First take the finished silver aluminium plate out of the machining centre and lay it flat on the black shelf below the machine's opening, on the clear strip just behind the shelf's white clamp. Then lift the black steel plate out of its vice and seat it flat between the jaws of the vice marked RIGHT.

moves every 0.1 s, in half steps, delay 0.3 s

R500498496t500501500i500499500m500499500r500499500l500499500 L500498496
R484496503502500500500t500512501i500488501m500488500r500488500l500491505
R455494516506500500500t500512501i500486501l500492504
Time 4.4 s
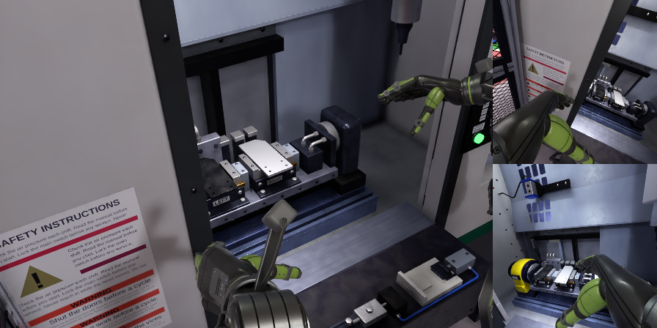C536 R577628468424564488462472588096t515488623i521606624m504606625r487607622l472604602e642678449 L494619355538564567589495455096t515512623i521394624m504394625r487393622l472396602e503651268

R425492528510500504500t500514501i500487500m500488500r500489500
R402492539512500509500t500513500i500488500m500488500r500488500l501489503
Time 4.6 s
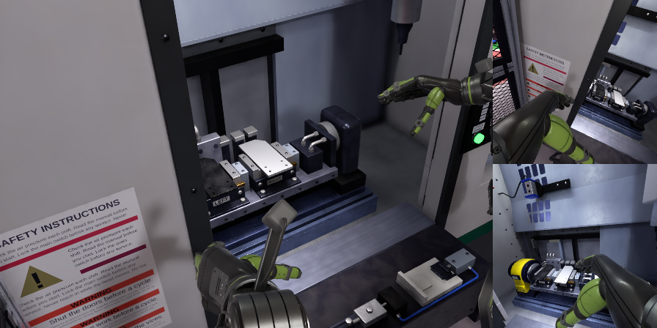C536 R575628468424564488462471588095t515492624i521601625m504603625r487603622l472602604e642678449 L494619355538564567589495455096t515512623i521394624m504394625r487393622l472396602e503651268

R390492545511500513500t500513500i500488500m500488500r500488500l500487502
R388492545511500519500t500512500i500488500m500488500r500489500l500488501
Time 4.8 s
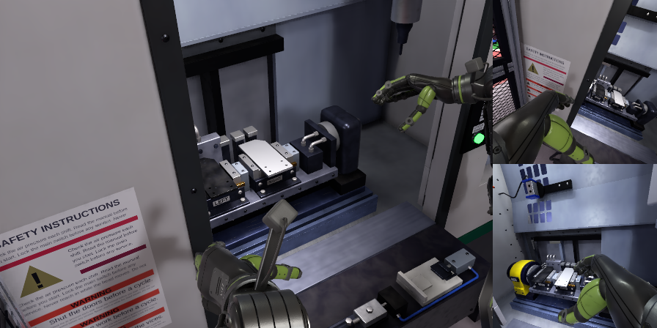C536 R568627471424564490462468587076t515501624i521591625m504594625r487594622l472594607e641676451 L494619355538564567589495455096t515512623i521394624m504394625r487393622l472396602e503651268

R390494547509498530500t500511500i500488500m500488500r500488500
R390498549502492540500t500509500i500488500m500488500r500488500l500492499
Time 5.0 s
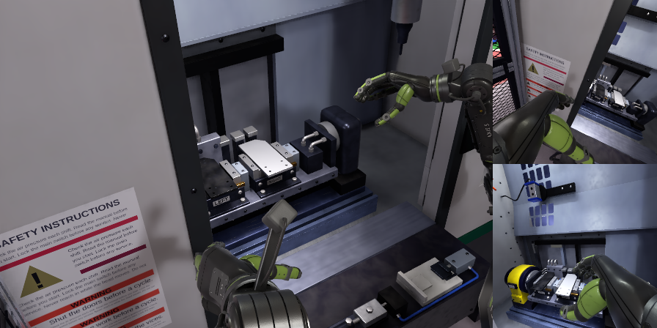C536 R556627477422562492463464585059t515510624i521583625m504585625r488586622l473585610e640674453 L494619355538564567589495455096t515512623i521394624m504394625r487393622l472396602e503651268

R400506547492486552500t500509500i500488500m500488500r500488500l500491499e468526496
R410516544479480563500t500509500i500495500m500489500r500489500l500490500e463540488
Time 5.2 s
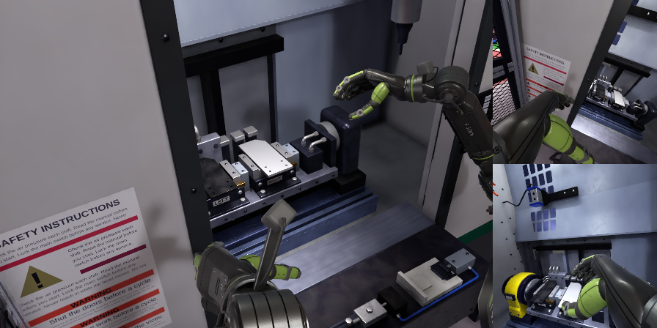C536 R543626482416554493466458584045t515517625i521575625m504578625r488579622l473579610e637672455 L494619355538564567589495455096t515512623i521394624m504394625r487393622l472396602e503651268

R432524537465476566500t500508500i500496500m500494500r500494500l500495500e461546482
R457528530457474560500t500504500i500498500m500497500r500496500l500496500e441564471
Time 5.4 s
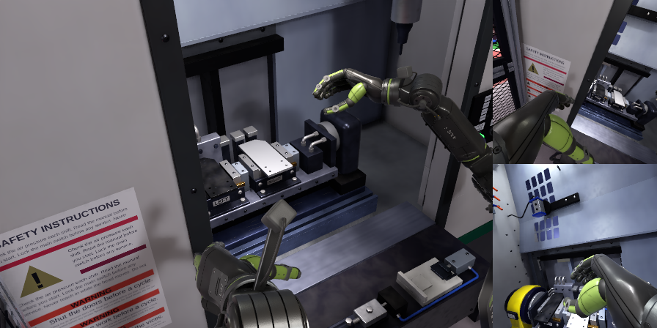C536 R532626487409539487469454583032t515522625i521567626m504570626r488571622l473573609e634674455 L494619355538564567589495455096t515512623i521394624m504394625r487393622l472396602e503651268

R477532521449474552500t500502499m500498499r500499500e422578456
R486538509442472545500t501508498i500494499m500497499e417580444
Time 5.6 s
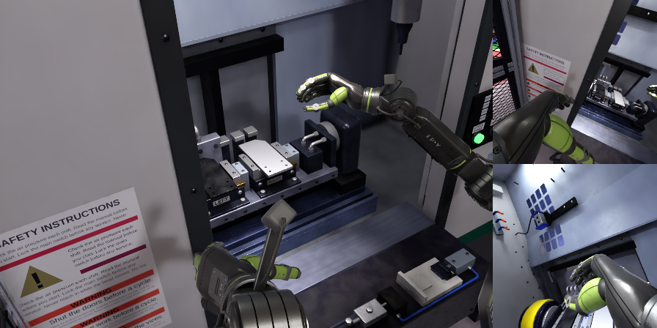C536 R523628491404514475471457586022t515527625i521565626m504564626r488565622l473568609e630678454 L494619355538564567589495455096t515512623i521394624m504394625r487393622l472396602e503651268

R494544502434470539500t500501500i500499500m500499500e435566441 L502498496
R500552496428472533500i500501500m500501500e465552444
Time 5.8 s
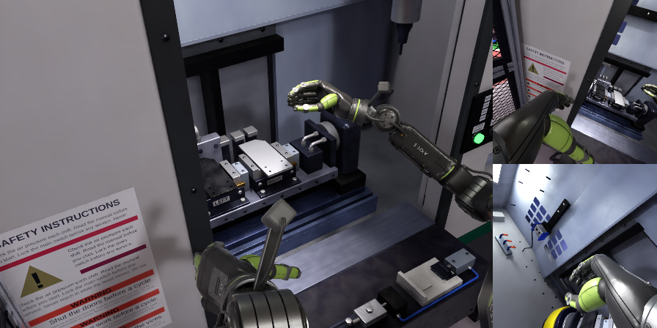C536 R521631494407491465469468590019t515529624i521564626m504563625r488564622l473567609e622687450 L494619355538564567589495455096t515512623i521394624m504394625r487393622l472396602e503651268

R506556492425478526500e502536454
R511562488423484520500m500501500e540522464
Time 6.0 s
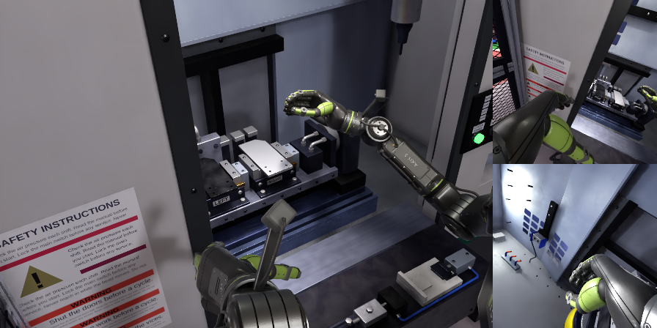C536 R520635494414468460463485591013t516533623i521560625m504562625r488564622l473566609e615694443 L494619355538564567589495455096t515512623i521394624m504394625r487393622l472396602e503651268

R513562485423492514500e571502483
R513560485426500508500
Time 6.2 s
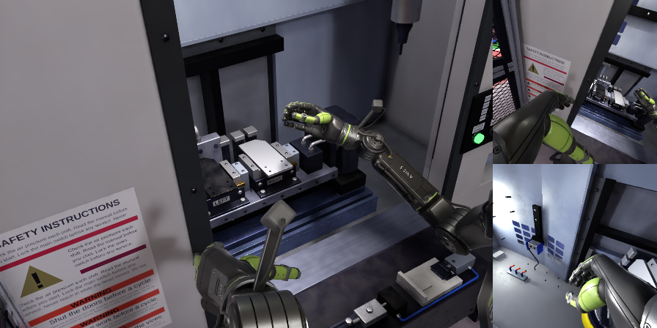C536 R521641494422449464455506589017t515531624i521563625m504563625r488564622l473566609e615698438 L494620355538564567589495455096t515512623i521394624m504394625r487393622l472396602e503651268

R511556483432508507500e611418559
R509554480434516507500e579404570
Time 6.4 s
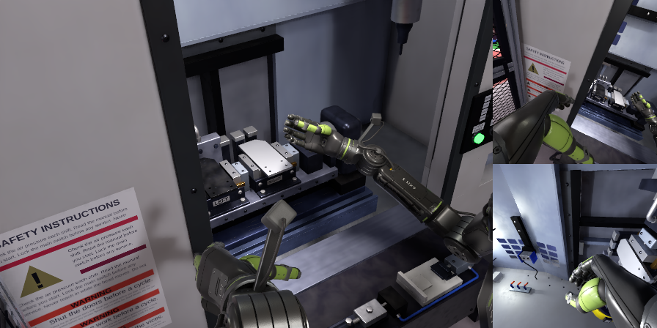C536 R522645493426438474451523584018t515531624i521563625m504563625r488564622l473566609e617699436 L494619355538564567589495455096t515512623i521394624m504394625r487393622l472396602e503651268

R505558484434524503500e532432550
R499560484434534499500e491472530
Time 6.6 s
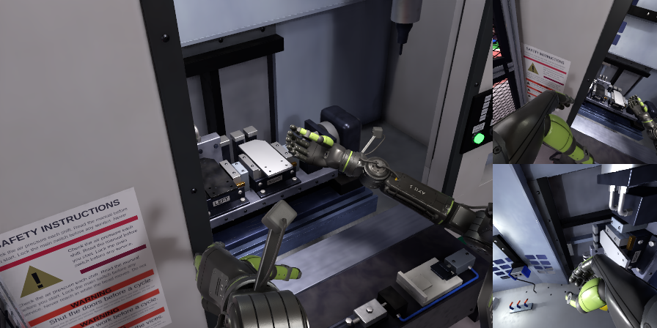C536 R523653492428431497452547574018t515530624i521563625m504563625r488564622l473566609e634691441 L494619355538564567589495455096t515512623i521394624m504394625r487393622l472396602e503651268

R495560484434542499500e455508514
R491560484436550497500e420542494
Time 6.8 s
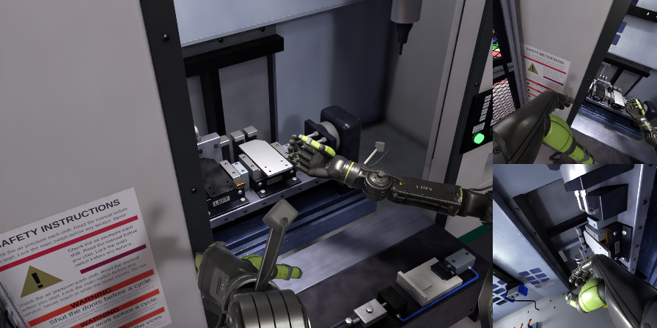C536 R523659491429432520456564564018t515530624i521563625m504563625r488564622l473566609e638683447 L494619355538564567589495455096t515512623i521394624m504394625r487393622l472396602e503651268

R487558483440556493500
R481554483446562491500
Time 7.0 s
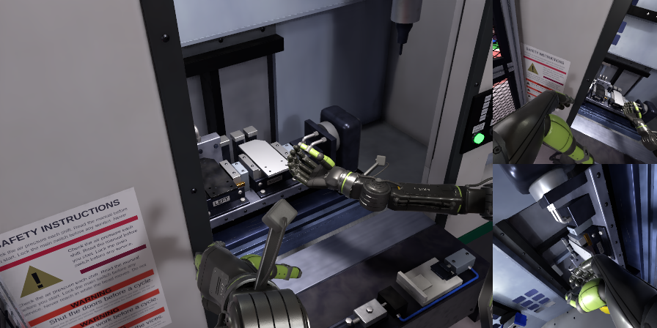C536 R523667491434440546466578552018t515530624i521563625m504563625r488564622l473566609e634684448 L494620355538564567589495455096t515512623i521394624m504394625r487393622l472396602e503651268

R477550487452564490500
R479536489464552490500
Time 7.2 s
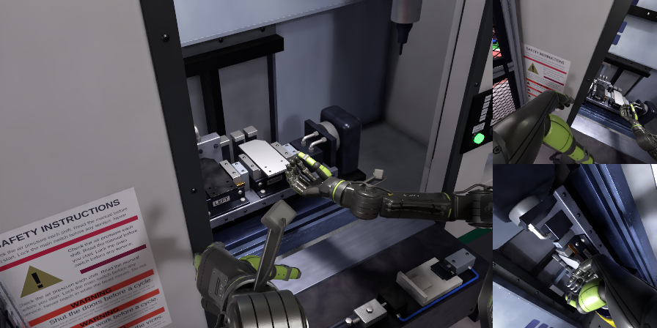C536 R522674490445455570477589539018t515530624i521563625m504563625r488564622l473566609e623690446 L494619355538564567589495455096t515512623i521394624m504394625r487393622l472396602e503651268

R486522493478536491500
R496510498488520495500
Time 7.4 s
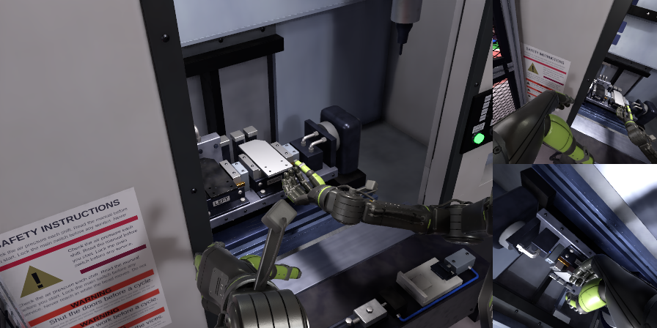C536 R520681490462471588488596526018t515530624i521563625m504563625r488564622l473566609e607696440 L494620355538564567589495455096t515512623i521394624m504394625r487393622l472396602e503651268

hold
hold
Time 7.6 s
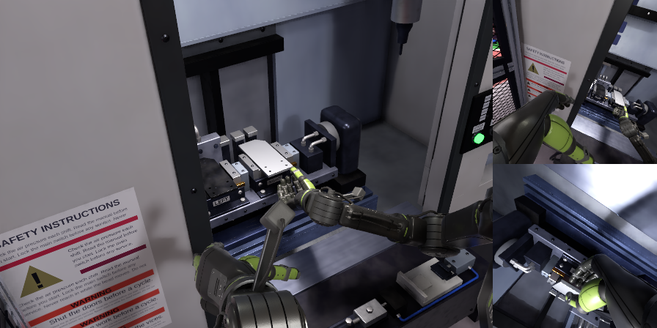C536 R518684489474481595495598519018t515530624i521563625m504563625r488564622l473566609e596697437 L493620355538564567589495455096t515512623i521394624m504394625r487393622l472396602e503651268

R504498500
hold
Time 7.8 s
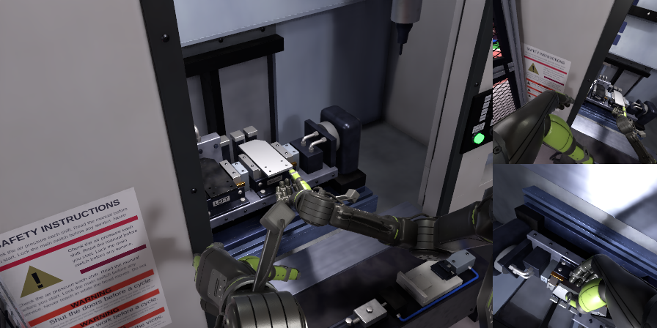C536 R518685489477483596496598517018t515530624i521563625m504563625r488564622l473566609e594697436 L494619355538564567589495455096t515512623i521394624m504394625r487393622l472396602e503651268

hold
hold
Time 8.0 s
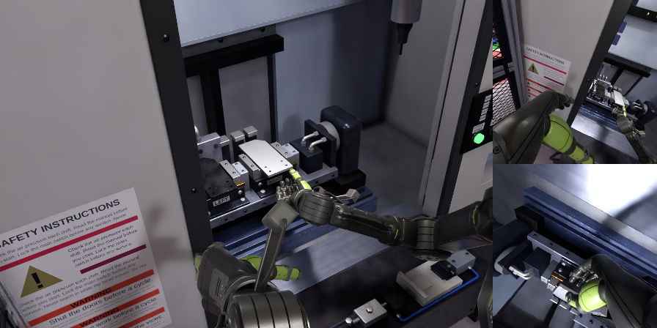C536 R519685489477483596496599517018t515530624i521563625m504563625r488564622l473566609e594697436 L494619355538564567589495455096t515512623i521394624m504394625r487393622l472396602e503651268

R504496498
hold
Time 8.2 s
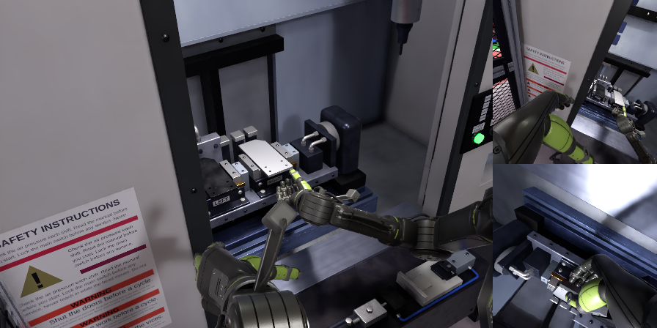C536 R518685489477483596496598517018t515530624i521563625m504563625r488564622l473566609e594698436 L494619355538564567589495455096t515512623i521394624m504394625r487393622l472396602e503651268

R502496498
hold
hold
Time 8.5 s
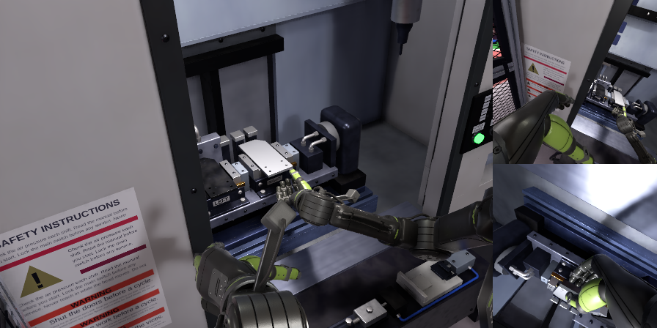C536 R519685489477483596496598517018t515530624i521563625m504563625r488564622l473566609e595698436 L494619355538564567589495455096t515512623i521394624m504394625r487393622l472396602e503651268

R502496510
R499494522500502500500
R493494530
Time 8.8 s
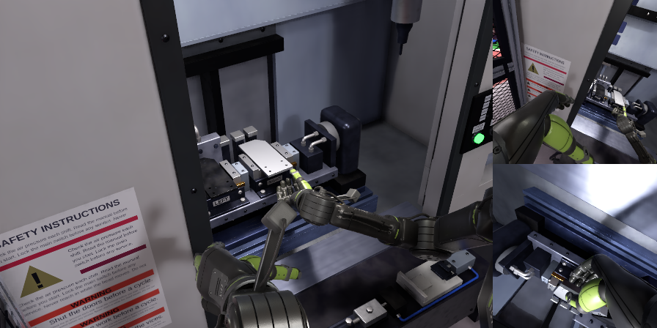C536 R519685489477483596496598517018t515530624i521563625m504563625r488564622l473566609e594697436 L494619355538564567589495455096t515512623i521394624m504394625r487393622l472396602e503651268

R487496529
R482498533
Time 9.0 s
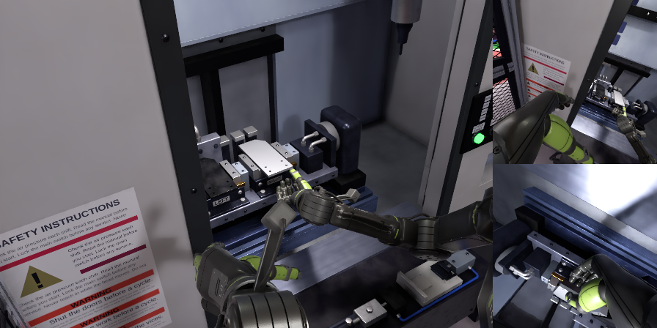C536 R519685491477483596496598517018t515530624i521563625m504563625r488564622l473566609e594697437 L494619355538564567589495455096t515512623i521394624m504394625r487393622l472396602e503651268

R482498535
R484498531
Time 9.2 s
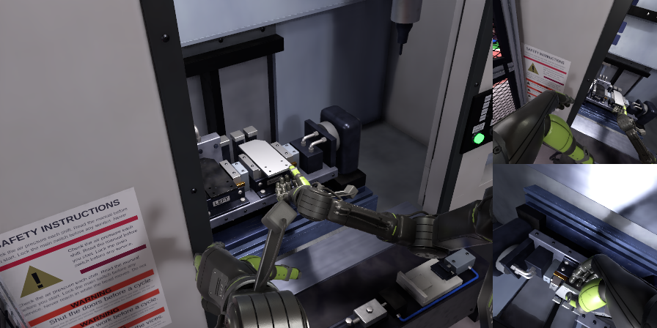C536 R517684494478483596496598517018t515530624i521563625m504563625r488564622l473566609e593696438 L494619355538564567589495455096t515512623i521394624m504394625r487393622l472396602e503651268

R489496523
R495496512
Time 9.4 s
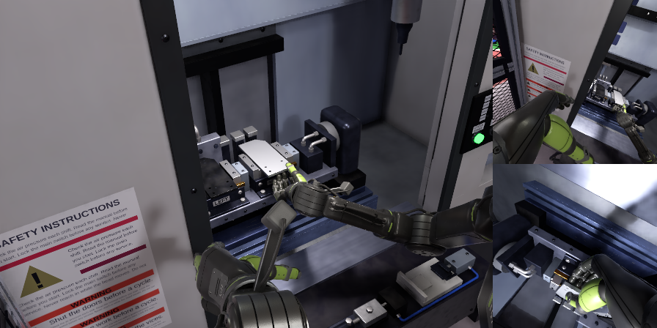C536 R515684498478483596496599517018t515530624i521563625m504563625r488564622l473566609e591694439 L494619355538564567589495455096t515512623i521394624m504394625r487393622l472396602e503651268

R500496502
hold
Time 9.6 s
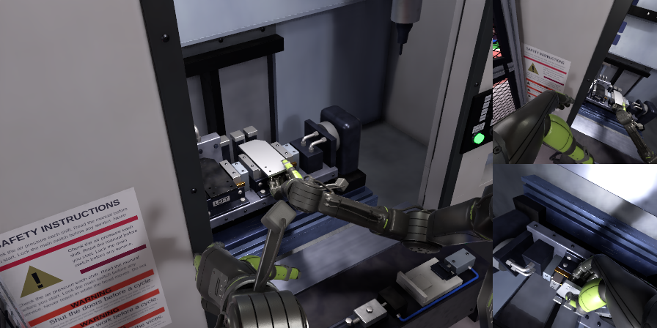C536 R514685502478483596496599517018t515530624i521563625m504563625r488564622l473566609e590693440 L494619355538564567589495455096t515512623i521394624m504394625r487393622l472396602e503651268

hold
hold
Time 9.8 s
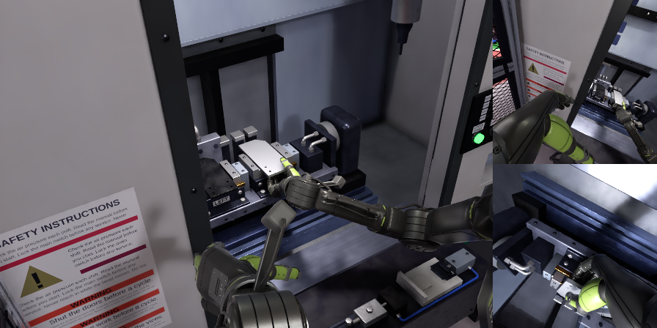C536 R513684503478483596496599517018t515530624i521563625m504563625r488564622l473566609e589693440 L494619355538564567589495455096t515512623i521394624m504394625r487393622l472396602e503651268

Rt500505500i500495500m500496500r500494500l500495500
hold
Rt500505500i500495500m500495500r500494500l500495500
R502496498502500500500t500505500i500500499m500495500r500494499l500495500
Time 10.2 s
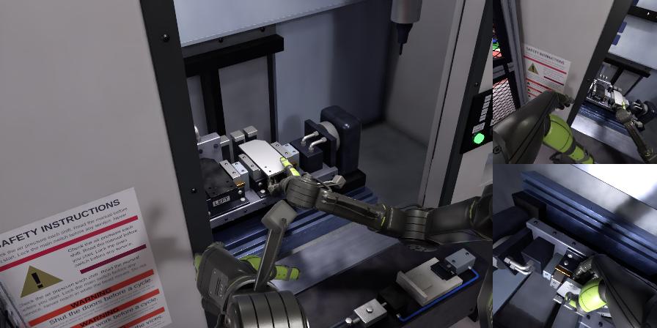C536 R513684503478483596496599517018t515531624i521563625m504563625r488564622l473566609e589693440 L494619355538564567589495455096t515512623i521394624m504394625r487393622l472396602e503651268

R502496498t500504500i500501500m500495500r500494499l500495500
Rm500500499r500499499l500495500
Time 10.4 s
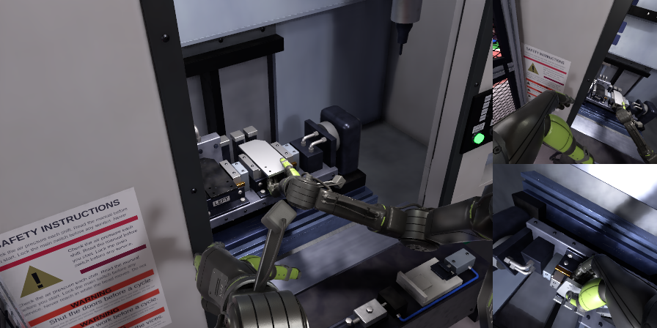C536 R513685503478483596496599516010t515535624i521560626m504560625r487559622l473562609e589693440 L494619355538564567589495455096t515512623i521394624m504394625r487393622l472396602e503651268

R502496498500500500500t501513495i500493498m500497498r501497499
Rt503526488i499485494m500493496r501496498
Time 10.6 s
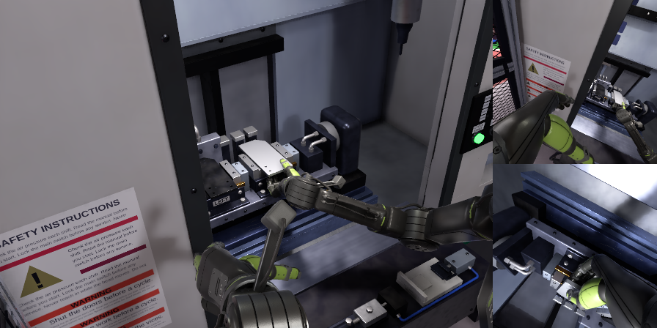C536 R513685503478482596496598517007t515536625i521559625m504558626r487557622l472559609e590693440 L494619355538564567589495455096t515512623i521394624m504394625r487393622l472396602e503651268

Rt504533482i499481492m501489495r501494497
R500492496504500502500t504531483r501494497
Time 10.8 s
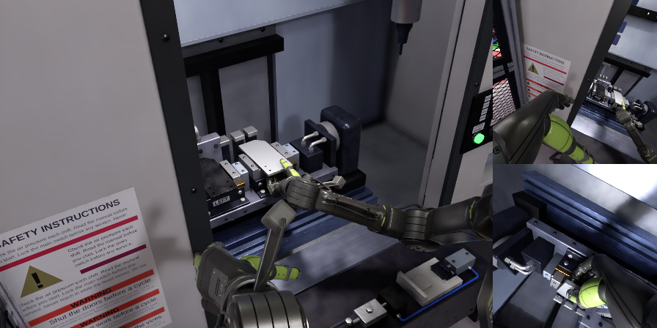C536 R513685503478482596496598517007t515537625i521560626m504558625r487557622l472556609e590693440 L494619355538564567589495455096t515512623i521394624m504394625r487393622l472396602e503651268

R500488494508500502500m501489495
R502488494510500504500r500495498
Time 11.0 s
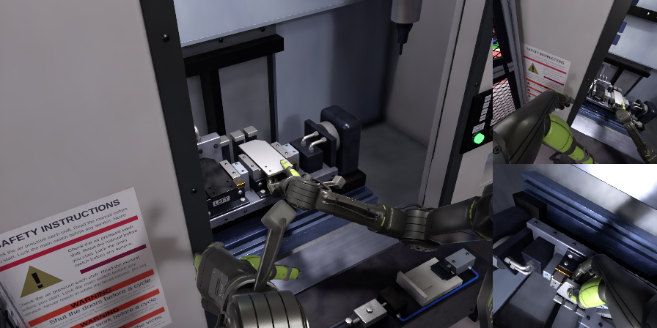C536 R513685503478483596496598517003t516540624i521558625m504558625r488557622l472555609e590693440 L494619355538564567589495455096t515512623i521394624m504394625r487393622l472396602e503651268

R504484496510500506500
R504478494
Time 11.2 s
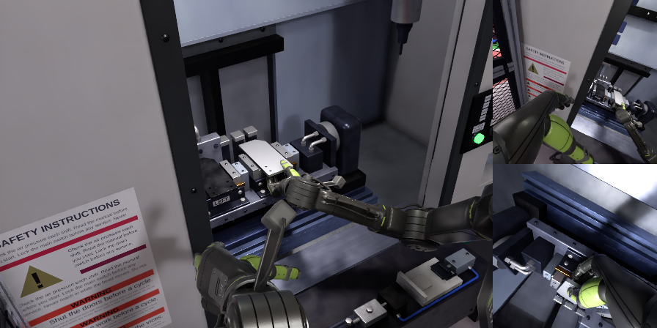C536 R513684502478481596496598518003t516540624i523557625m505558625r488556621l472555609e590693440 L494619355538564567589495455096t515512623i521394624m504394625r487393622l472396602e503651268

R506470490
R507466488
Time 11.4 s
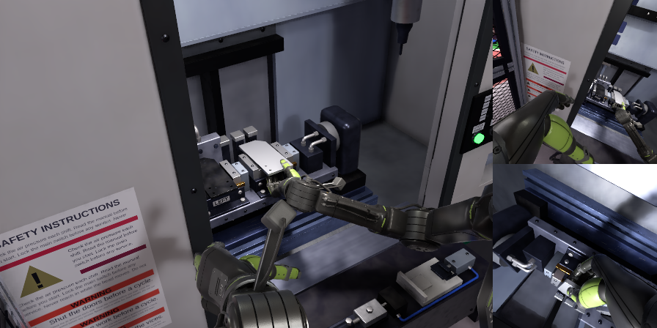C536 R513683502478478595495598522003t516539624i523557625m504557625r487556621l472555609e590693440 L494619355538564567589495455096t515512623i521394624m504394625r487393622l472396602e503651268

R507466488
R504478492
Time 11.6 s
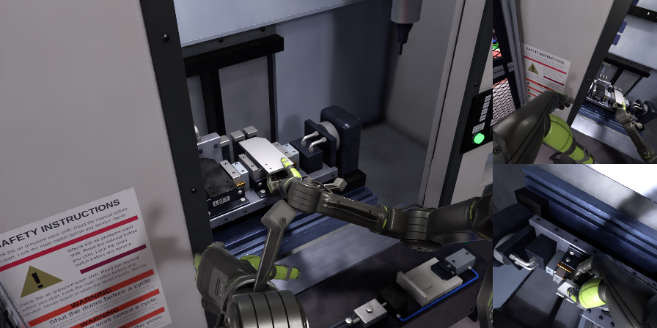C536 R513681501478476595494597523003t516539624i523557625m504557625r487556621l472555609e590693440 L494619355538564567589495455096t515512623i521394624m504394625r487393622l472396602e503651268

hold
R502496498
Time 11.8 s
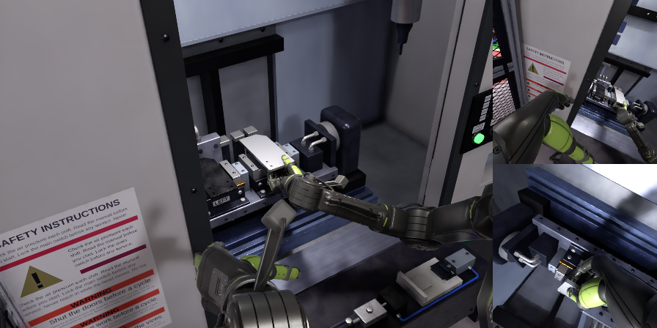C536 R514678500478476595494597523003t516539624i523557625m504557625r487556621l472555609e590692441 L494619355538564567589495455096t515512623i521394624m504394625r487393622l472396602e503651268

hold
hold
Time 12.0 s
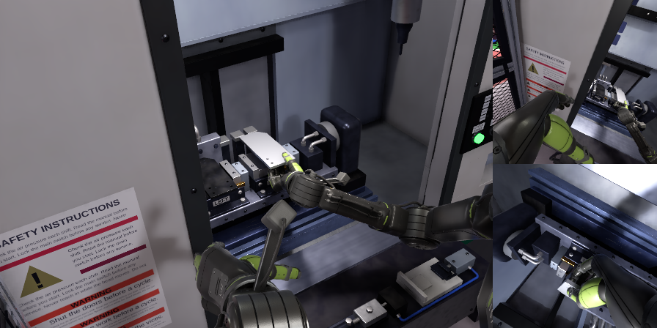C536 R514676500478476595494597523003t516539624i523557625m504557625r487556621l472555609e590692441 L494619355538564567589495455096t515512623i521394624m504394625r487393622l472396602e503651268

hold
R502494496
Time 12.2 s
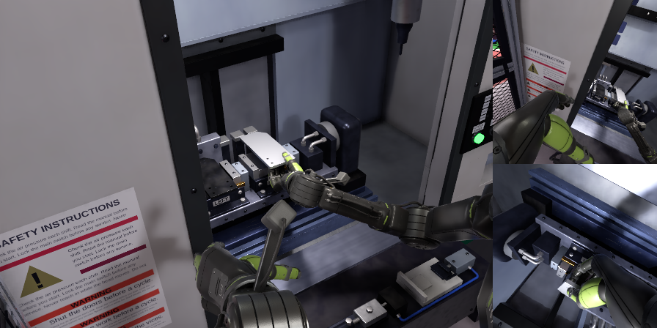C536 R514676500478476595494597523003t516539624i523557625m504557625r487556621l472555609e590692441 L494619355538564567589495455096t515512623i521394624m504394625r487393622l472396602e503651268

hold
hold
hold
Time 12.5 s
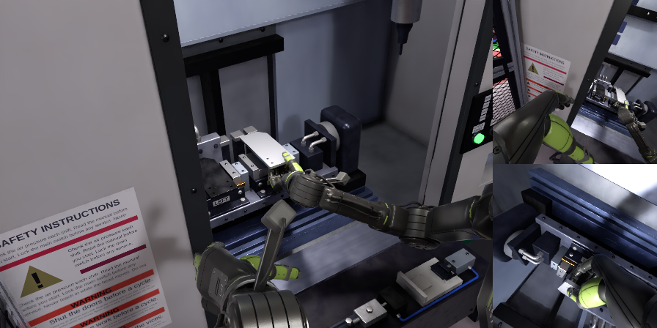C536 R514676500478476595494597523003t516539624i523557625m504557625r487556621l472555609e590692441 L494619355538564567589495455096t515512623i521394624m504394625r487393622l472396602e503651268

R519494479504492502500
R540494460508484504500e560520497
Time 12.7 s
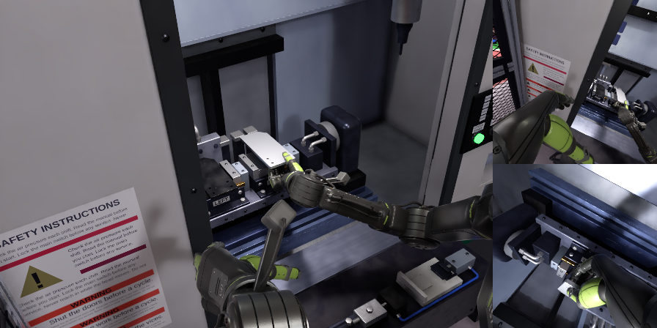C536 R514676500478476595494597523003t516539624i523557625m504557625r487556621l472555609e590692441 L494619355538564567589495455096t515512623i521394624m504394625r487393622l472396602e503651268

R563494443510476506500
R577494432510470508500
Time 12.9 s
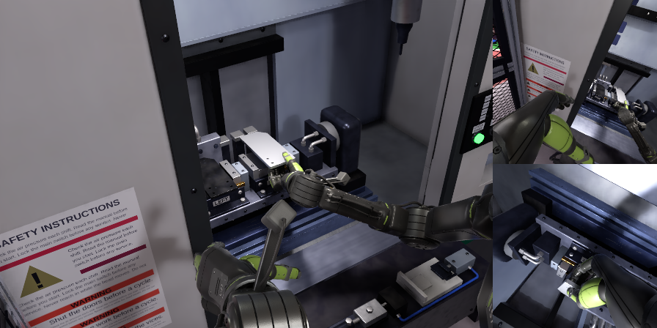C536 R515676498476476594493597523003t516539624i523557625m504557625r487556621l472555609e592693441 L493620355538564567589495455096t515512623i521394624m504394625r487393622l472396602e503651268

R582498428510468508500
R577502430510466506500e643488491
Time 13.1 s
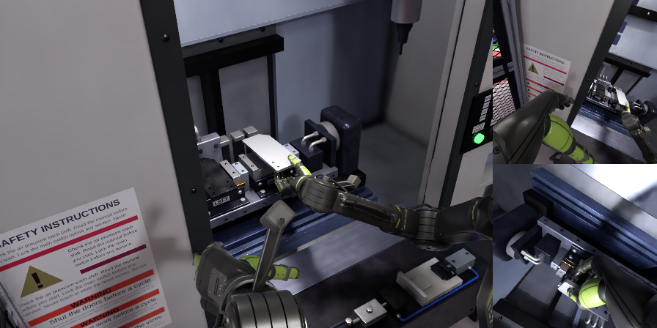C536 R521675492469472591489596526003t516539624i523557625m504557625r487556621l472555609e602696441 L494620355538564567589495455096t515512623i521394624m504394625r487393622l472396602e503651268

R571508435510466506500
R565512439510464508500
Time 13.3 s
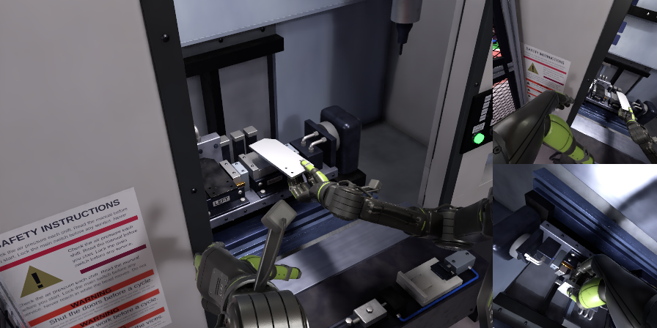C536 R529675484459468585483595527003t516539624i523557625m504557625r487556621l472555609e617695441 L494619355538564567589495455096t515512623i521394624m504394625r487393622l472396602e503651268

R557516447510464508500
R552520452510464506500e622448458
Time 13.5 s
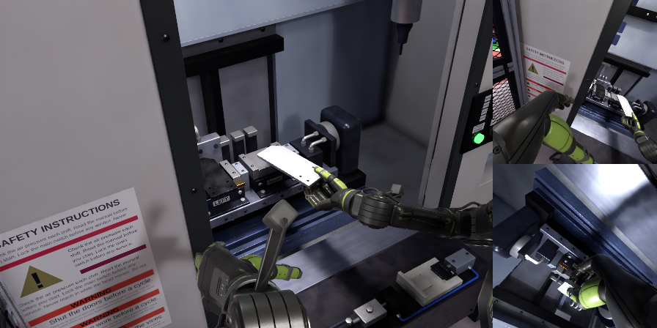C536 R537676477448465578478594527003t516539624i523557625m504557625r487556621l472555609e633693440 L494619355538564567589495455096t515512623i521394624m504394625r487393622l472396602e503651268

R546524458510464504500e609448449
R540530462508464504500e593450442
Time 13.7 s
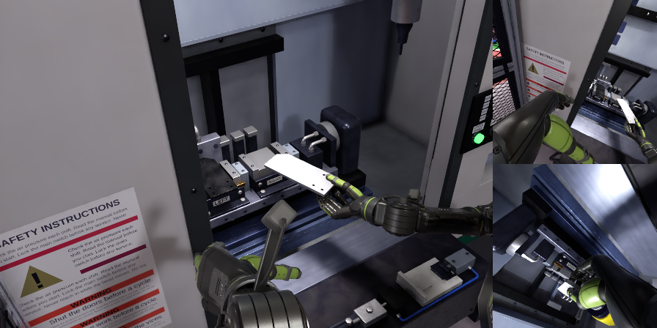C536 R542678471439461569472592527003t516539624i523557625m504557625r487556621l472555609e648687437 L494619355538564567589495455096t515512623i521394624m504394625r487393622l472396602e503651268

R534534470506464504500e575458442
R529540475506464502500e557470443
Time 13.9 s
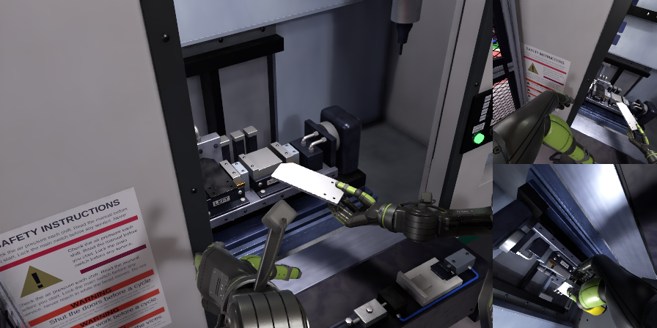C536 R547681466431459559467591526003t516539624i523557625m504557625r487556621l472555609e660681433 L494620355538564567589495455096t515512623i521394624m504394625r487393622l472396602e503651268

R525544481506462498500e540480452
R523546485506462494500e528486461
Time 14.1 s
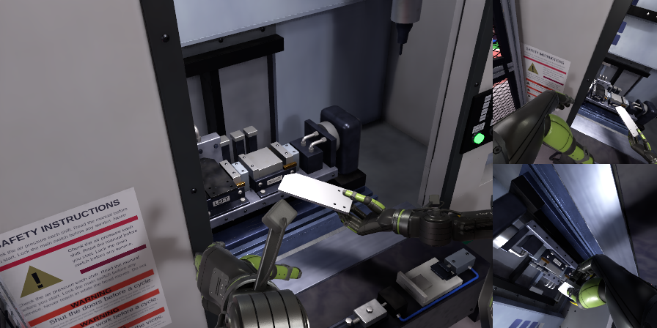C536 R550685462424457548463590523003t516539624i523557625m504557625r487556621l472555609e668676427 L494619355538564567589495455096t515512623i521394624m504394625r487393622l472396602e503651268

R522546491506464492500
R522544495505464488500t503531484i497482492r501494498
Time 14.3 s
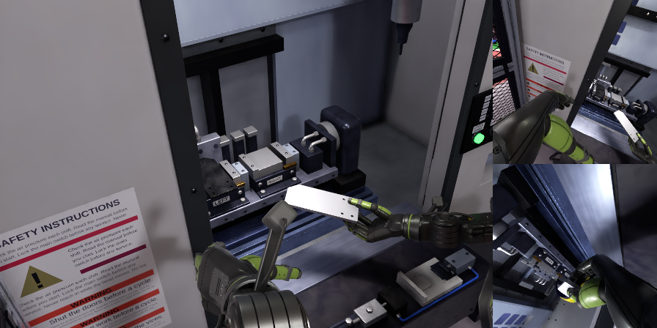C536 R553690460417457536461590519003t516539624i523557625m504557625r487556621l472555609e673673422 L494619355538564567589495455096t515512623i521394624m504394625r487393622l472396602e503651268

R524540497505468484500
R524534497505470480500
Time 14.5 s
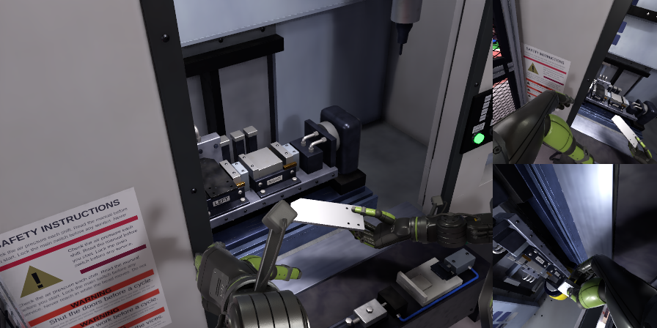C536 R555695459412459524462591516003t516539624i523557625m504557625r487556621l472555609e675672419 L494619355538564567589495455096t515512623i521394624m504394625r487393622l472396602e503651268

R526526495503474478500
R524518495503476480500e507468518
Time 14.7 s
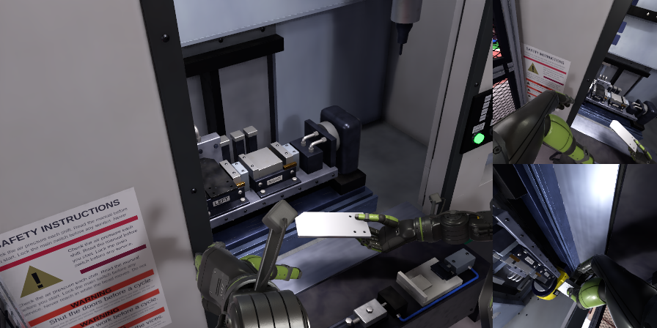C536 R557700458407464512466593513003t516539624i522557625m504557625r487555621l472555609e676670420 L494619355538564567589495455096t515512623i521394624m504394625r487393622l472396602e503651268

R528512493505478478500e509494488
R534510494505480472500e511506473
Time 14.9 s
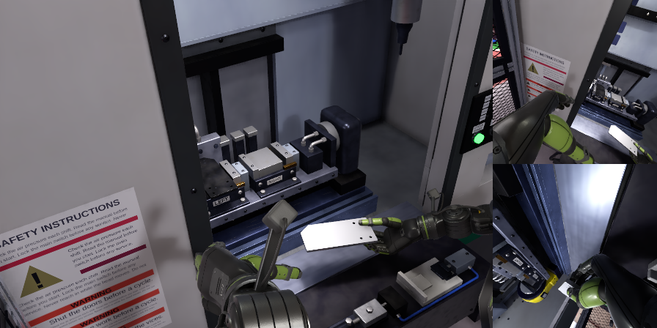C536 R560704457404472502473596512003t516539624i522557625m504557625r487555621l472555609e677664424 L494619355538564567589495455096t515512623i521394624m504394625r487393622l472396602e503651268

R539506490504482468500e511504471
R539502490504484468500e509506472
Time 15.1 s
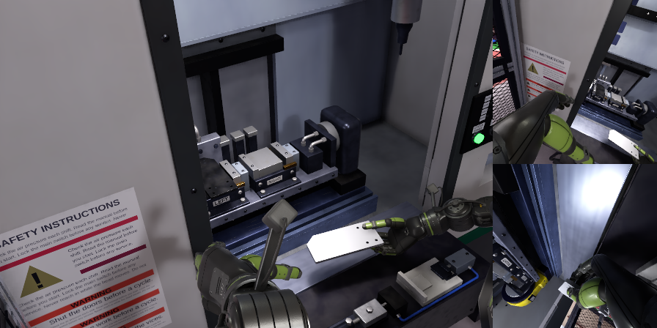C536 R563706457402480493480597512003t516539624i521557625m504557625r487555621l472555609e677663423 L494620355538564567589495455096t515512623i521394624m504394625r487393622l472396602e503651268

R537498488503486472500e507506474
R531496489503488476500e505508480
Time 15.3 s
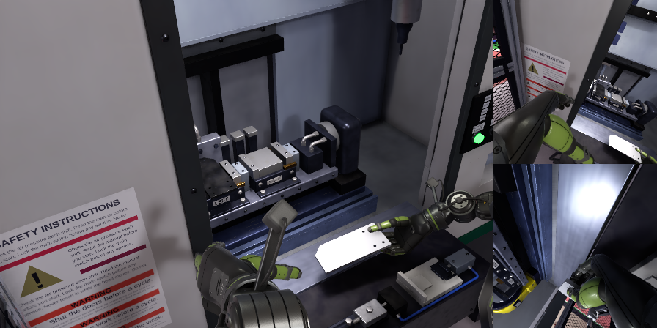C536 R567708456401493486491599512003t516539624i521557625m504557625r487555621l472555609e679663420 L494619355538564567589495455096t515512623i521394624m504394625r487393622l472396602e503651268

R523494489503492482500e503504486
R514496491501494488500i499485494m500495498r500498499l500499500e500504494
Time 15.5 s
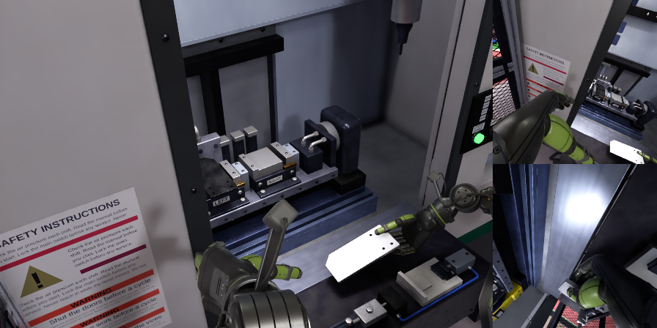C536 R572709455402505481502599514003t516539624i521557625m504557625r487555621l472555609e680663418 L494619355538564567589495455096t515512623i521394624m504394625r487393622l472396602e503651268

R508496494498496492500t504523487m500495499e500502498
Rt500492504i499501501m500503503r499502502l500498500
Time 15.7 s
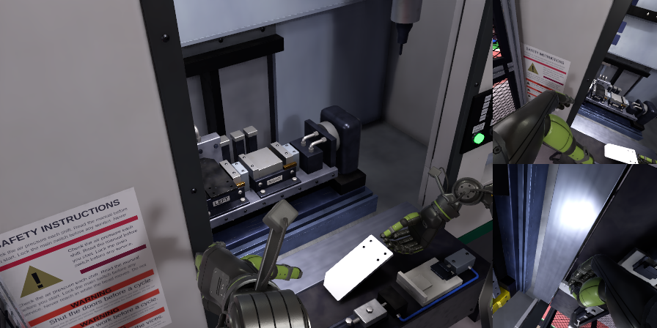C536 R575708454403513478510598515000t515548620i521554624m504551622r488551620l472555609e680663416 L494619355538564567589495455096t515512623i521394624m504394625r487393622l472396602e503651268

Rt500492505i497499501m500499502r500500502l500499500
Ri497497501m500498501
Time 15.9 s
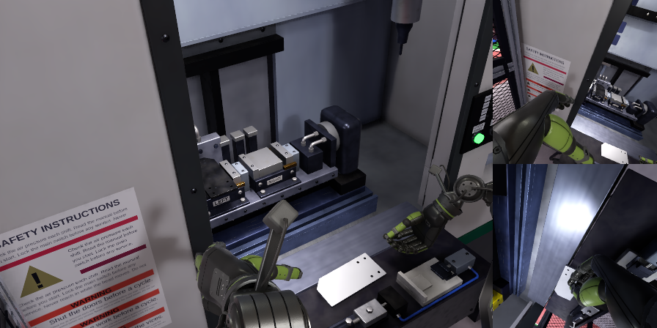C536 R576708453404516477513598515000t515551619i524553624m504552623r488551619l472554609e680664416 L494619355538564567589495455096t515512623i521394624m504394625r487393622l472396602e503651268

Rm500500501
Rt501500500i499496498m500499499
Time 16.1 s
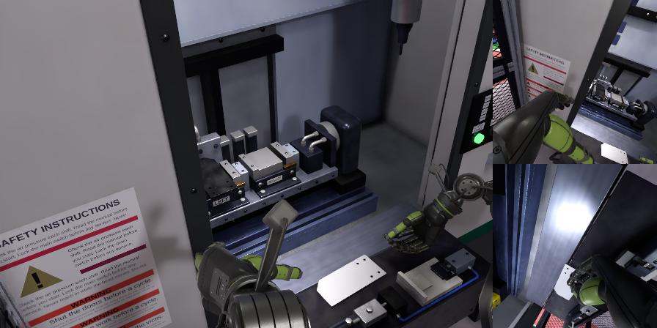C536 R576708453404516476513598514000t515547622i522555626m504552625r487552621l472553609e680664416 L494619355538564567589495455096t515512623i521394624m504394625r487393622l472396602e503651268

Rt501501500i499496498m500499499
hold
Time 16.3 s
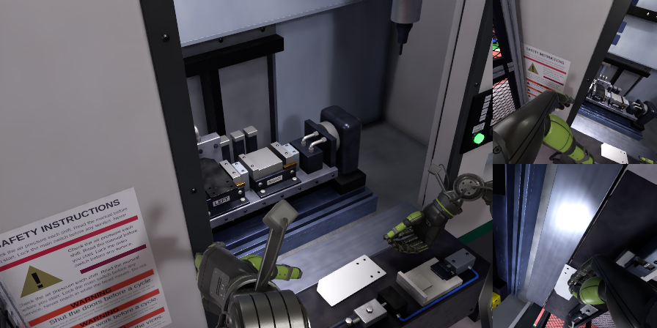C536 R576708453404516476513598514000t514546623i521554627m504551625r488551621l472553609e680664416 L494619355538564567589495455096t515512623i521394624m504394625r487393622l472396602e503651268

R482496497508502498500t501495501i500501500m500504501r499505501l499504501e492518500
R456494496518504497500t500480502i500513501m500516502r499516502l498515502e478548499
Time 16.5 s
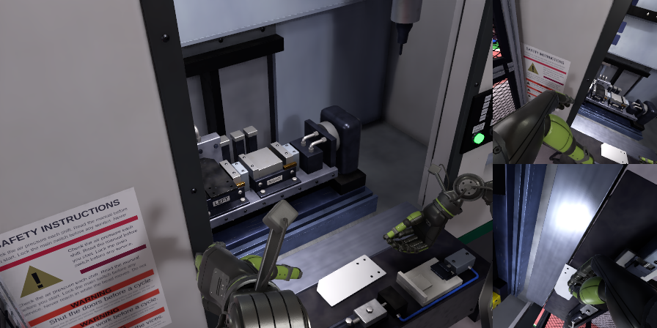C536 R576708453404516476513598514000t514546623i521554626m504551625r488551621l472553609e680664416 L494619355538564567589495455096t515512623i521394624m504394625r487393622l472396602e503651268

R432494491526506491500t500468502i501524501m499526501r500527501l499524501e458578502
R416494488531508483500t500469500i500525499m500527499r501526499l501525499e435590519
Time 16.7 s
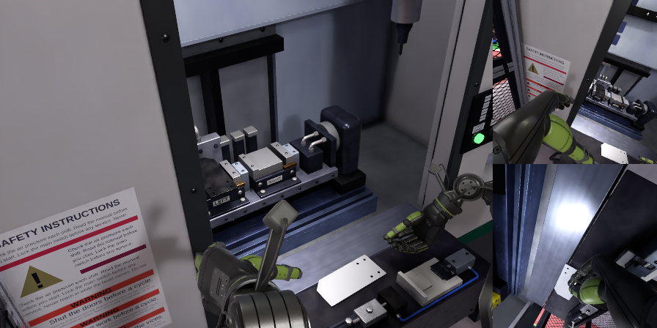C536 R575708453404517477513598516000t514546623i521555626m504552625r488552622l472554609e680665416 L494619355538564567589495455096t515512623i521394624m504394625r487393622l472396602e503651268

R407494481531510473500t500481499i500517499m500517499l501517498e415576560
R405494477530510463500i499507498r500507499l502509499e391552609
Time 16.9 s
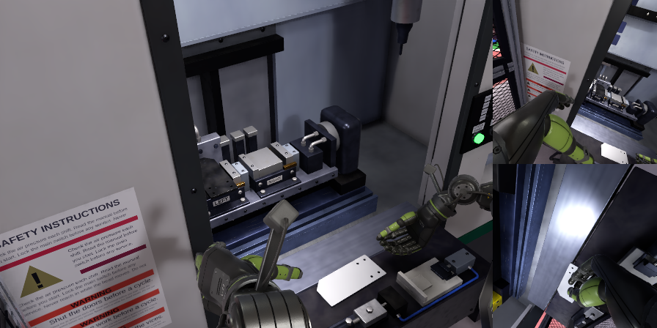C536 R568708452404522481516595525023t515529625i521567627m504567627r487567623l470568611e676673416 L494619355538564567589495455096t515512623i521394624m504394625r487393622l472396602e503651268

R419496476526508459500e374526626
R437500477520506459500r500501500e366502620
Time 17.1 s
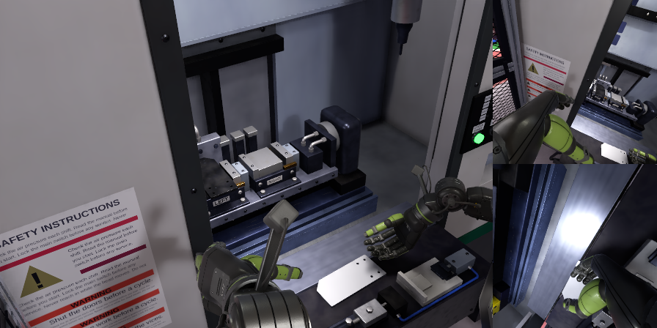C536 R558708450406532487526590535054t515512625i521581626m504582626r488581622l472582610e667682421 L494619355538564567589495455096t515512623i521394624m504394625r487393622l472396602e503651268

R453504476512504459500e367478610
R465506478510502458500e372470590
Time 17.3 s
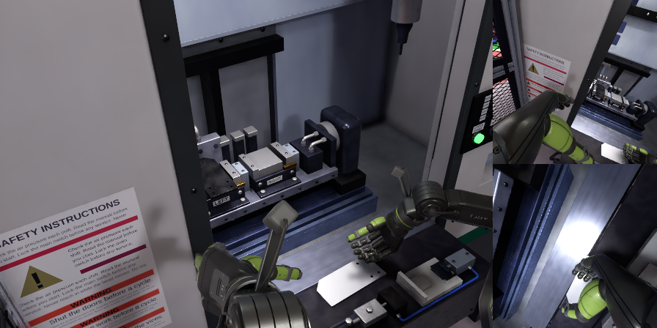C536 R549709448412547494540581543058t514510624i521583625m504583626r488583622l473586610e653685435 L494619355538564567589495455096t515512623i521394624m504394625r487393622l472396602e503651268

R471506479508500458500e377486556
R475506477506500462500e389502527
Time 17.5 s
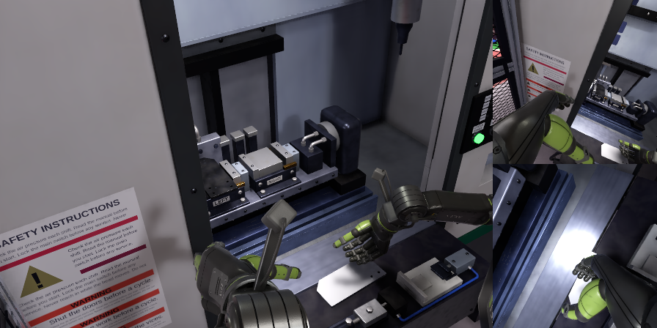C536 R544710446420559498552572545059t515510624i521583625m504583626r488584622l473586610e639683446 L494619355538564567589495455096t515512623i521394624m504394625r487393622l472396602e503651268

R479506475504498466500e401502513
R479506475504496468500e409472526
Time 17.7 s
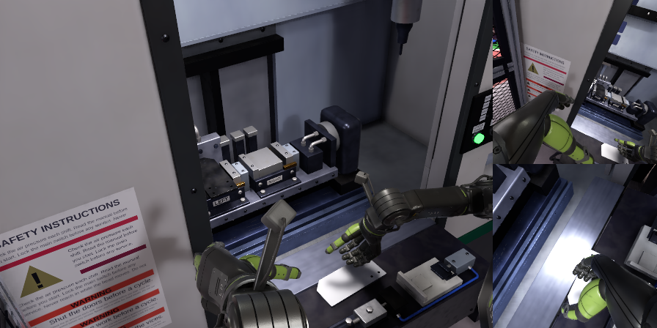C536 R541711444430571501563562547059t515510624i521583625m504583626r488584622l473586610e626681453 L494619355538564567589495455096t515512623i521394624m504394625r487393622l472396602e503651268

R483508477504496468500e410440540
R487510481504496466500e412426538
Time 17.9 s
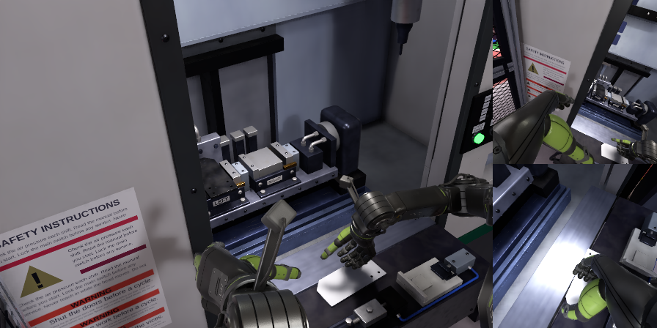C536 R539712442439579503570552548059t515510624i521583625m504583626r488584622l473586610e615682454 L494620355538564567589495455096t515512623i521394624m504394625r487393622l472396602e503651268

R489512481504496464500e409428524
R487512479504494462500e403430511
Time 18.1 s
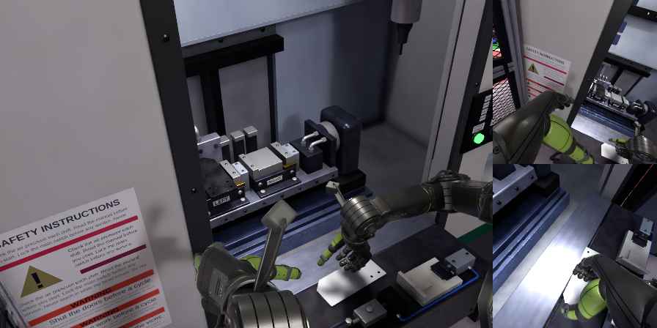C536 R537714439449586503575543550059t515510624i521583625m504583626r488584622l473586610e605676458 L494619355538564567589495455096t515512623i521394624m504394625r487393622l472396602e503651268

R487514477502494458500e400438497
R487518475504494452500e393444481
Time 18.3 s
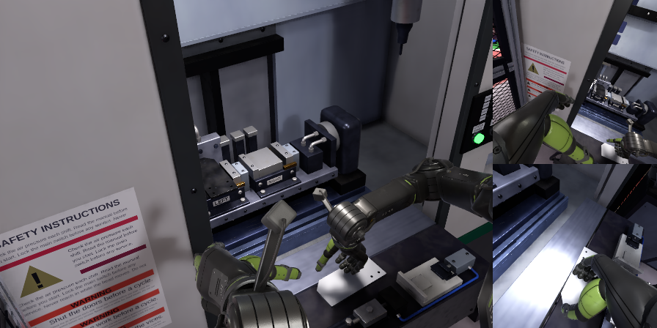C536 R536715438461592504580532551059t515510624i521583625m504583626r488584622l473586610e596668461 L494619355538564567589495455096t515512623i521394624m504394625r487393622l472396602e503651268

R487520473504492448500e388450465
R489518477504494456500e406464459
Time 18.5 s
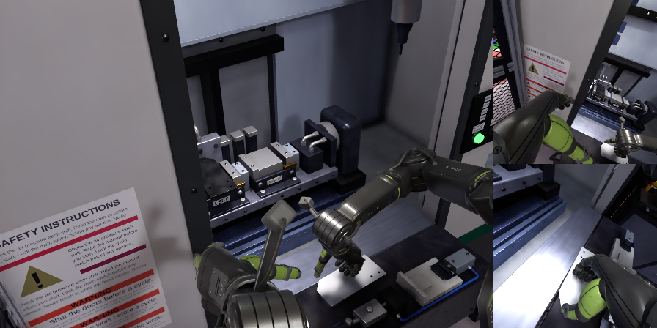C536 R535717435475597504583519553059t515510624i521583625m504583626r488584622l473586610e585661461 L494620355538564567589495455096t515512623i521394624m504394625r487393622l472396602e503651268

R495514484504496468500e434478465
R498506490501496482500e465490478
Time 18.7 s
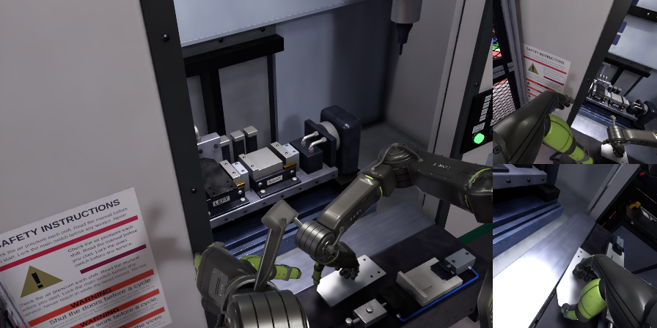C536 R534720432494600505583503555059t515510624i521583625m504583626r488584622l473586610e573656457 L494619355538564567589495455096t515512623i521394624m504394625r487393622l472396602e503651268

Re490498494
hold
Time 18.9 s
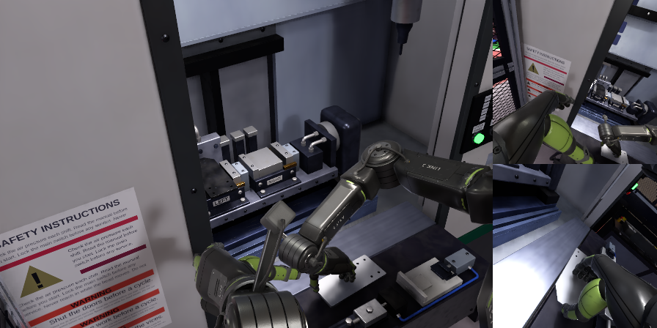C536 R533722430506600506582491556059t515510624i521583625m504583626r488584622l473586610e566653453 L493620355538564567589495455096t515512623i521394624m504394625r487393622l472396602e503651268

R504500500
hold
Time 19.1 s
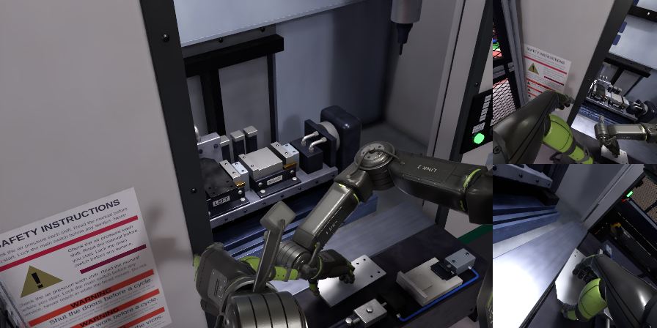C536 R533722430509599506581489557059t515510624i521583625m504583626r488584622l473586610e564653452 L494619354538564567589495455096t515512623i521394624m504394625r487393622l472396602e503651268

hold
hold
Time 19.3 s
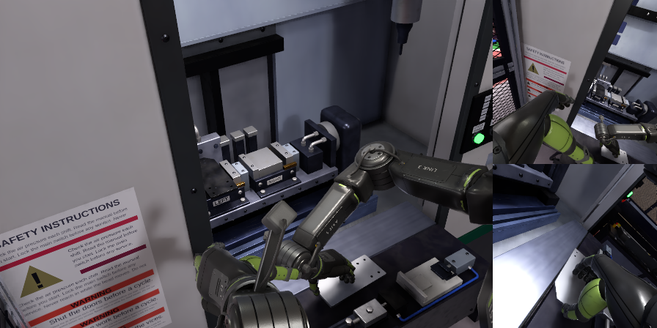C536 R534722430509599506581489557059t515510624i521583625m504583626r488584622l473586610e564653452 L494619355538564567589495455096t515512623i521394624m504394625r487393622l472396602e503651268

R502500500
hold
hold
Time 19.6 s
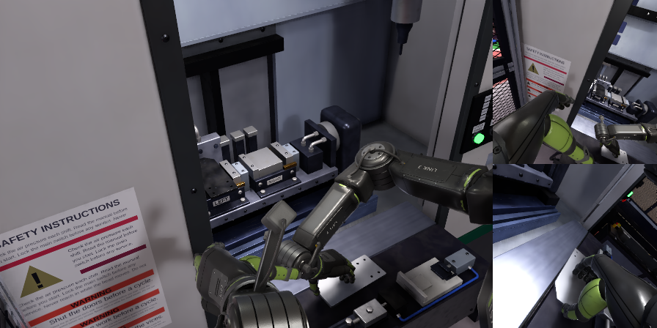C536 R534722430509599506581489557059t515510624i521583625m504583626r488584622l473586610e564653452 L494619355538564567589495455096t515512623i521394624m504394625r487393622l472396602e503651268

R500498500
hold
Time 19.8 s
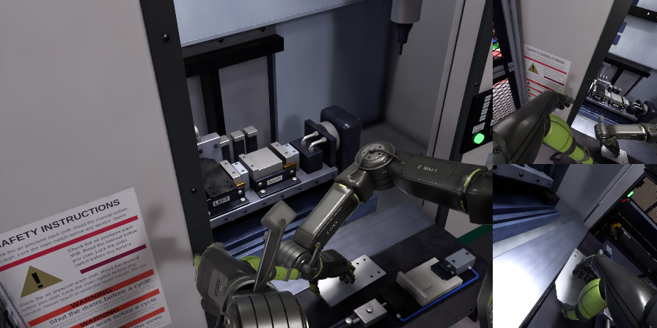C536 R534722430509599506581489557059t515510624i521583625m504583626r488584622l473586610e565653452 L494619355538564567589495455096t515512623i521394624m504394625r487393622l472396602e503651268

R502500498
R504508496500500502500e498496500
R506514496500500504500e498496500
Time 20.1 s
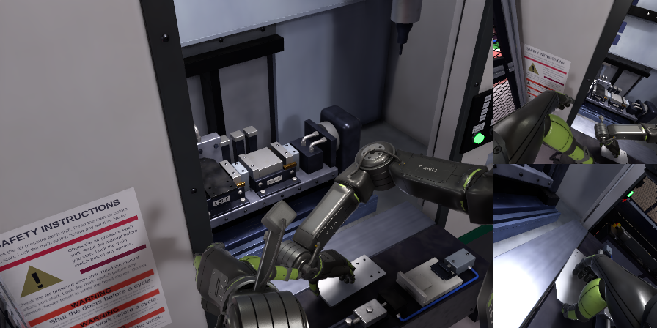C536 R533722430509599506581489557059t515510624i521583625m504583626r488584622l473586610e564653452 L494619355538564567589495455096t515512623i521394624m504394625r487393622l472396602e503651268

R506516498e494494498
R506514502e494494498
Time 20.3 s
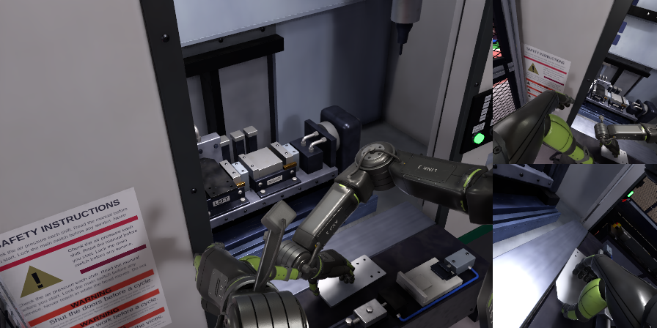C536 R534723430509599506581490557059t515510624i521583625m504583626r488584622l473586610e564653452 L494619355538564567589495455096t515512623i521394624m504394625r487393622l472396602e503651268

R504510502e494492498
R506506502i500500501e498494500
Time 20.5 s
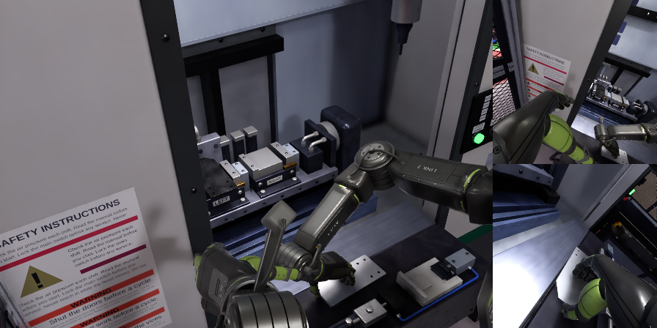C536 R534725430507600506581491557059t515510624i521583625m504583626r488584622l473586610e564653452 L494619355538564567589495455096t515512623i521394624m504394625r487393622l472396602e503651268

R512506505e500490502
R518504507e504486506
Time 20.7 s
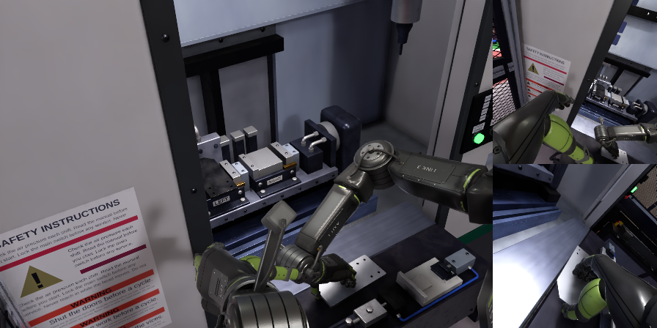C536 R534726430507600506581491557059t515510624i521583625m503583625r488584622l473586610e564652452 L494619355538564567589495455096t515512623i521394624m504394625r487393622l472396602e503651268

R526504509498502500500t500501500m500503501e508482510
R537504514t501502500m501504501e515484515
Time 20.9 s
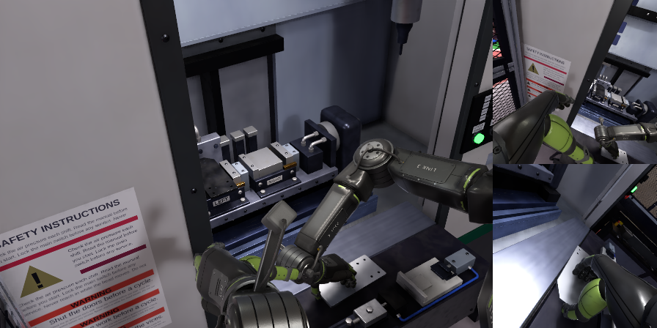C536 R535726430507600506581490557058t515509624i521584625m504582625r488584622l473586610e563650452 L494619354538564567589495455096t515512623i521394624m504394625r487393622l472396602e503651268

R547504516t501503500e527488521
R553504519500504500500m500504501
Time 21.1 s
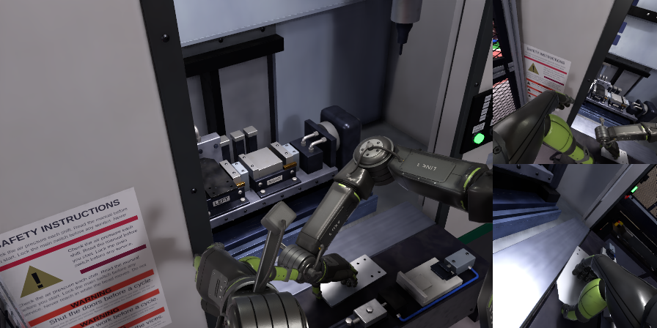C536 R536726431507600506581490557058t515508624i521583626m504581625r488584622l473586610e564648453 L494620354538563567589495455096t515512623i521394624m504394625r487393622l472396602e503651268

R555504519i500501499m500504501
R557504521498504500500t500503500
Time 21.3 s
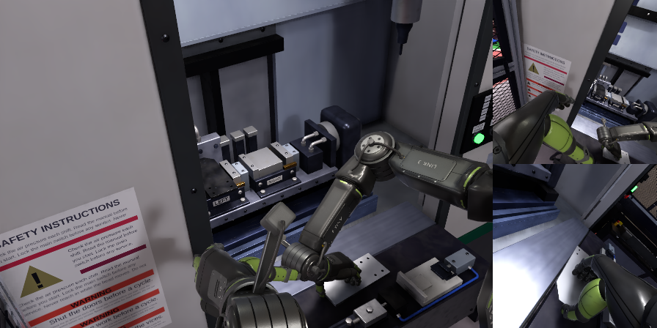C536 R540726432508600506582490557059t515508624i521583626m504582625r488584622l473586610e567646456 L494620354538563567589495455096t515512623i521394624m504394625r487393622l472396602e503651268

R559504521498504502500
R557504519498504502500t500504500
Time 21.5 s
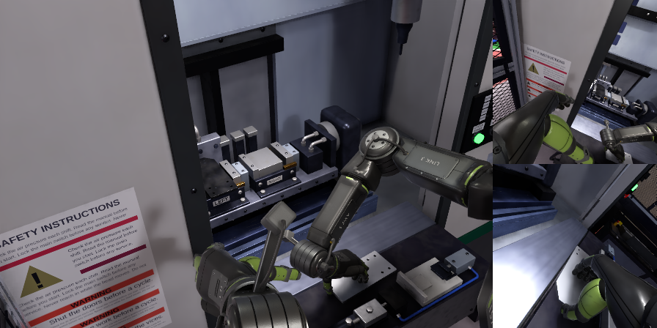C536 R545726434508600506583490556059t515509624i521583626m505583625r488584622l473586610e570646458 L494619354538564567589495455096t515512623i521394624m504394625r487393622l472396602e503651268

R551504518500504500500i500500501m499504502
R543504516t500504501
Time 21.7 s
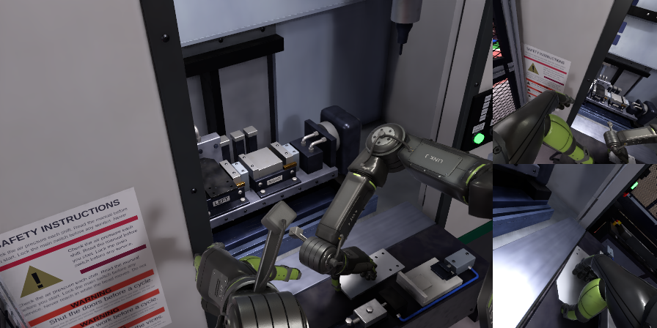C536 R550726436508600506583490555059t515509624i521584625m505583625r488584622l473586610e576645461 L494619354538564567589495455096t515512623i521394624m504394625r487393622l472396602e503651268

R533504514
R524506509
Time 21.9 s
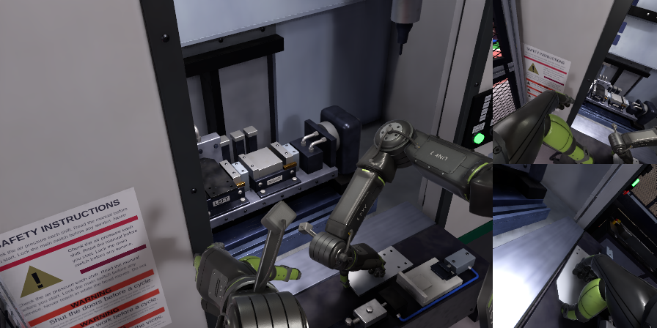C536 R556726438507600505584491554059t515509624i521584625m505583625r488584622l473586610e580645463 L494619354538564567589495455096t515512623i521394624m504394625r487393622l472396602e503651268

R514506505t500501500i500501500m499502501r500499500
Rt500504499i500498499m500499500r500495500l500495499
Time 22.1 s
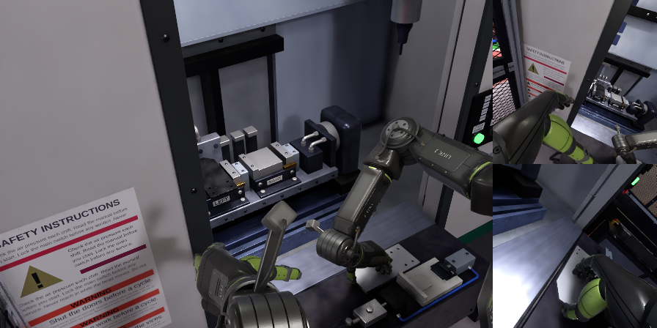C536 R560726440508600506584490553059t515510625i521584626m504584625r488584622l473586610e583645464 L494619354538564567589495455096t515512623i521394624m504394625r487393622l472396602e503651268

Rt500510499i500495500m500498500
Rt501515499i500493500m500496500
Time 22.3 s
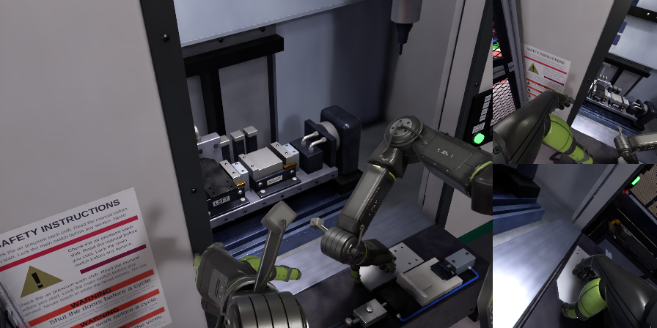C536 R561726441508600506584490553059t515510625i521584626m504584625r488584622l473586610e584645465 L494619354538564567589495455096t515512623i521394624m504394625r487393622l472396602e503651268

R502496500t501521498i500492500m500495500
R496476500t502533493i500485498m500491499
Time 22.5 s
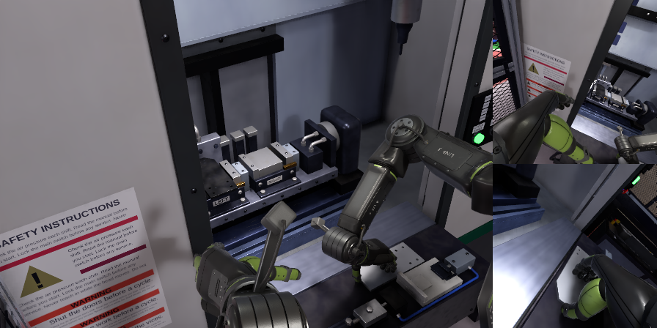C536 R561726441508600506584490553058t515510625i521583625m504583625r488581622l473582609e584645465 L494620354538564567589495455096t515512623i521394624m504394625r487393622l472396602e503651268

R480458499500510504500t502527493i500488498
R454454500502534510500t502521492i500484496m500487498r500493500l500493500
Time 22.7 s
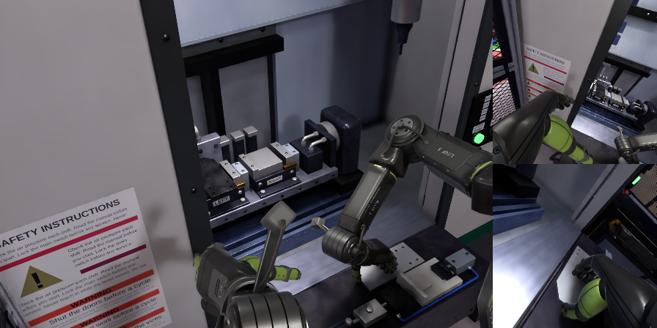C536 R561726441508600506584490553054t515512625i521581626m504582625r488579622l473581609e584645465 L494620354538564567589495455096t515512623i521394624m504394625r487393622l472396602e503651268

R434460501507554514500t501513495i500487497m500487498r500488500l500488500
R428466503511562515500t498485507i500502502m500496501r500493500l500492500
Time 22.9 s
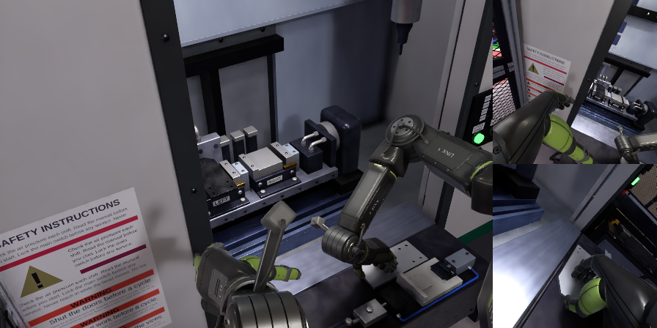C536 R560723441508600505585491552022t516536621i521570624m504576624r488579622l473581609e585643465 L494619355538564567589495455096t515512623i521394624m504394625r487393622l472396602e503651268

R428470503517562515500i500505504m500499503r500495500l500495500e459486484
R432472503523560515500i500503502m500499502r500495500l500495500e457486482
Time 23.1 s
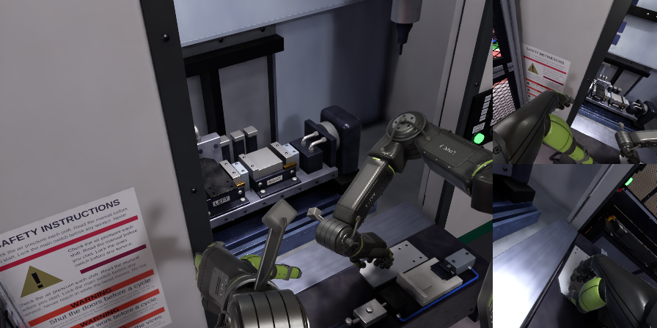C536 R555719441504600506592494538002t518548616i521561622m504569623r488575622l473576609e582642465 L494619355538564567589495455096t515512623i521394624m504394625r487393622l472396602e503651268

R446476501523550513500t500501500m500499500r500495500
R474486501512528507500t501517495i500492497m500496498
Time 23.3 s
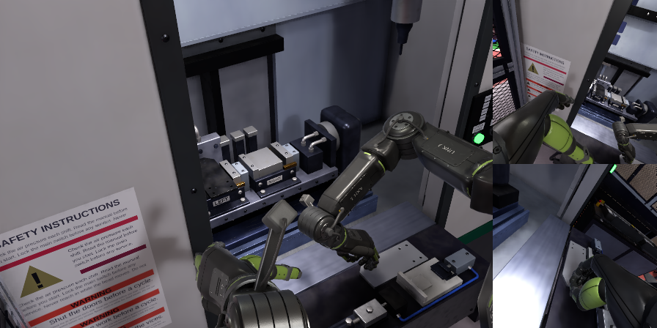C536 R546716442501600510599498516009t516540621i521563624m504566624r488569622l473571609e578640463 L494619355538564567589495455096t515512623i521394624m504394625r487393622l472396602e503651268

Rt500498500i500500501m500499500
Rt499493502i500502501
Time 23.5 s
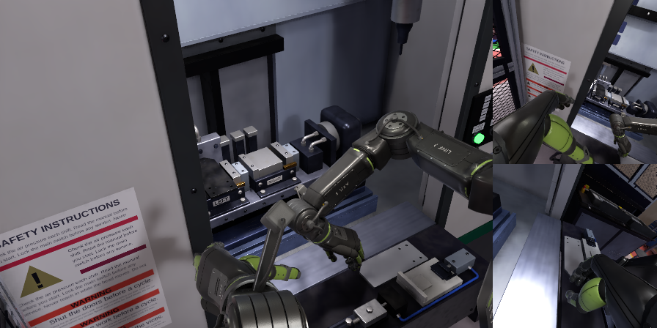C536 R539713442499598519600502494018t515531624i521564625m504565625r488566622l473567609e574639461 L494620355538564567589495455096t515512623i521394624m504394625r487393622l472396602e503651268

R498496498502502500500
R484490497510514502500
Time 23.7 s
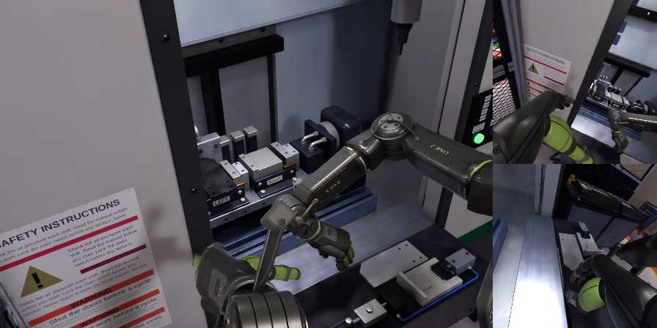C536 R537712443499598522599504486005t516541621i521560624m504563624r488564622l473566609e574639461 L494620355538564567589495455096t515512623i521394624m504394625r487393622l472396602e503651268

R468486498520528507500
R456480498529538513500t500499500
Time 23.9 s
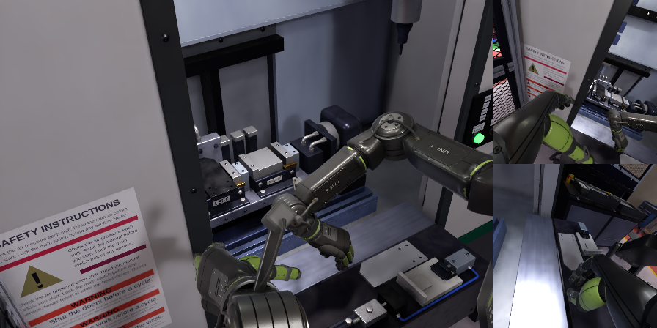C536 R537712443499598522599504486016t515533624i521563625m504564625r488564622l473566609e574639461 L494619355538564567589495455096t515512623i521394624m504394625r487393622l472396602e503651268

R448476499535544516500
R448476501541544518500
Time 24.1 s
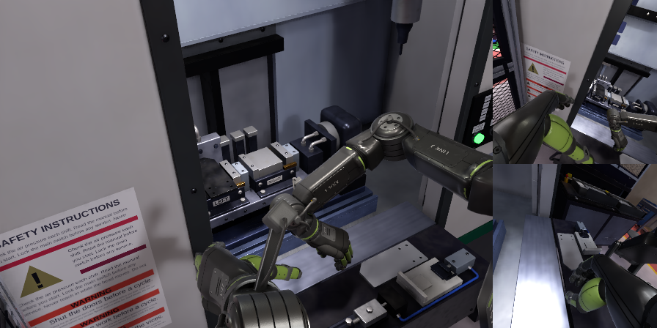C536 R535711443500597526598506479017t515531624i521563625m504564625r488564622l473566609e571639459 L494619355538564567589495455096t515512623i521394624m504394625r487393622l472396602e503651268

R448478505545542522500
R450480508545538524500
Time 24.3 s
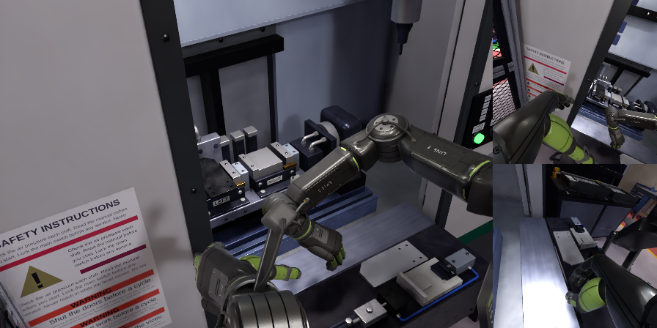C536 R530709443500593537593514466018t515531624i521563625m504564625r488564622l473566609e567638457 L494619355538564567589495455096t515512623i521394624m504394625r487393622l472396602e503651268

R451480510547534528500
R453480514549528530500
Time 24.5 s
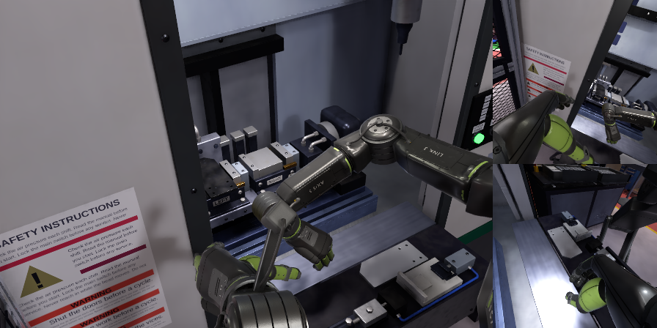C536 R524706444502586551585526454018t515530624i521563625m504564625r488564622l473566609e563637454 L494620355538564567589495455096t515512623i521394624m504394625r487393622l472396602e503651268

R455480518550524532500
R457482524550518536500
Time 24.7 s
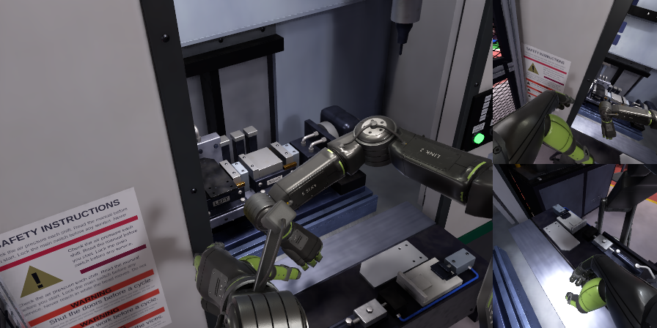C536 R518704446503576565575541448018t515530624i521563625m504564625r488564622l473566609e559636451 L494619355538564567589495455096t515512623i521394624m504394625r487393622l472396602e503651268

R455480528550512538500
R455480530550506540500
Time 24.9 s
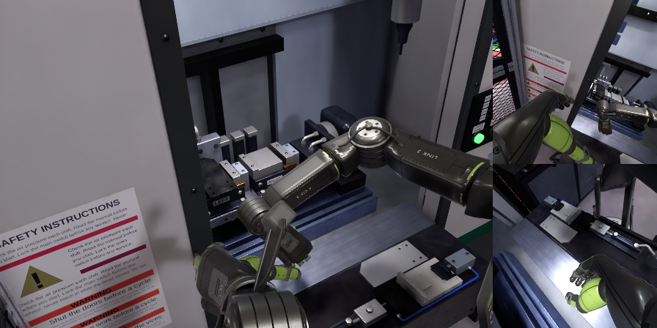C536 R513702448502563577564558450018t515530624i521563625m504564625r488564622l473566609e556635448 L494619355538564567589495455096t515512623i521394624m504394625r487393622l472396602e503651268

R452478534548500540500
R448474542546494542500e485490483
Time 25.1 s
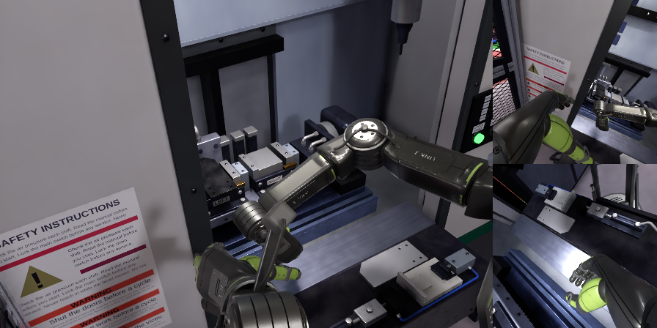C536 R508699451500548588552575459018t515530624i521563625m504564625r488564622l473566609e554634446 L494619355538564567589495455096t515512623i521394624m504394625r487393622l472396602e503651268

R442470547546488544500e485490483
R435464553542482544500
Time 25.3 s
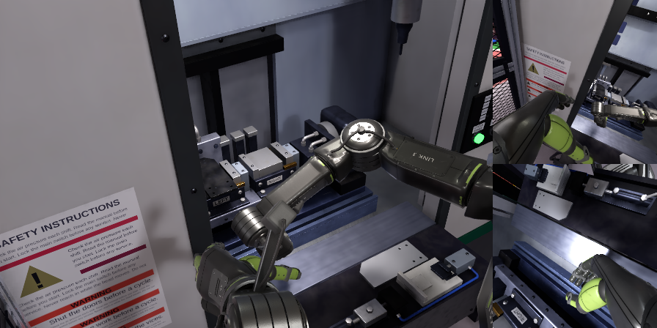C536 R503697455497530595539588473018t515530624i521563625m504564625r488564622l473566609e552634444 L494619355538564567589495455096t515512623i521394624m504394625r487393622l472396602e503651268

R433462553536478542500
R446466541527480531500
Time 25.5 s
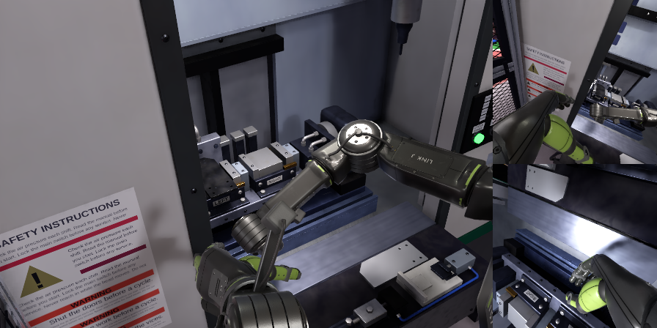C536 R498694458493517598529595485018t515530624i521563625m504564625r488564622l473566609e551633443 L494620355538564567589495455096t515512623i521394624m504394625r487393622l472396602e503651268

R465476528517486519500
R483488513508492506500
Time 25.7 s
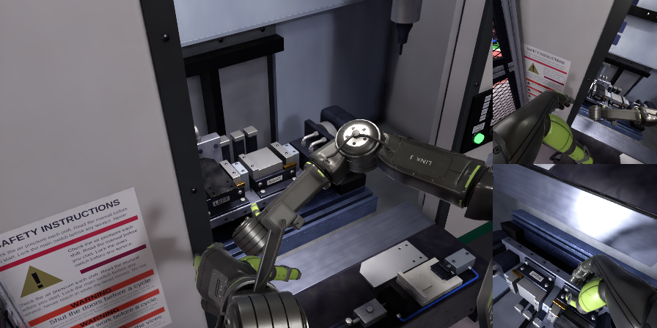C536 R489689466485496599509599506018t515530624i521563625m504564625r488564622l473566609e550632442 L494619354538564567589495455096t515512623i521394624m504394625r487393622l472396602e503651268

hold
R502498498500498500500
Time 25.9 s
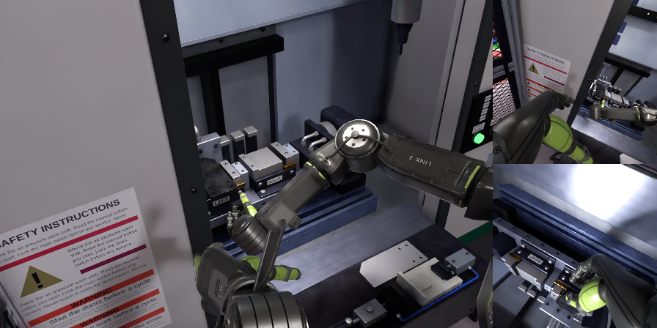C536 R483685470480485597498599515018t515530624i521563625m504564625r488564622l473566609e550632442 L494619355538564567589495455096t515512623i521394624m504394625r487393622l472396602e503651268

R504498500
hold
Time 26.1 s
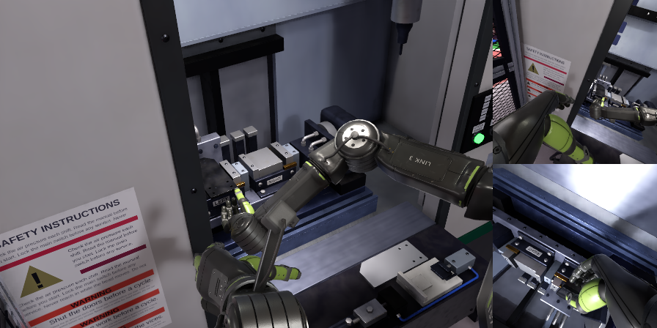C536 R481684471478483596496598517018t515530624i521563625m504564625r488564622l473566609e550632442 L494619355538564567589495455096t515512623i521394624m504394625r487393622l472396602e503651268

hold
hold
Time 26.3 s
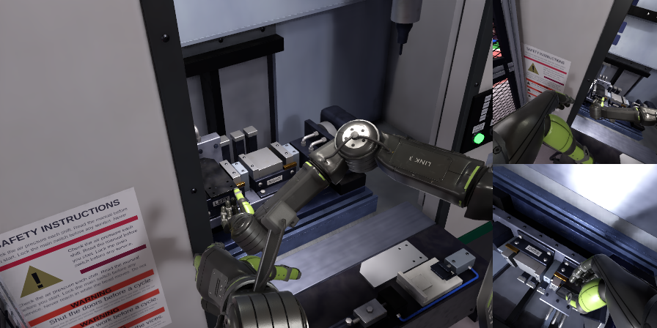C536 R481684471478482596496598517018t515530624i521563625m504564625r488564622l473566609e550632442 L494619355538564567589495455096t515512623i521394624m504394625r487393622l472396602e503651268

R498498504
R496498510
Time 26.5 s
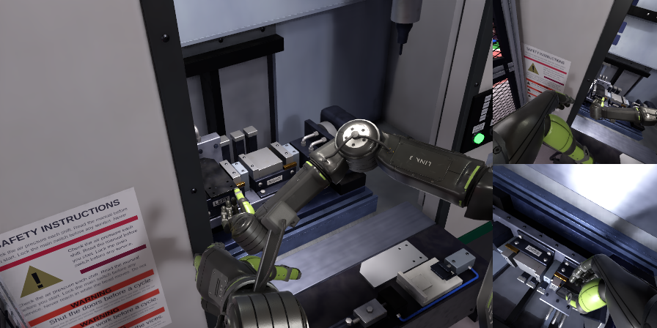C536 R482685471478483596496598517018t515530624i521563625m504564625r488564622l473566609e550632442 L494619355538564567589495455096t515512623i521394624m504394625r487393622l472396602e503651268

R491498520
R487498527
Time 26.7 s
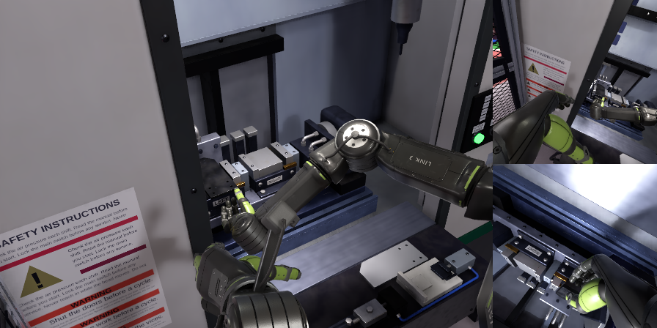C536 R481685471478483596496598517018t515530624i521563625m504564625r488564622l473566609e550632442 L494619355538564567589495455096t515512623i521394624m504394625r487393622l472396602e503651268

R482498533
R482498535
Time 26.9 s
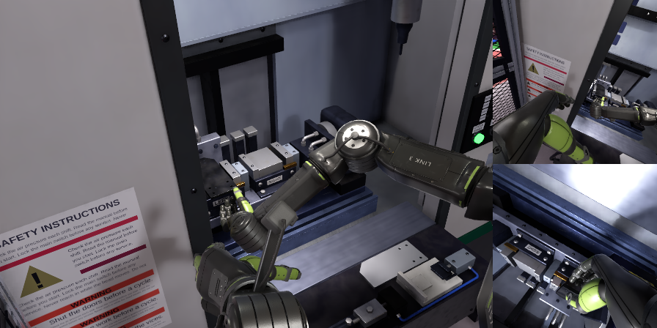C536 R480685473478483596496598517018t515530624i521563625m504564625r488564622l473566609e550632442 L494619355538564567589495455096t515512623i521394624m504394625r487393622l472396602e503651268

R484496531
R489496523
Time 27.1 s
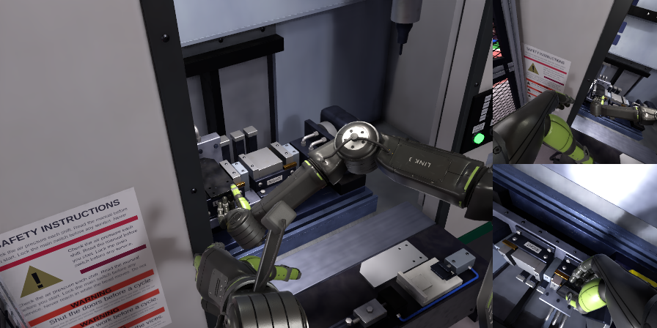C536 R478685477478483596496598517018t515530624i521563625m504564625r488564622l473566609e550633441 L494619355538564567589495455096t515512623i521394624m504394625r487393622l472396602e503651268

R495498512
hold
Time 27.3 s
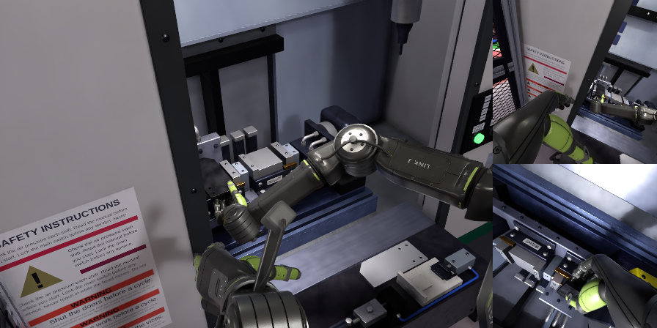C536 R476685481478483596496598517018t515530624i521563625m504564625r488564622l473566609e549634441 L494620355538564567589495455096t515512623i521394624m504394625r487393622l472396602e503651268

hold
hold
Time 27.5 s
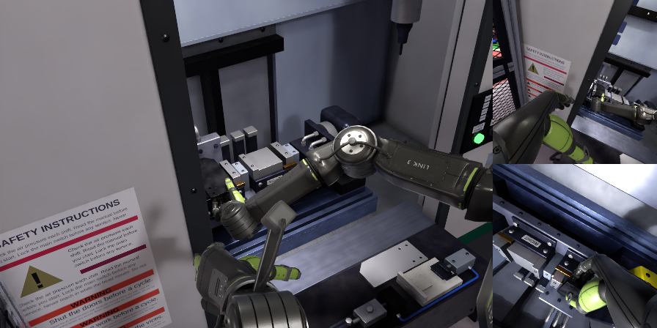C536 R475685482478483596496598517018t515530624i521563625m504564625r488564622l473566609e549635441 L494619355538564567589495455096t515512623i521394624m504394625r487393622l472396602e503651268

Rt500505500i500496500m500495500r500495500l500496500
hold
Rt500505500i500495500m500495500r500495500l500496500
Rt500504500i500495500m500495500r500495500l500496500
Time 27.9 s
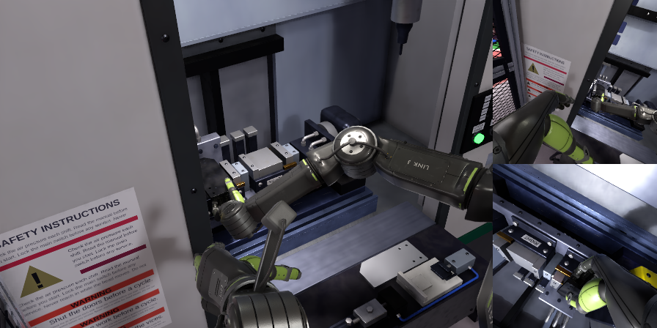C536 R475685482478483596496598517018t515530624i521563625m504563625r488564622l473566609e549635441 L494619355538564567589495455096t515512623i521394624m504394625r487393622l472396602e503651268

Rt500504500i500495500m500499500r500495500l500496500
Rt500504500i500501500m500501500r500494500l500496500
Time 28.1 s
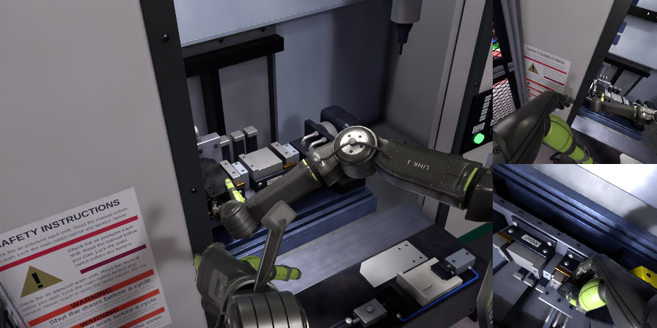C536 R475685482478483596496598517010t515534624i521560625m504560625r488560622l473562609e549635441 L494619355538564567589495455096t515512623i521394624m504394625r487393622l472396602e503651268

R502494500t501507498i500496499m500497499r500498499l500494500
Rt502520491i499488495m500493497r500496498
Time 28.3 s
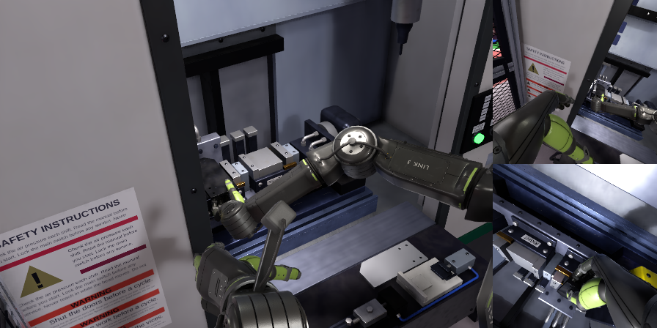C536 R475685482478483596496599517007t515536624i521558626m504558626r488557622l473560609e549635441 L494620355538564567589495455096t515512623i521394624m504394625r487393622l472396602e503651268

Rt504531484i499481492m501489495r501493497
Rt504533482i499480491m501489495r501493497
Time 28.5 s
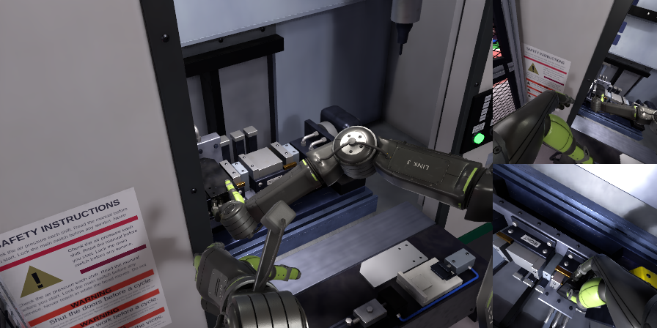C536 R475685482478483596496599517007t515537625i521558626m504559626r487556623l473557609e549635441 L494619355538564567589495455096t515512623i521394624m504394625r487393622l472396602e503651268

hold
R502492498508500504500l500499500
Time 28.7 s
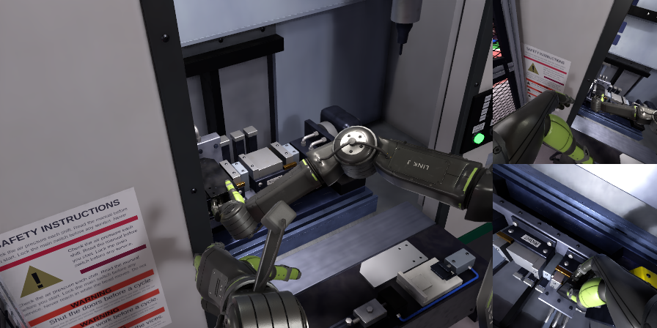C536 R475685482478483596497599517003t515539624i521557625m504557625r487556622l472554609e549635441 L494619355538564567589495455096t515512623i521394624m504394625r487393622l472396602e503651268

R504488496514500509500m500492496r501495498l501499500
R504486496516500509500t504535482i490482492
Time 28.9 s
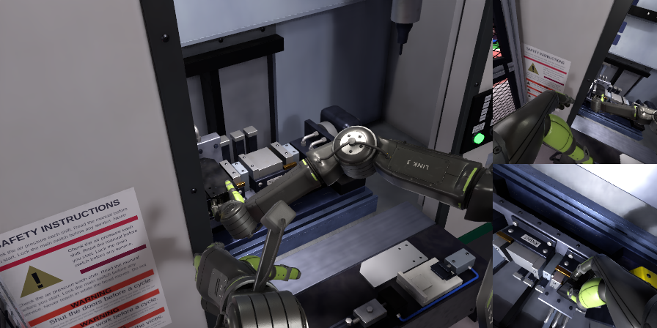C536 R475685483477483596497599517002t516538624i529555625m504556625r488555622l473554609e549635441 L494620355538564567589495455096t515512623i521394624m504394625r487393622l472396602e503651268

R504484496516500509500
R504474492512500507500
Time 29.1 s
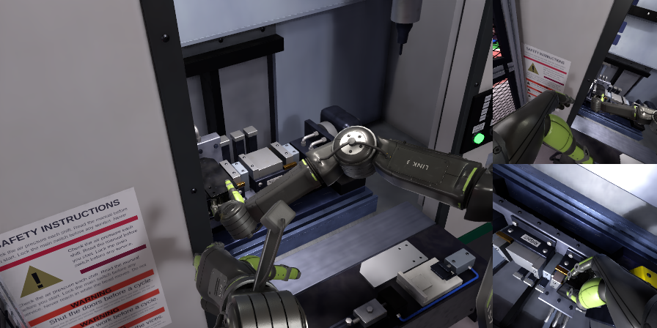C536 R475685482478480595495598520002t516538624i530554625m504556625r488555622l473553609e549635440 L494620355538564567589495455096t515512623i521394624m504394625r487393622l472396602e503651268

R506464490t505533483i502481492m501489496
R509460488
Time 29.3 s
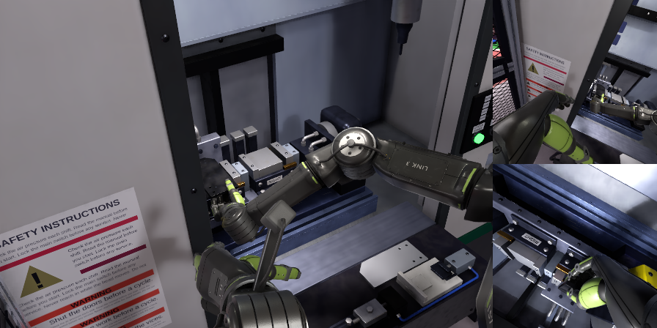C536 R475684482478475594492597524004t515538624i521556625m504558625r488557622l473554609e549636440 L494620355538564567589495455096t515512623i521394624m504394625r487393622l472396602e503651268

R508462490
R504472494
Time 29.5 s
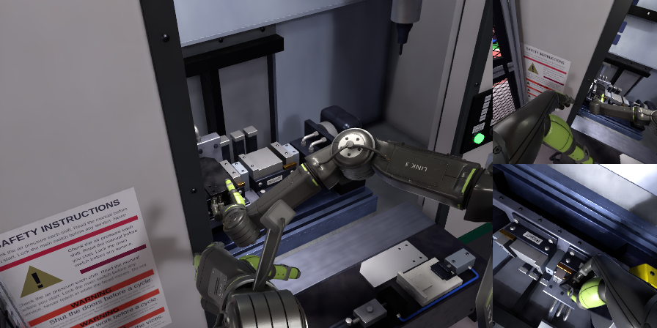C536 R476682481479472594491596527003t515539624i516557625m504558625r488556622l473553609e549634441 L493620355538564567589495455096t515512623i521394624m504394625r487393622l472396602e503651268

R502484498504500504500
Ri502480491m500489495l499499500
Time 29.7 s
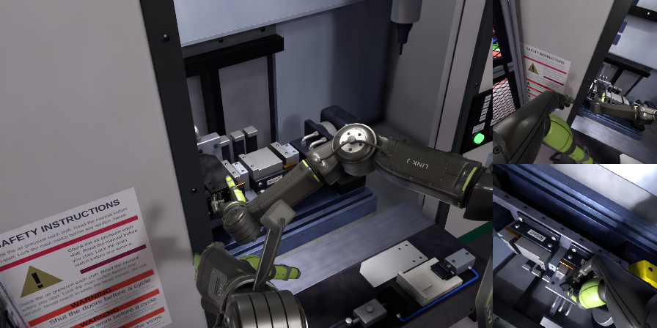C536 R476678480479472594491596527004t515539624i517557625m505558625r488557622l473553609e550632442 L494619355538564567589495455096t515512623i521394624m504394625r487393622l472396602e503651268

R502492498506500504500
R502494498
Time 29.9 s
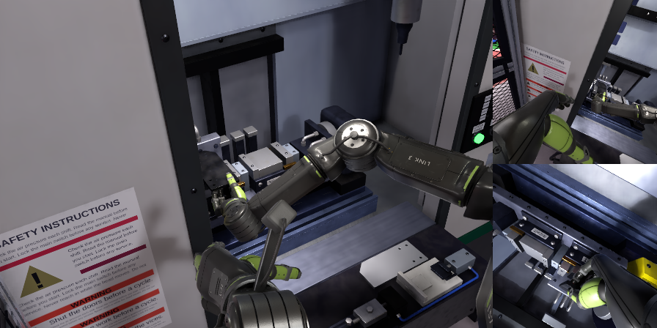C536 R477676480479472594491596527004t515539624i517557625m505558625r488557622l473553609e550631442 L494619355538564567589495455096t515512623i521394624m504394625r487393622l472396602e503651268

R502494498
R504494500504500504500
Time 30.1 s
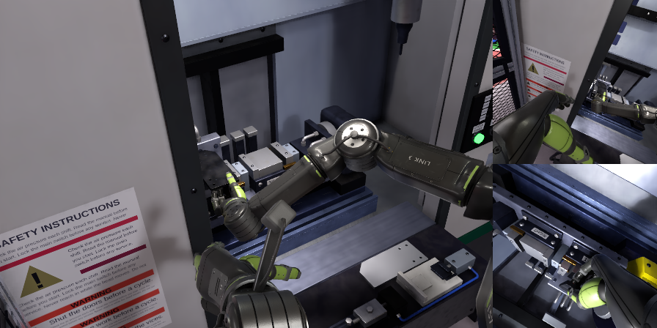C536 R476676480479472593491596527004t515539624i519557625m504558625r488557622l473553609e550631442 L494620355538564567589495455096t515512623i521394624m504394625r487393622l472396602e503651268

R514492505
R527494513e513488513
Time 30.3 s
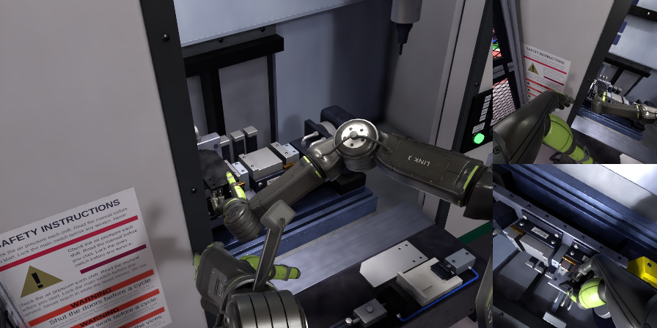C536 R476676480479471593490596528004t516539624i520557625m504558625r488557622l473553609e550631442 L494620355538564567589495455096t515512623i521394624m504394625r487393622l472396602e503651268

R547494526e527484527
R562496537
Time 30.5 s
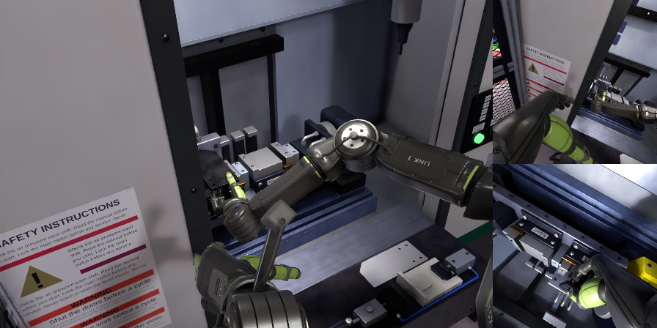C536 R477677480479470593490595528004t516539624i520557625m504558625r488557622l473553609e550631442 L494620355538564567589495455096t515512623i521394624m504394625r487393622l472396602e503651268

R578496548504500502500
R588500552504500500500
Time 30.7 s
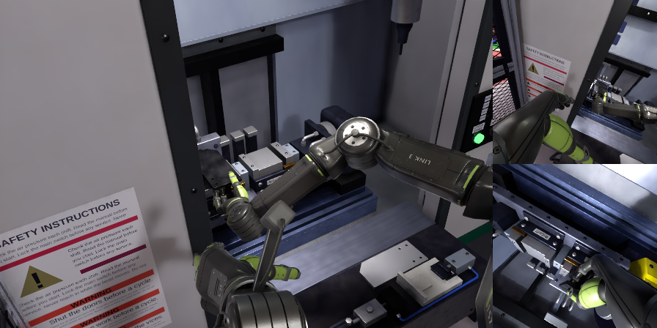C536 R480677482479470593490595528004t516539624i520557625m504558625r488557622l473553609e553629445 L494620355538564567589495455096t515512623i521394624m504394625r487393622l472396602e503651268

R590500552t503533483
R586502548
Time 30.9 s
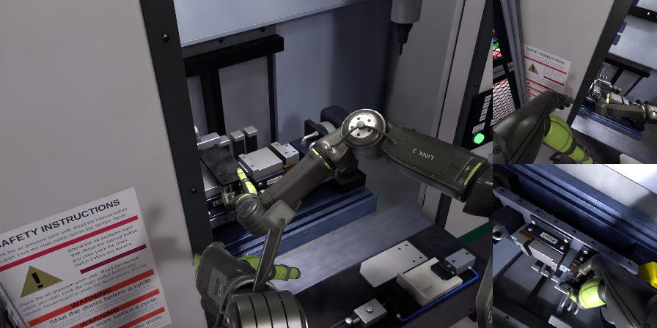C536 R487677487479470593490595528003t516539624i520557625m504558625r488557622l473553609e560627451 L494619355538564567589495455096t515512623i521394624m504394625r487393622l472396602e503651268

R574504540504500502500e568516539
R559508529
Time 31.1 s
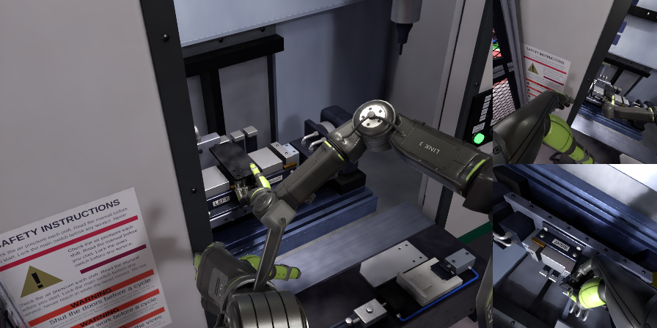C536 R496677493478470593491595529004t516539624i520557625m504558625r488557622l473553609e568626457 L494619355538564567589495455096t515512623i521394624m504394625r487393622l472396602e503651268

R539506518
R524502509
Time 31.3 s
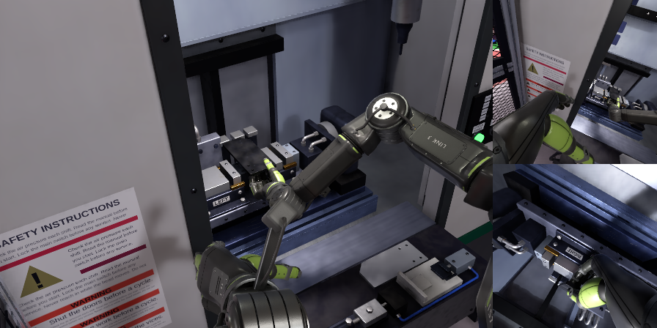C536 R505678498478470593491595529004t516539624i520557625m504558625r488557622l473553609e576627462 L494619355538564567589495455096t515512623i521394624m504394625r487393622l472396602e503651268

R510496502
hold
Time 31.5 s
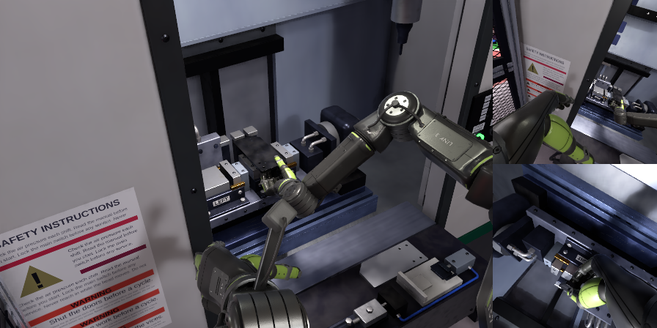C536 R511680501478470593491595529004t516539624i520557625m504558625r488557622l472553609e580629464 L494619355538564567589495455096t515512623i521394624m504394625r487393622l472396602e503651267

hold
R502494498
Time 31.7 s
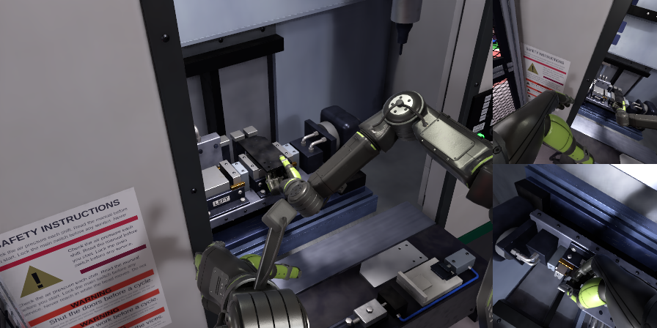C536 R513681502478470593491595529004t516539624i520557625m504558625r488557622l473553609e581629464 L494619355538564567589495455096t515512623i521394624m504394625r487393622l472396602e503651267

Rt502532484m500489496l499498499
R500496498
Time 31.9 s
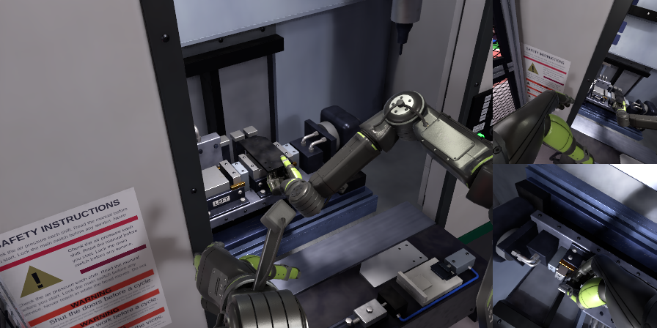C536 R513681502478470593491595529004t516539624i520557625m504558625r488557622l472553609e581629464 L494620355538564567589495455096t515512623i521394624m504394625r487393622l472396602e503651267

R496498498500498504500
R498502498
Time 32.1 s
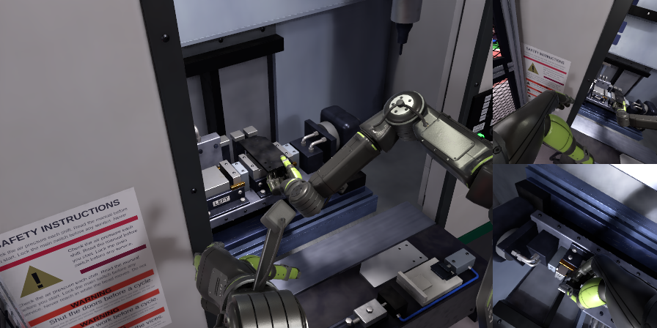C536 R513681502478470593491595529004t516539624i520557625m504558625r488557622l472553609e581629464 L494620355538564567589495455096t515512623i521394624m504394625r487393622l472396602e503651267

R500504500
R502504498504500502500
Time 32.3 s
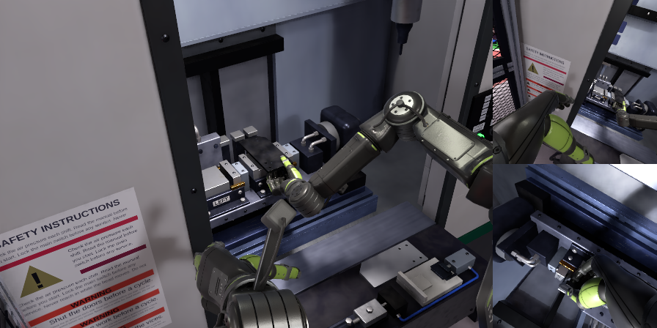C536 R513681502478470593491595529004t515539624i520557625m503558626r488557622l472553609e581629464 L494620355538564567589495455096t515512623i521394624m504394625r487393622l472396602e503651268

R502502496502500502500
R502500496494500500500
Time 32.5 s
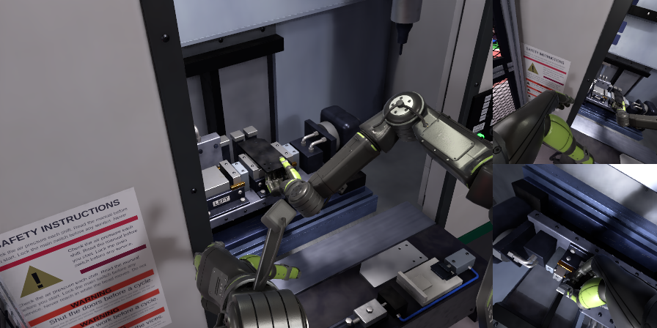C536 R512683502477471593491596527004t515539624i520557625m503558626r488556622l471552609e581630464 L494620355538564567589495455096t515512623i521394624m504394625r487393622l472396602e503651268

R502500498486500499500
hold
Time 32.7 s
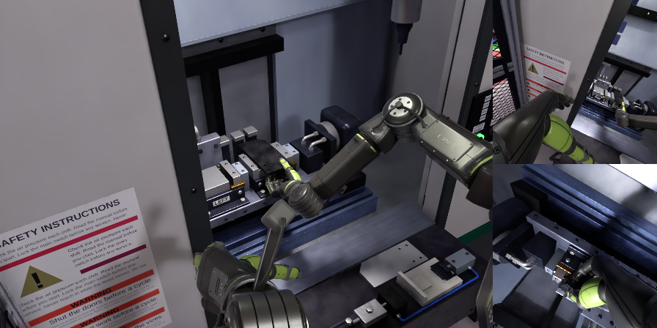C536 R512684502477471593491596528004t515539624i520557625m503558626r488557622l471552609e581630464 L494620355538564567589495455096t515512623i521394624m504394625r487393622l472396602e503651268

hold
R500498498500500502500t501532483i500482492r500494497l501498500
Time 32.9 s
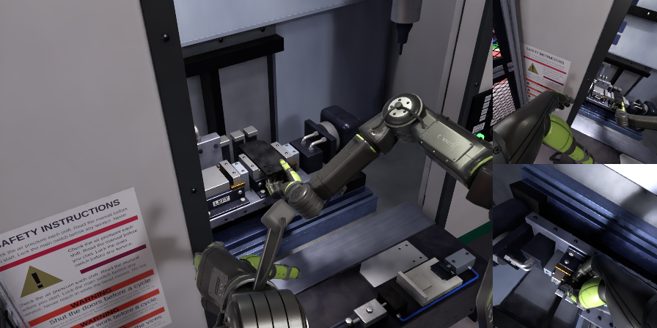C536 R512684502477475594492597524003t515539624i520556625m503557626r488556622l471553609e582630464 L494619355538564567589495455096t515512623i521394624m504394625r487393622l472396602e503651268

hold
hold
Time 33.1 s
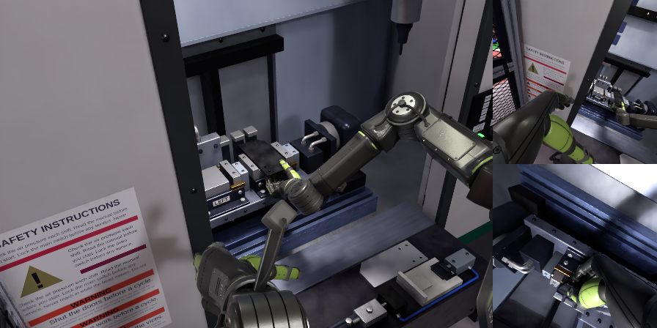C536 R512685502477478595492597521003t515538624i520556625m503557626r488556622l471553609e582630465 L494619355538564567589495455096t515512623i521394624m504394625r487393622l472396602e503651268

R502500496498500500500t501525489i501486494m501493497r501496498l501499499
Rt500509497i501495498m501498499r500499500
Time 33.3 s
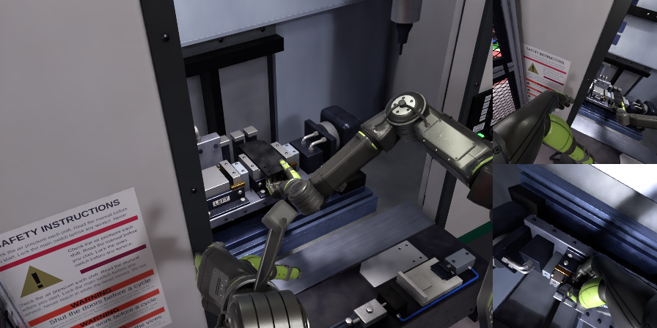C536 R512685502477478595492597521003t515538624i519556625m503557626r488556622l471553609e582630464 L494619355538564567589495455096t515512623i521394624m504394625r487393622l472396602e503651268

R502498496498500500500t500499500i500501500m500501500r500501500l500501500
Rt500497500i500504500m500503500r500504500l500503500
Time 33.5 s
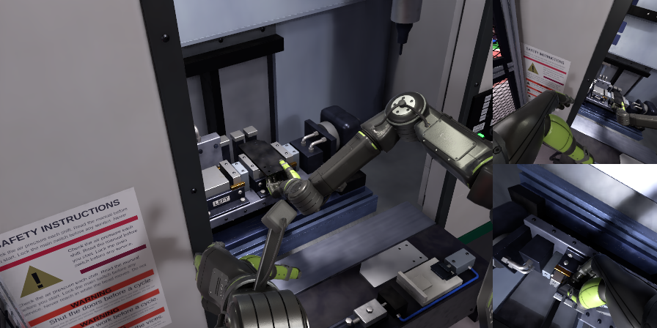C536 R512685502477478595493598520003t514538624i518556625m503556626r487556621l472553609e582630464 L494619355538564567589495455096t515512623i521394624m504394625r487393622l472396602e503651268

Rt500496500i499505500m499505500r500504500l500504500
Rt500494500i501507500m500506500r500506500l500509500
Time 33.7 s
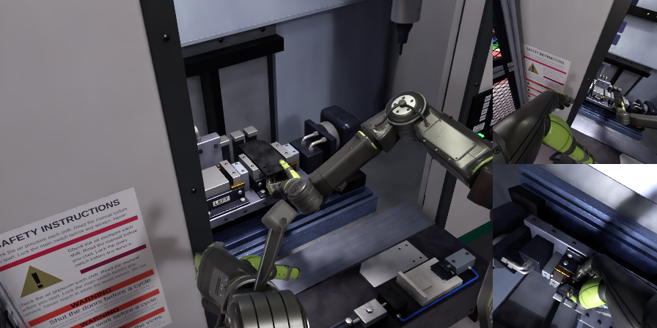C536 R512685502477479595493598520005t515536624i519556625m503557626r487556622l472553609e582630465 L494619355538564567589495455096t515512623i521394624m504394625r487393622l472396602e503651268

R502498498i502504501
Rt500498500m501502500l500507500
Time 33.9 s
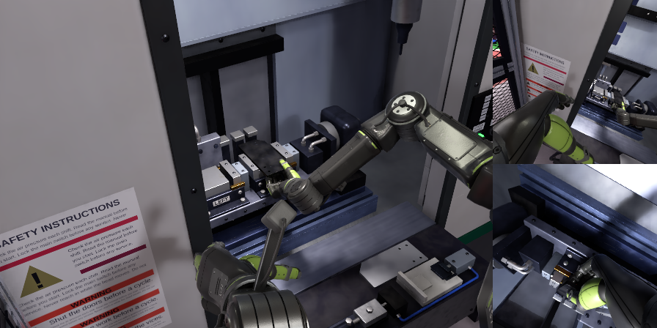C536 R512685502477479595493598519010t515534624i518559625m503560626r488559622l472556609e582629465 L494619355538564567589495455096t515512623i521394624m504394625r487393622l472396602e503651268

R502498496i501500500
R507498488m501500500
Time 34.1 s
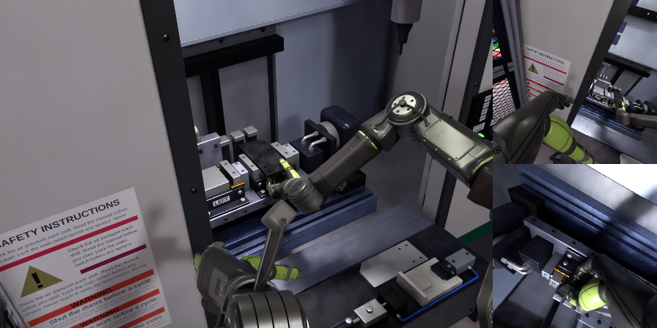C536 R512685502477479595493598519018t515530624i519563625m503563626r487563622l472562609e582630465 L494619355538564567589495455096t515512623i521394624m504394625r487393622l472396602e503651268

R513496477
R522496461
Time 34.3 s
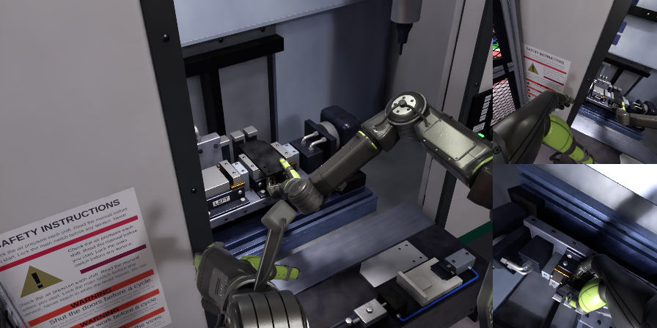C536 R512685502477479595493598519018t515530624i520563626m504564626r487563622l472565609e582630465 L494619355538564567589495455096t515512623i521394624m504394625r487393622l472396602e503651268

R531496445
R535490436e502492500
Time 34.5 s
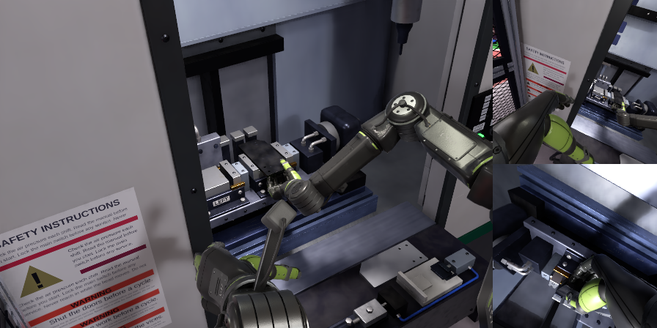C536 R513685500477479595493598519018t515530624i520563625m504564626r487563622l472565609e583630465 L494620355538564567589495455096t515512623i521394624m504394625r487393622l472396602e503651268

R537484432
R533480436
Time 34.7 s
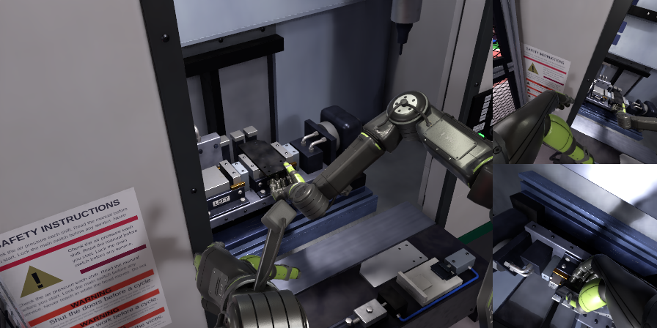C536 R516685495476479595493598519018t515530624i520563625m504564626r487563622l472565609e584630465 L494619355538564567589495455096t515512623i521394624m504394625r487393622l472396602e503651268

R529476443
R522478459
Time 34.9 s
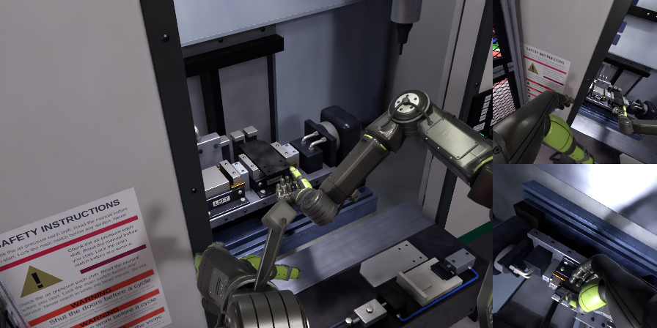C536 R520684487476479595493598519018t515530624i520563625m504564626r487563622l472565609e584628465 L494619355538564567589495455096t515512623i521394624m504394625r487393622l472396602e503651268

R515482473
hold
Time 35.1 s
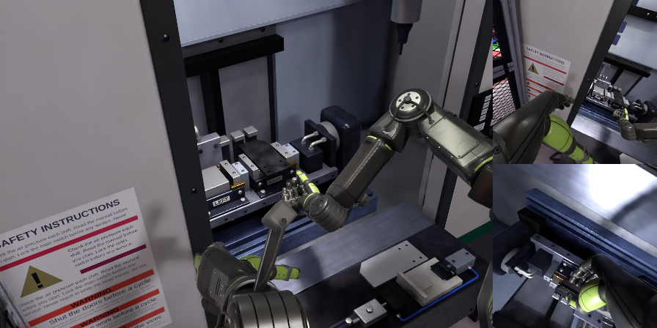C536 R523682481476479595493598519018t515530624i520563625m504564626r487563622l472565609e585628465 L494619355538564567589495455096t515512623i521394624m504394625r487393622l472396602e503651268

hold
R502498498
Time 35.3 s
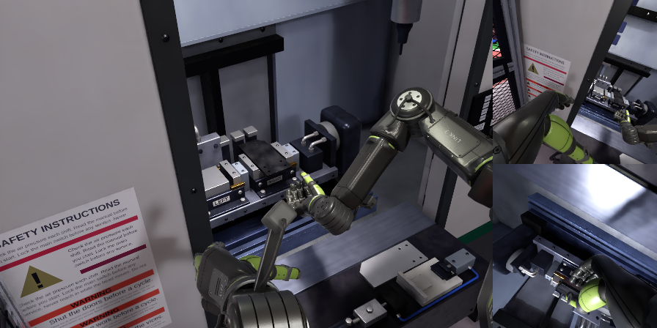C536 R525680478476479595493598519018t515530624i520563625m504564626r487563622l472565609e585627465 L494619355538564567589495455096t515512623i521394624m504394625r487393622l472396602e503651268

hold
hold
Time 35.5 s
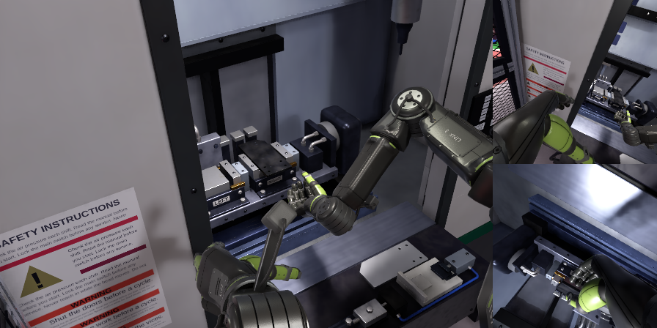C536 R525680478476479595493598520018t515530624i520563625m504564626r487563622l472565609e585627465 L494619355538564567589495455096t515512623i521394624m504394625r487393622l472396602e503651268

hold
hold
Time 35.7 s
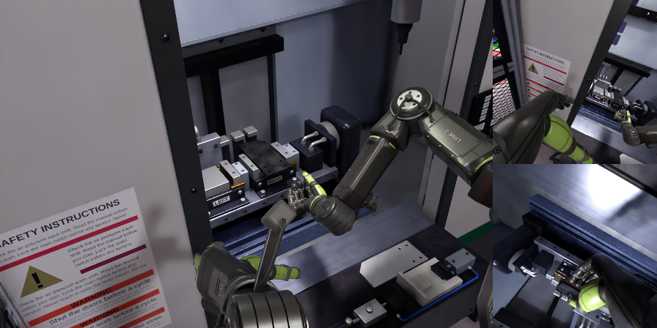C536 R525680478477479595493598520018t515530624i520563625m504564626r487563622l472565609e585627465 L494619355538564567589495455096t515512623i521394624m504394625r487393622l472396602e503651268

hold
hold
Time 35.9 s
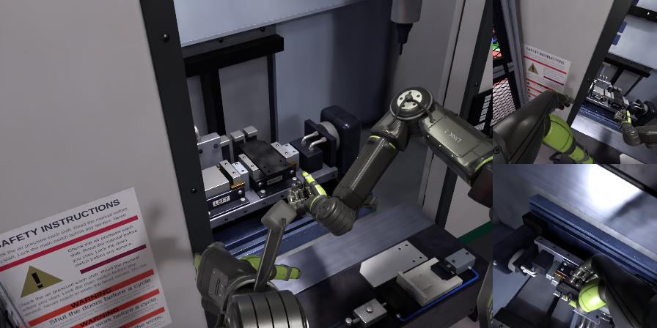C536 R525680478477479595493598520018t515530624i520563625m504564626r487563622l472565609e585627465 L494619355538564567589495455096t515512623i521394624m504394625r487393622l472396602e503651268

hold
hold
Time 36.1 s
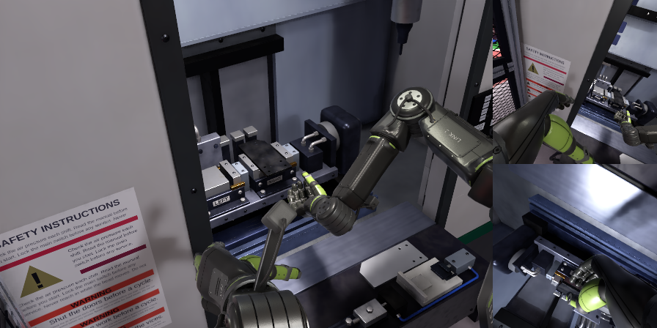C536 R525680478477479595493598520018t515530624i520563625m504564626r487563622l472565609e585627465 L494619355538564567589495455096t515512623i521394624m504394625r487393622l472396602e503651268

hold
hold
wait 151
done
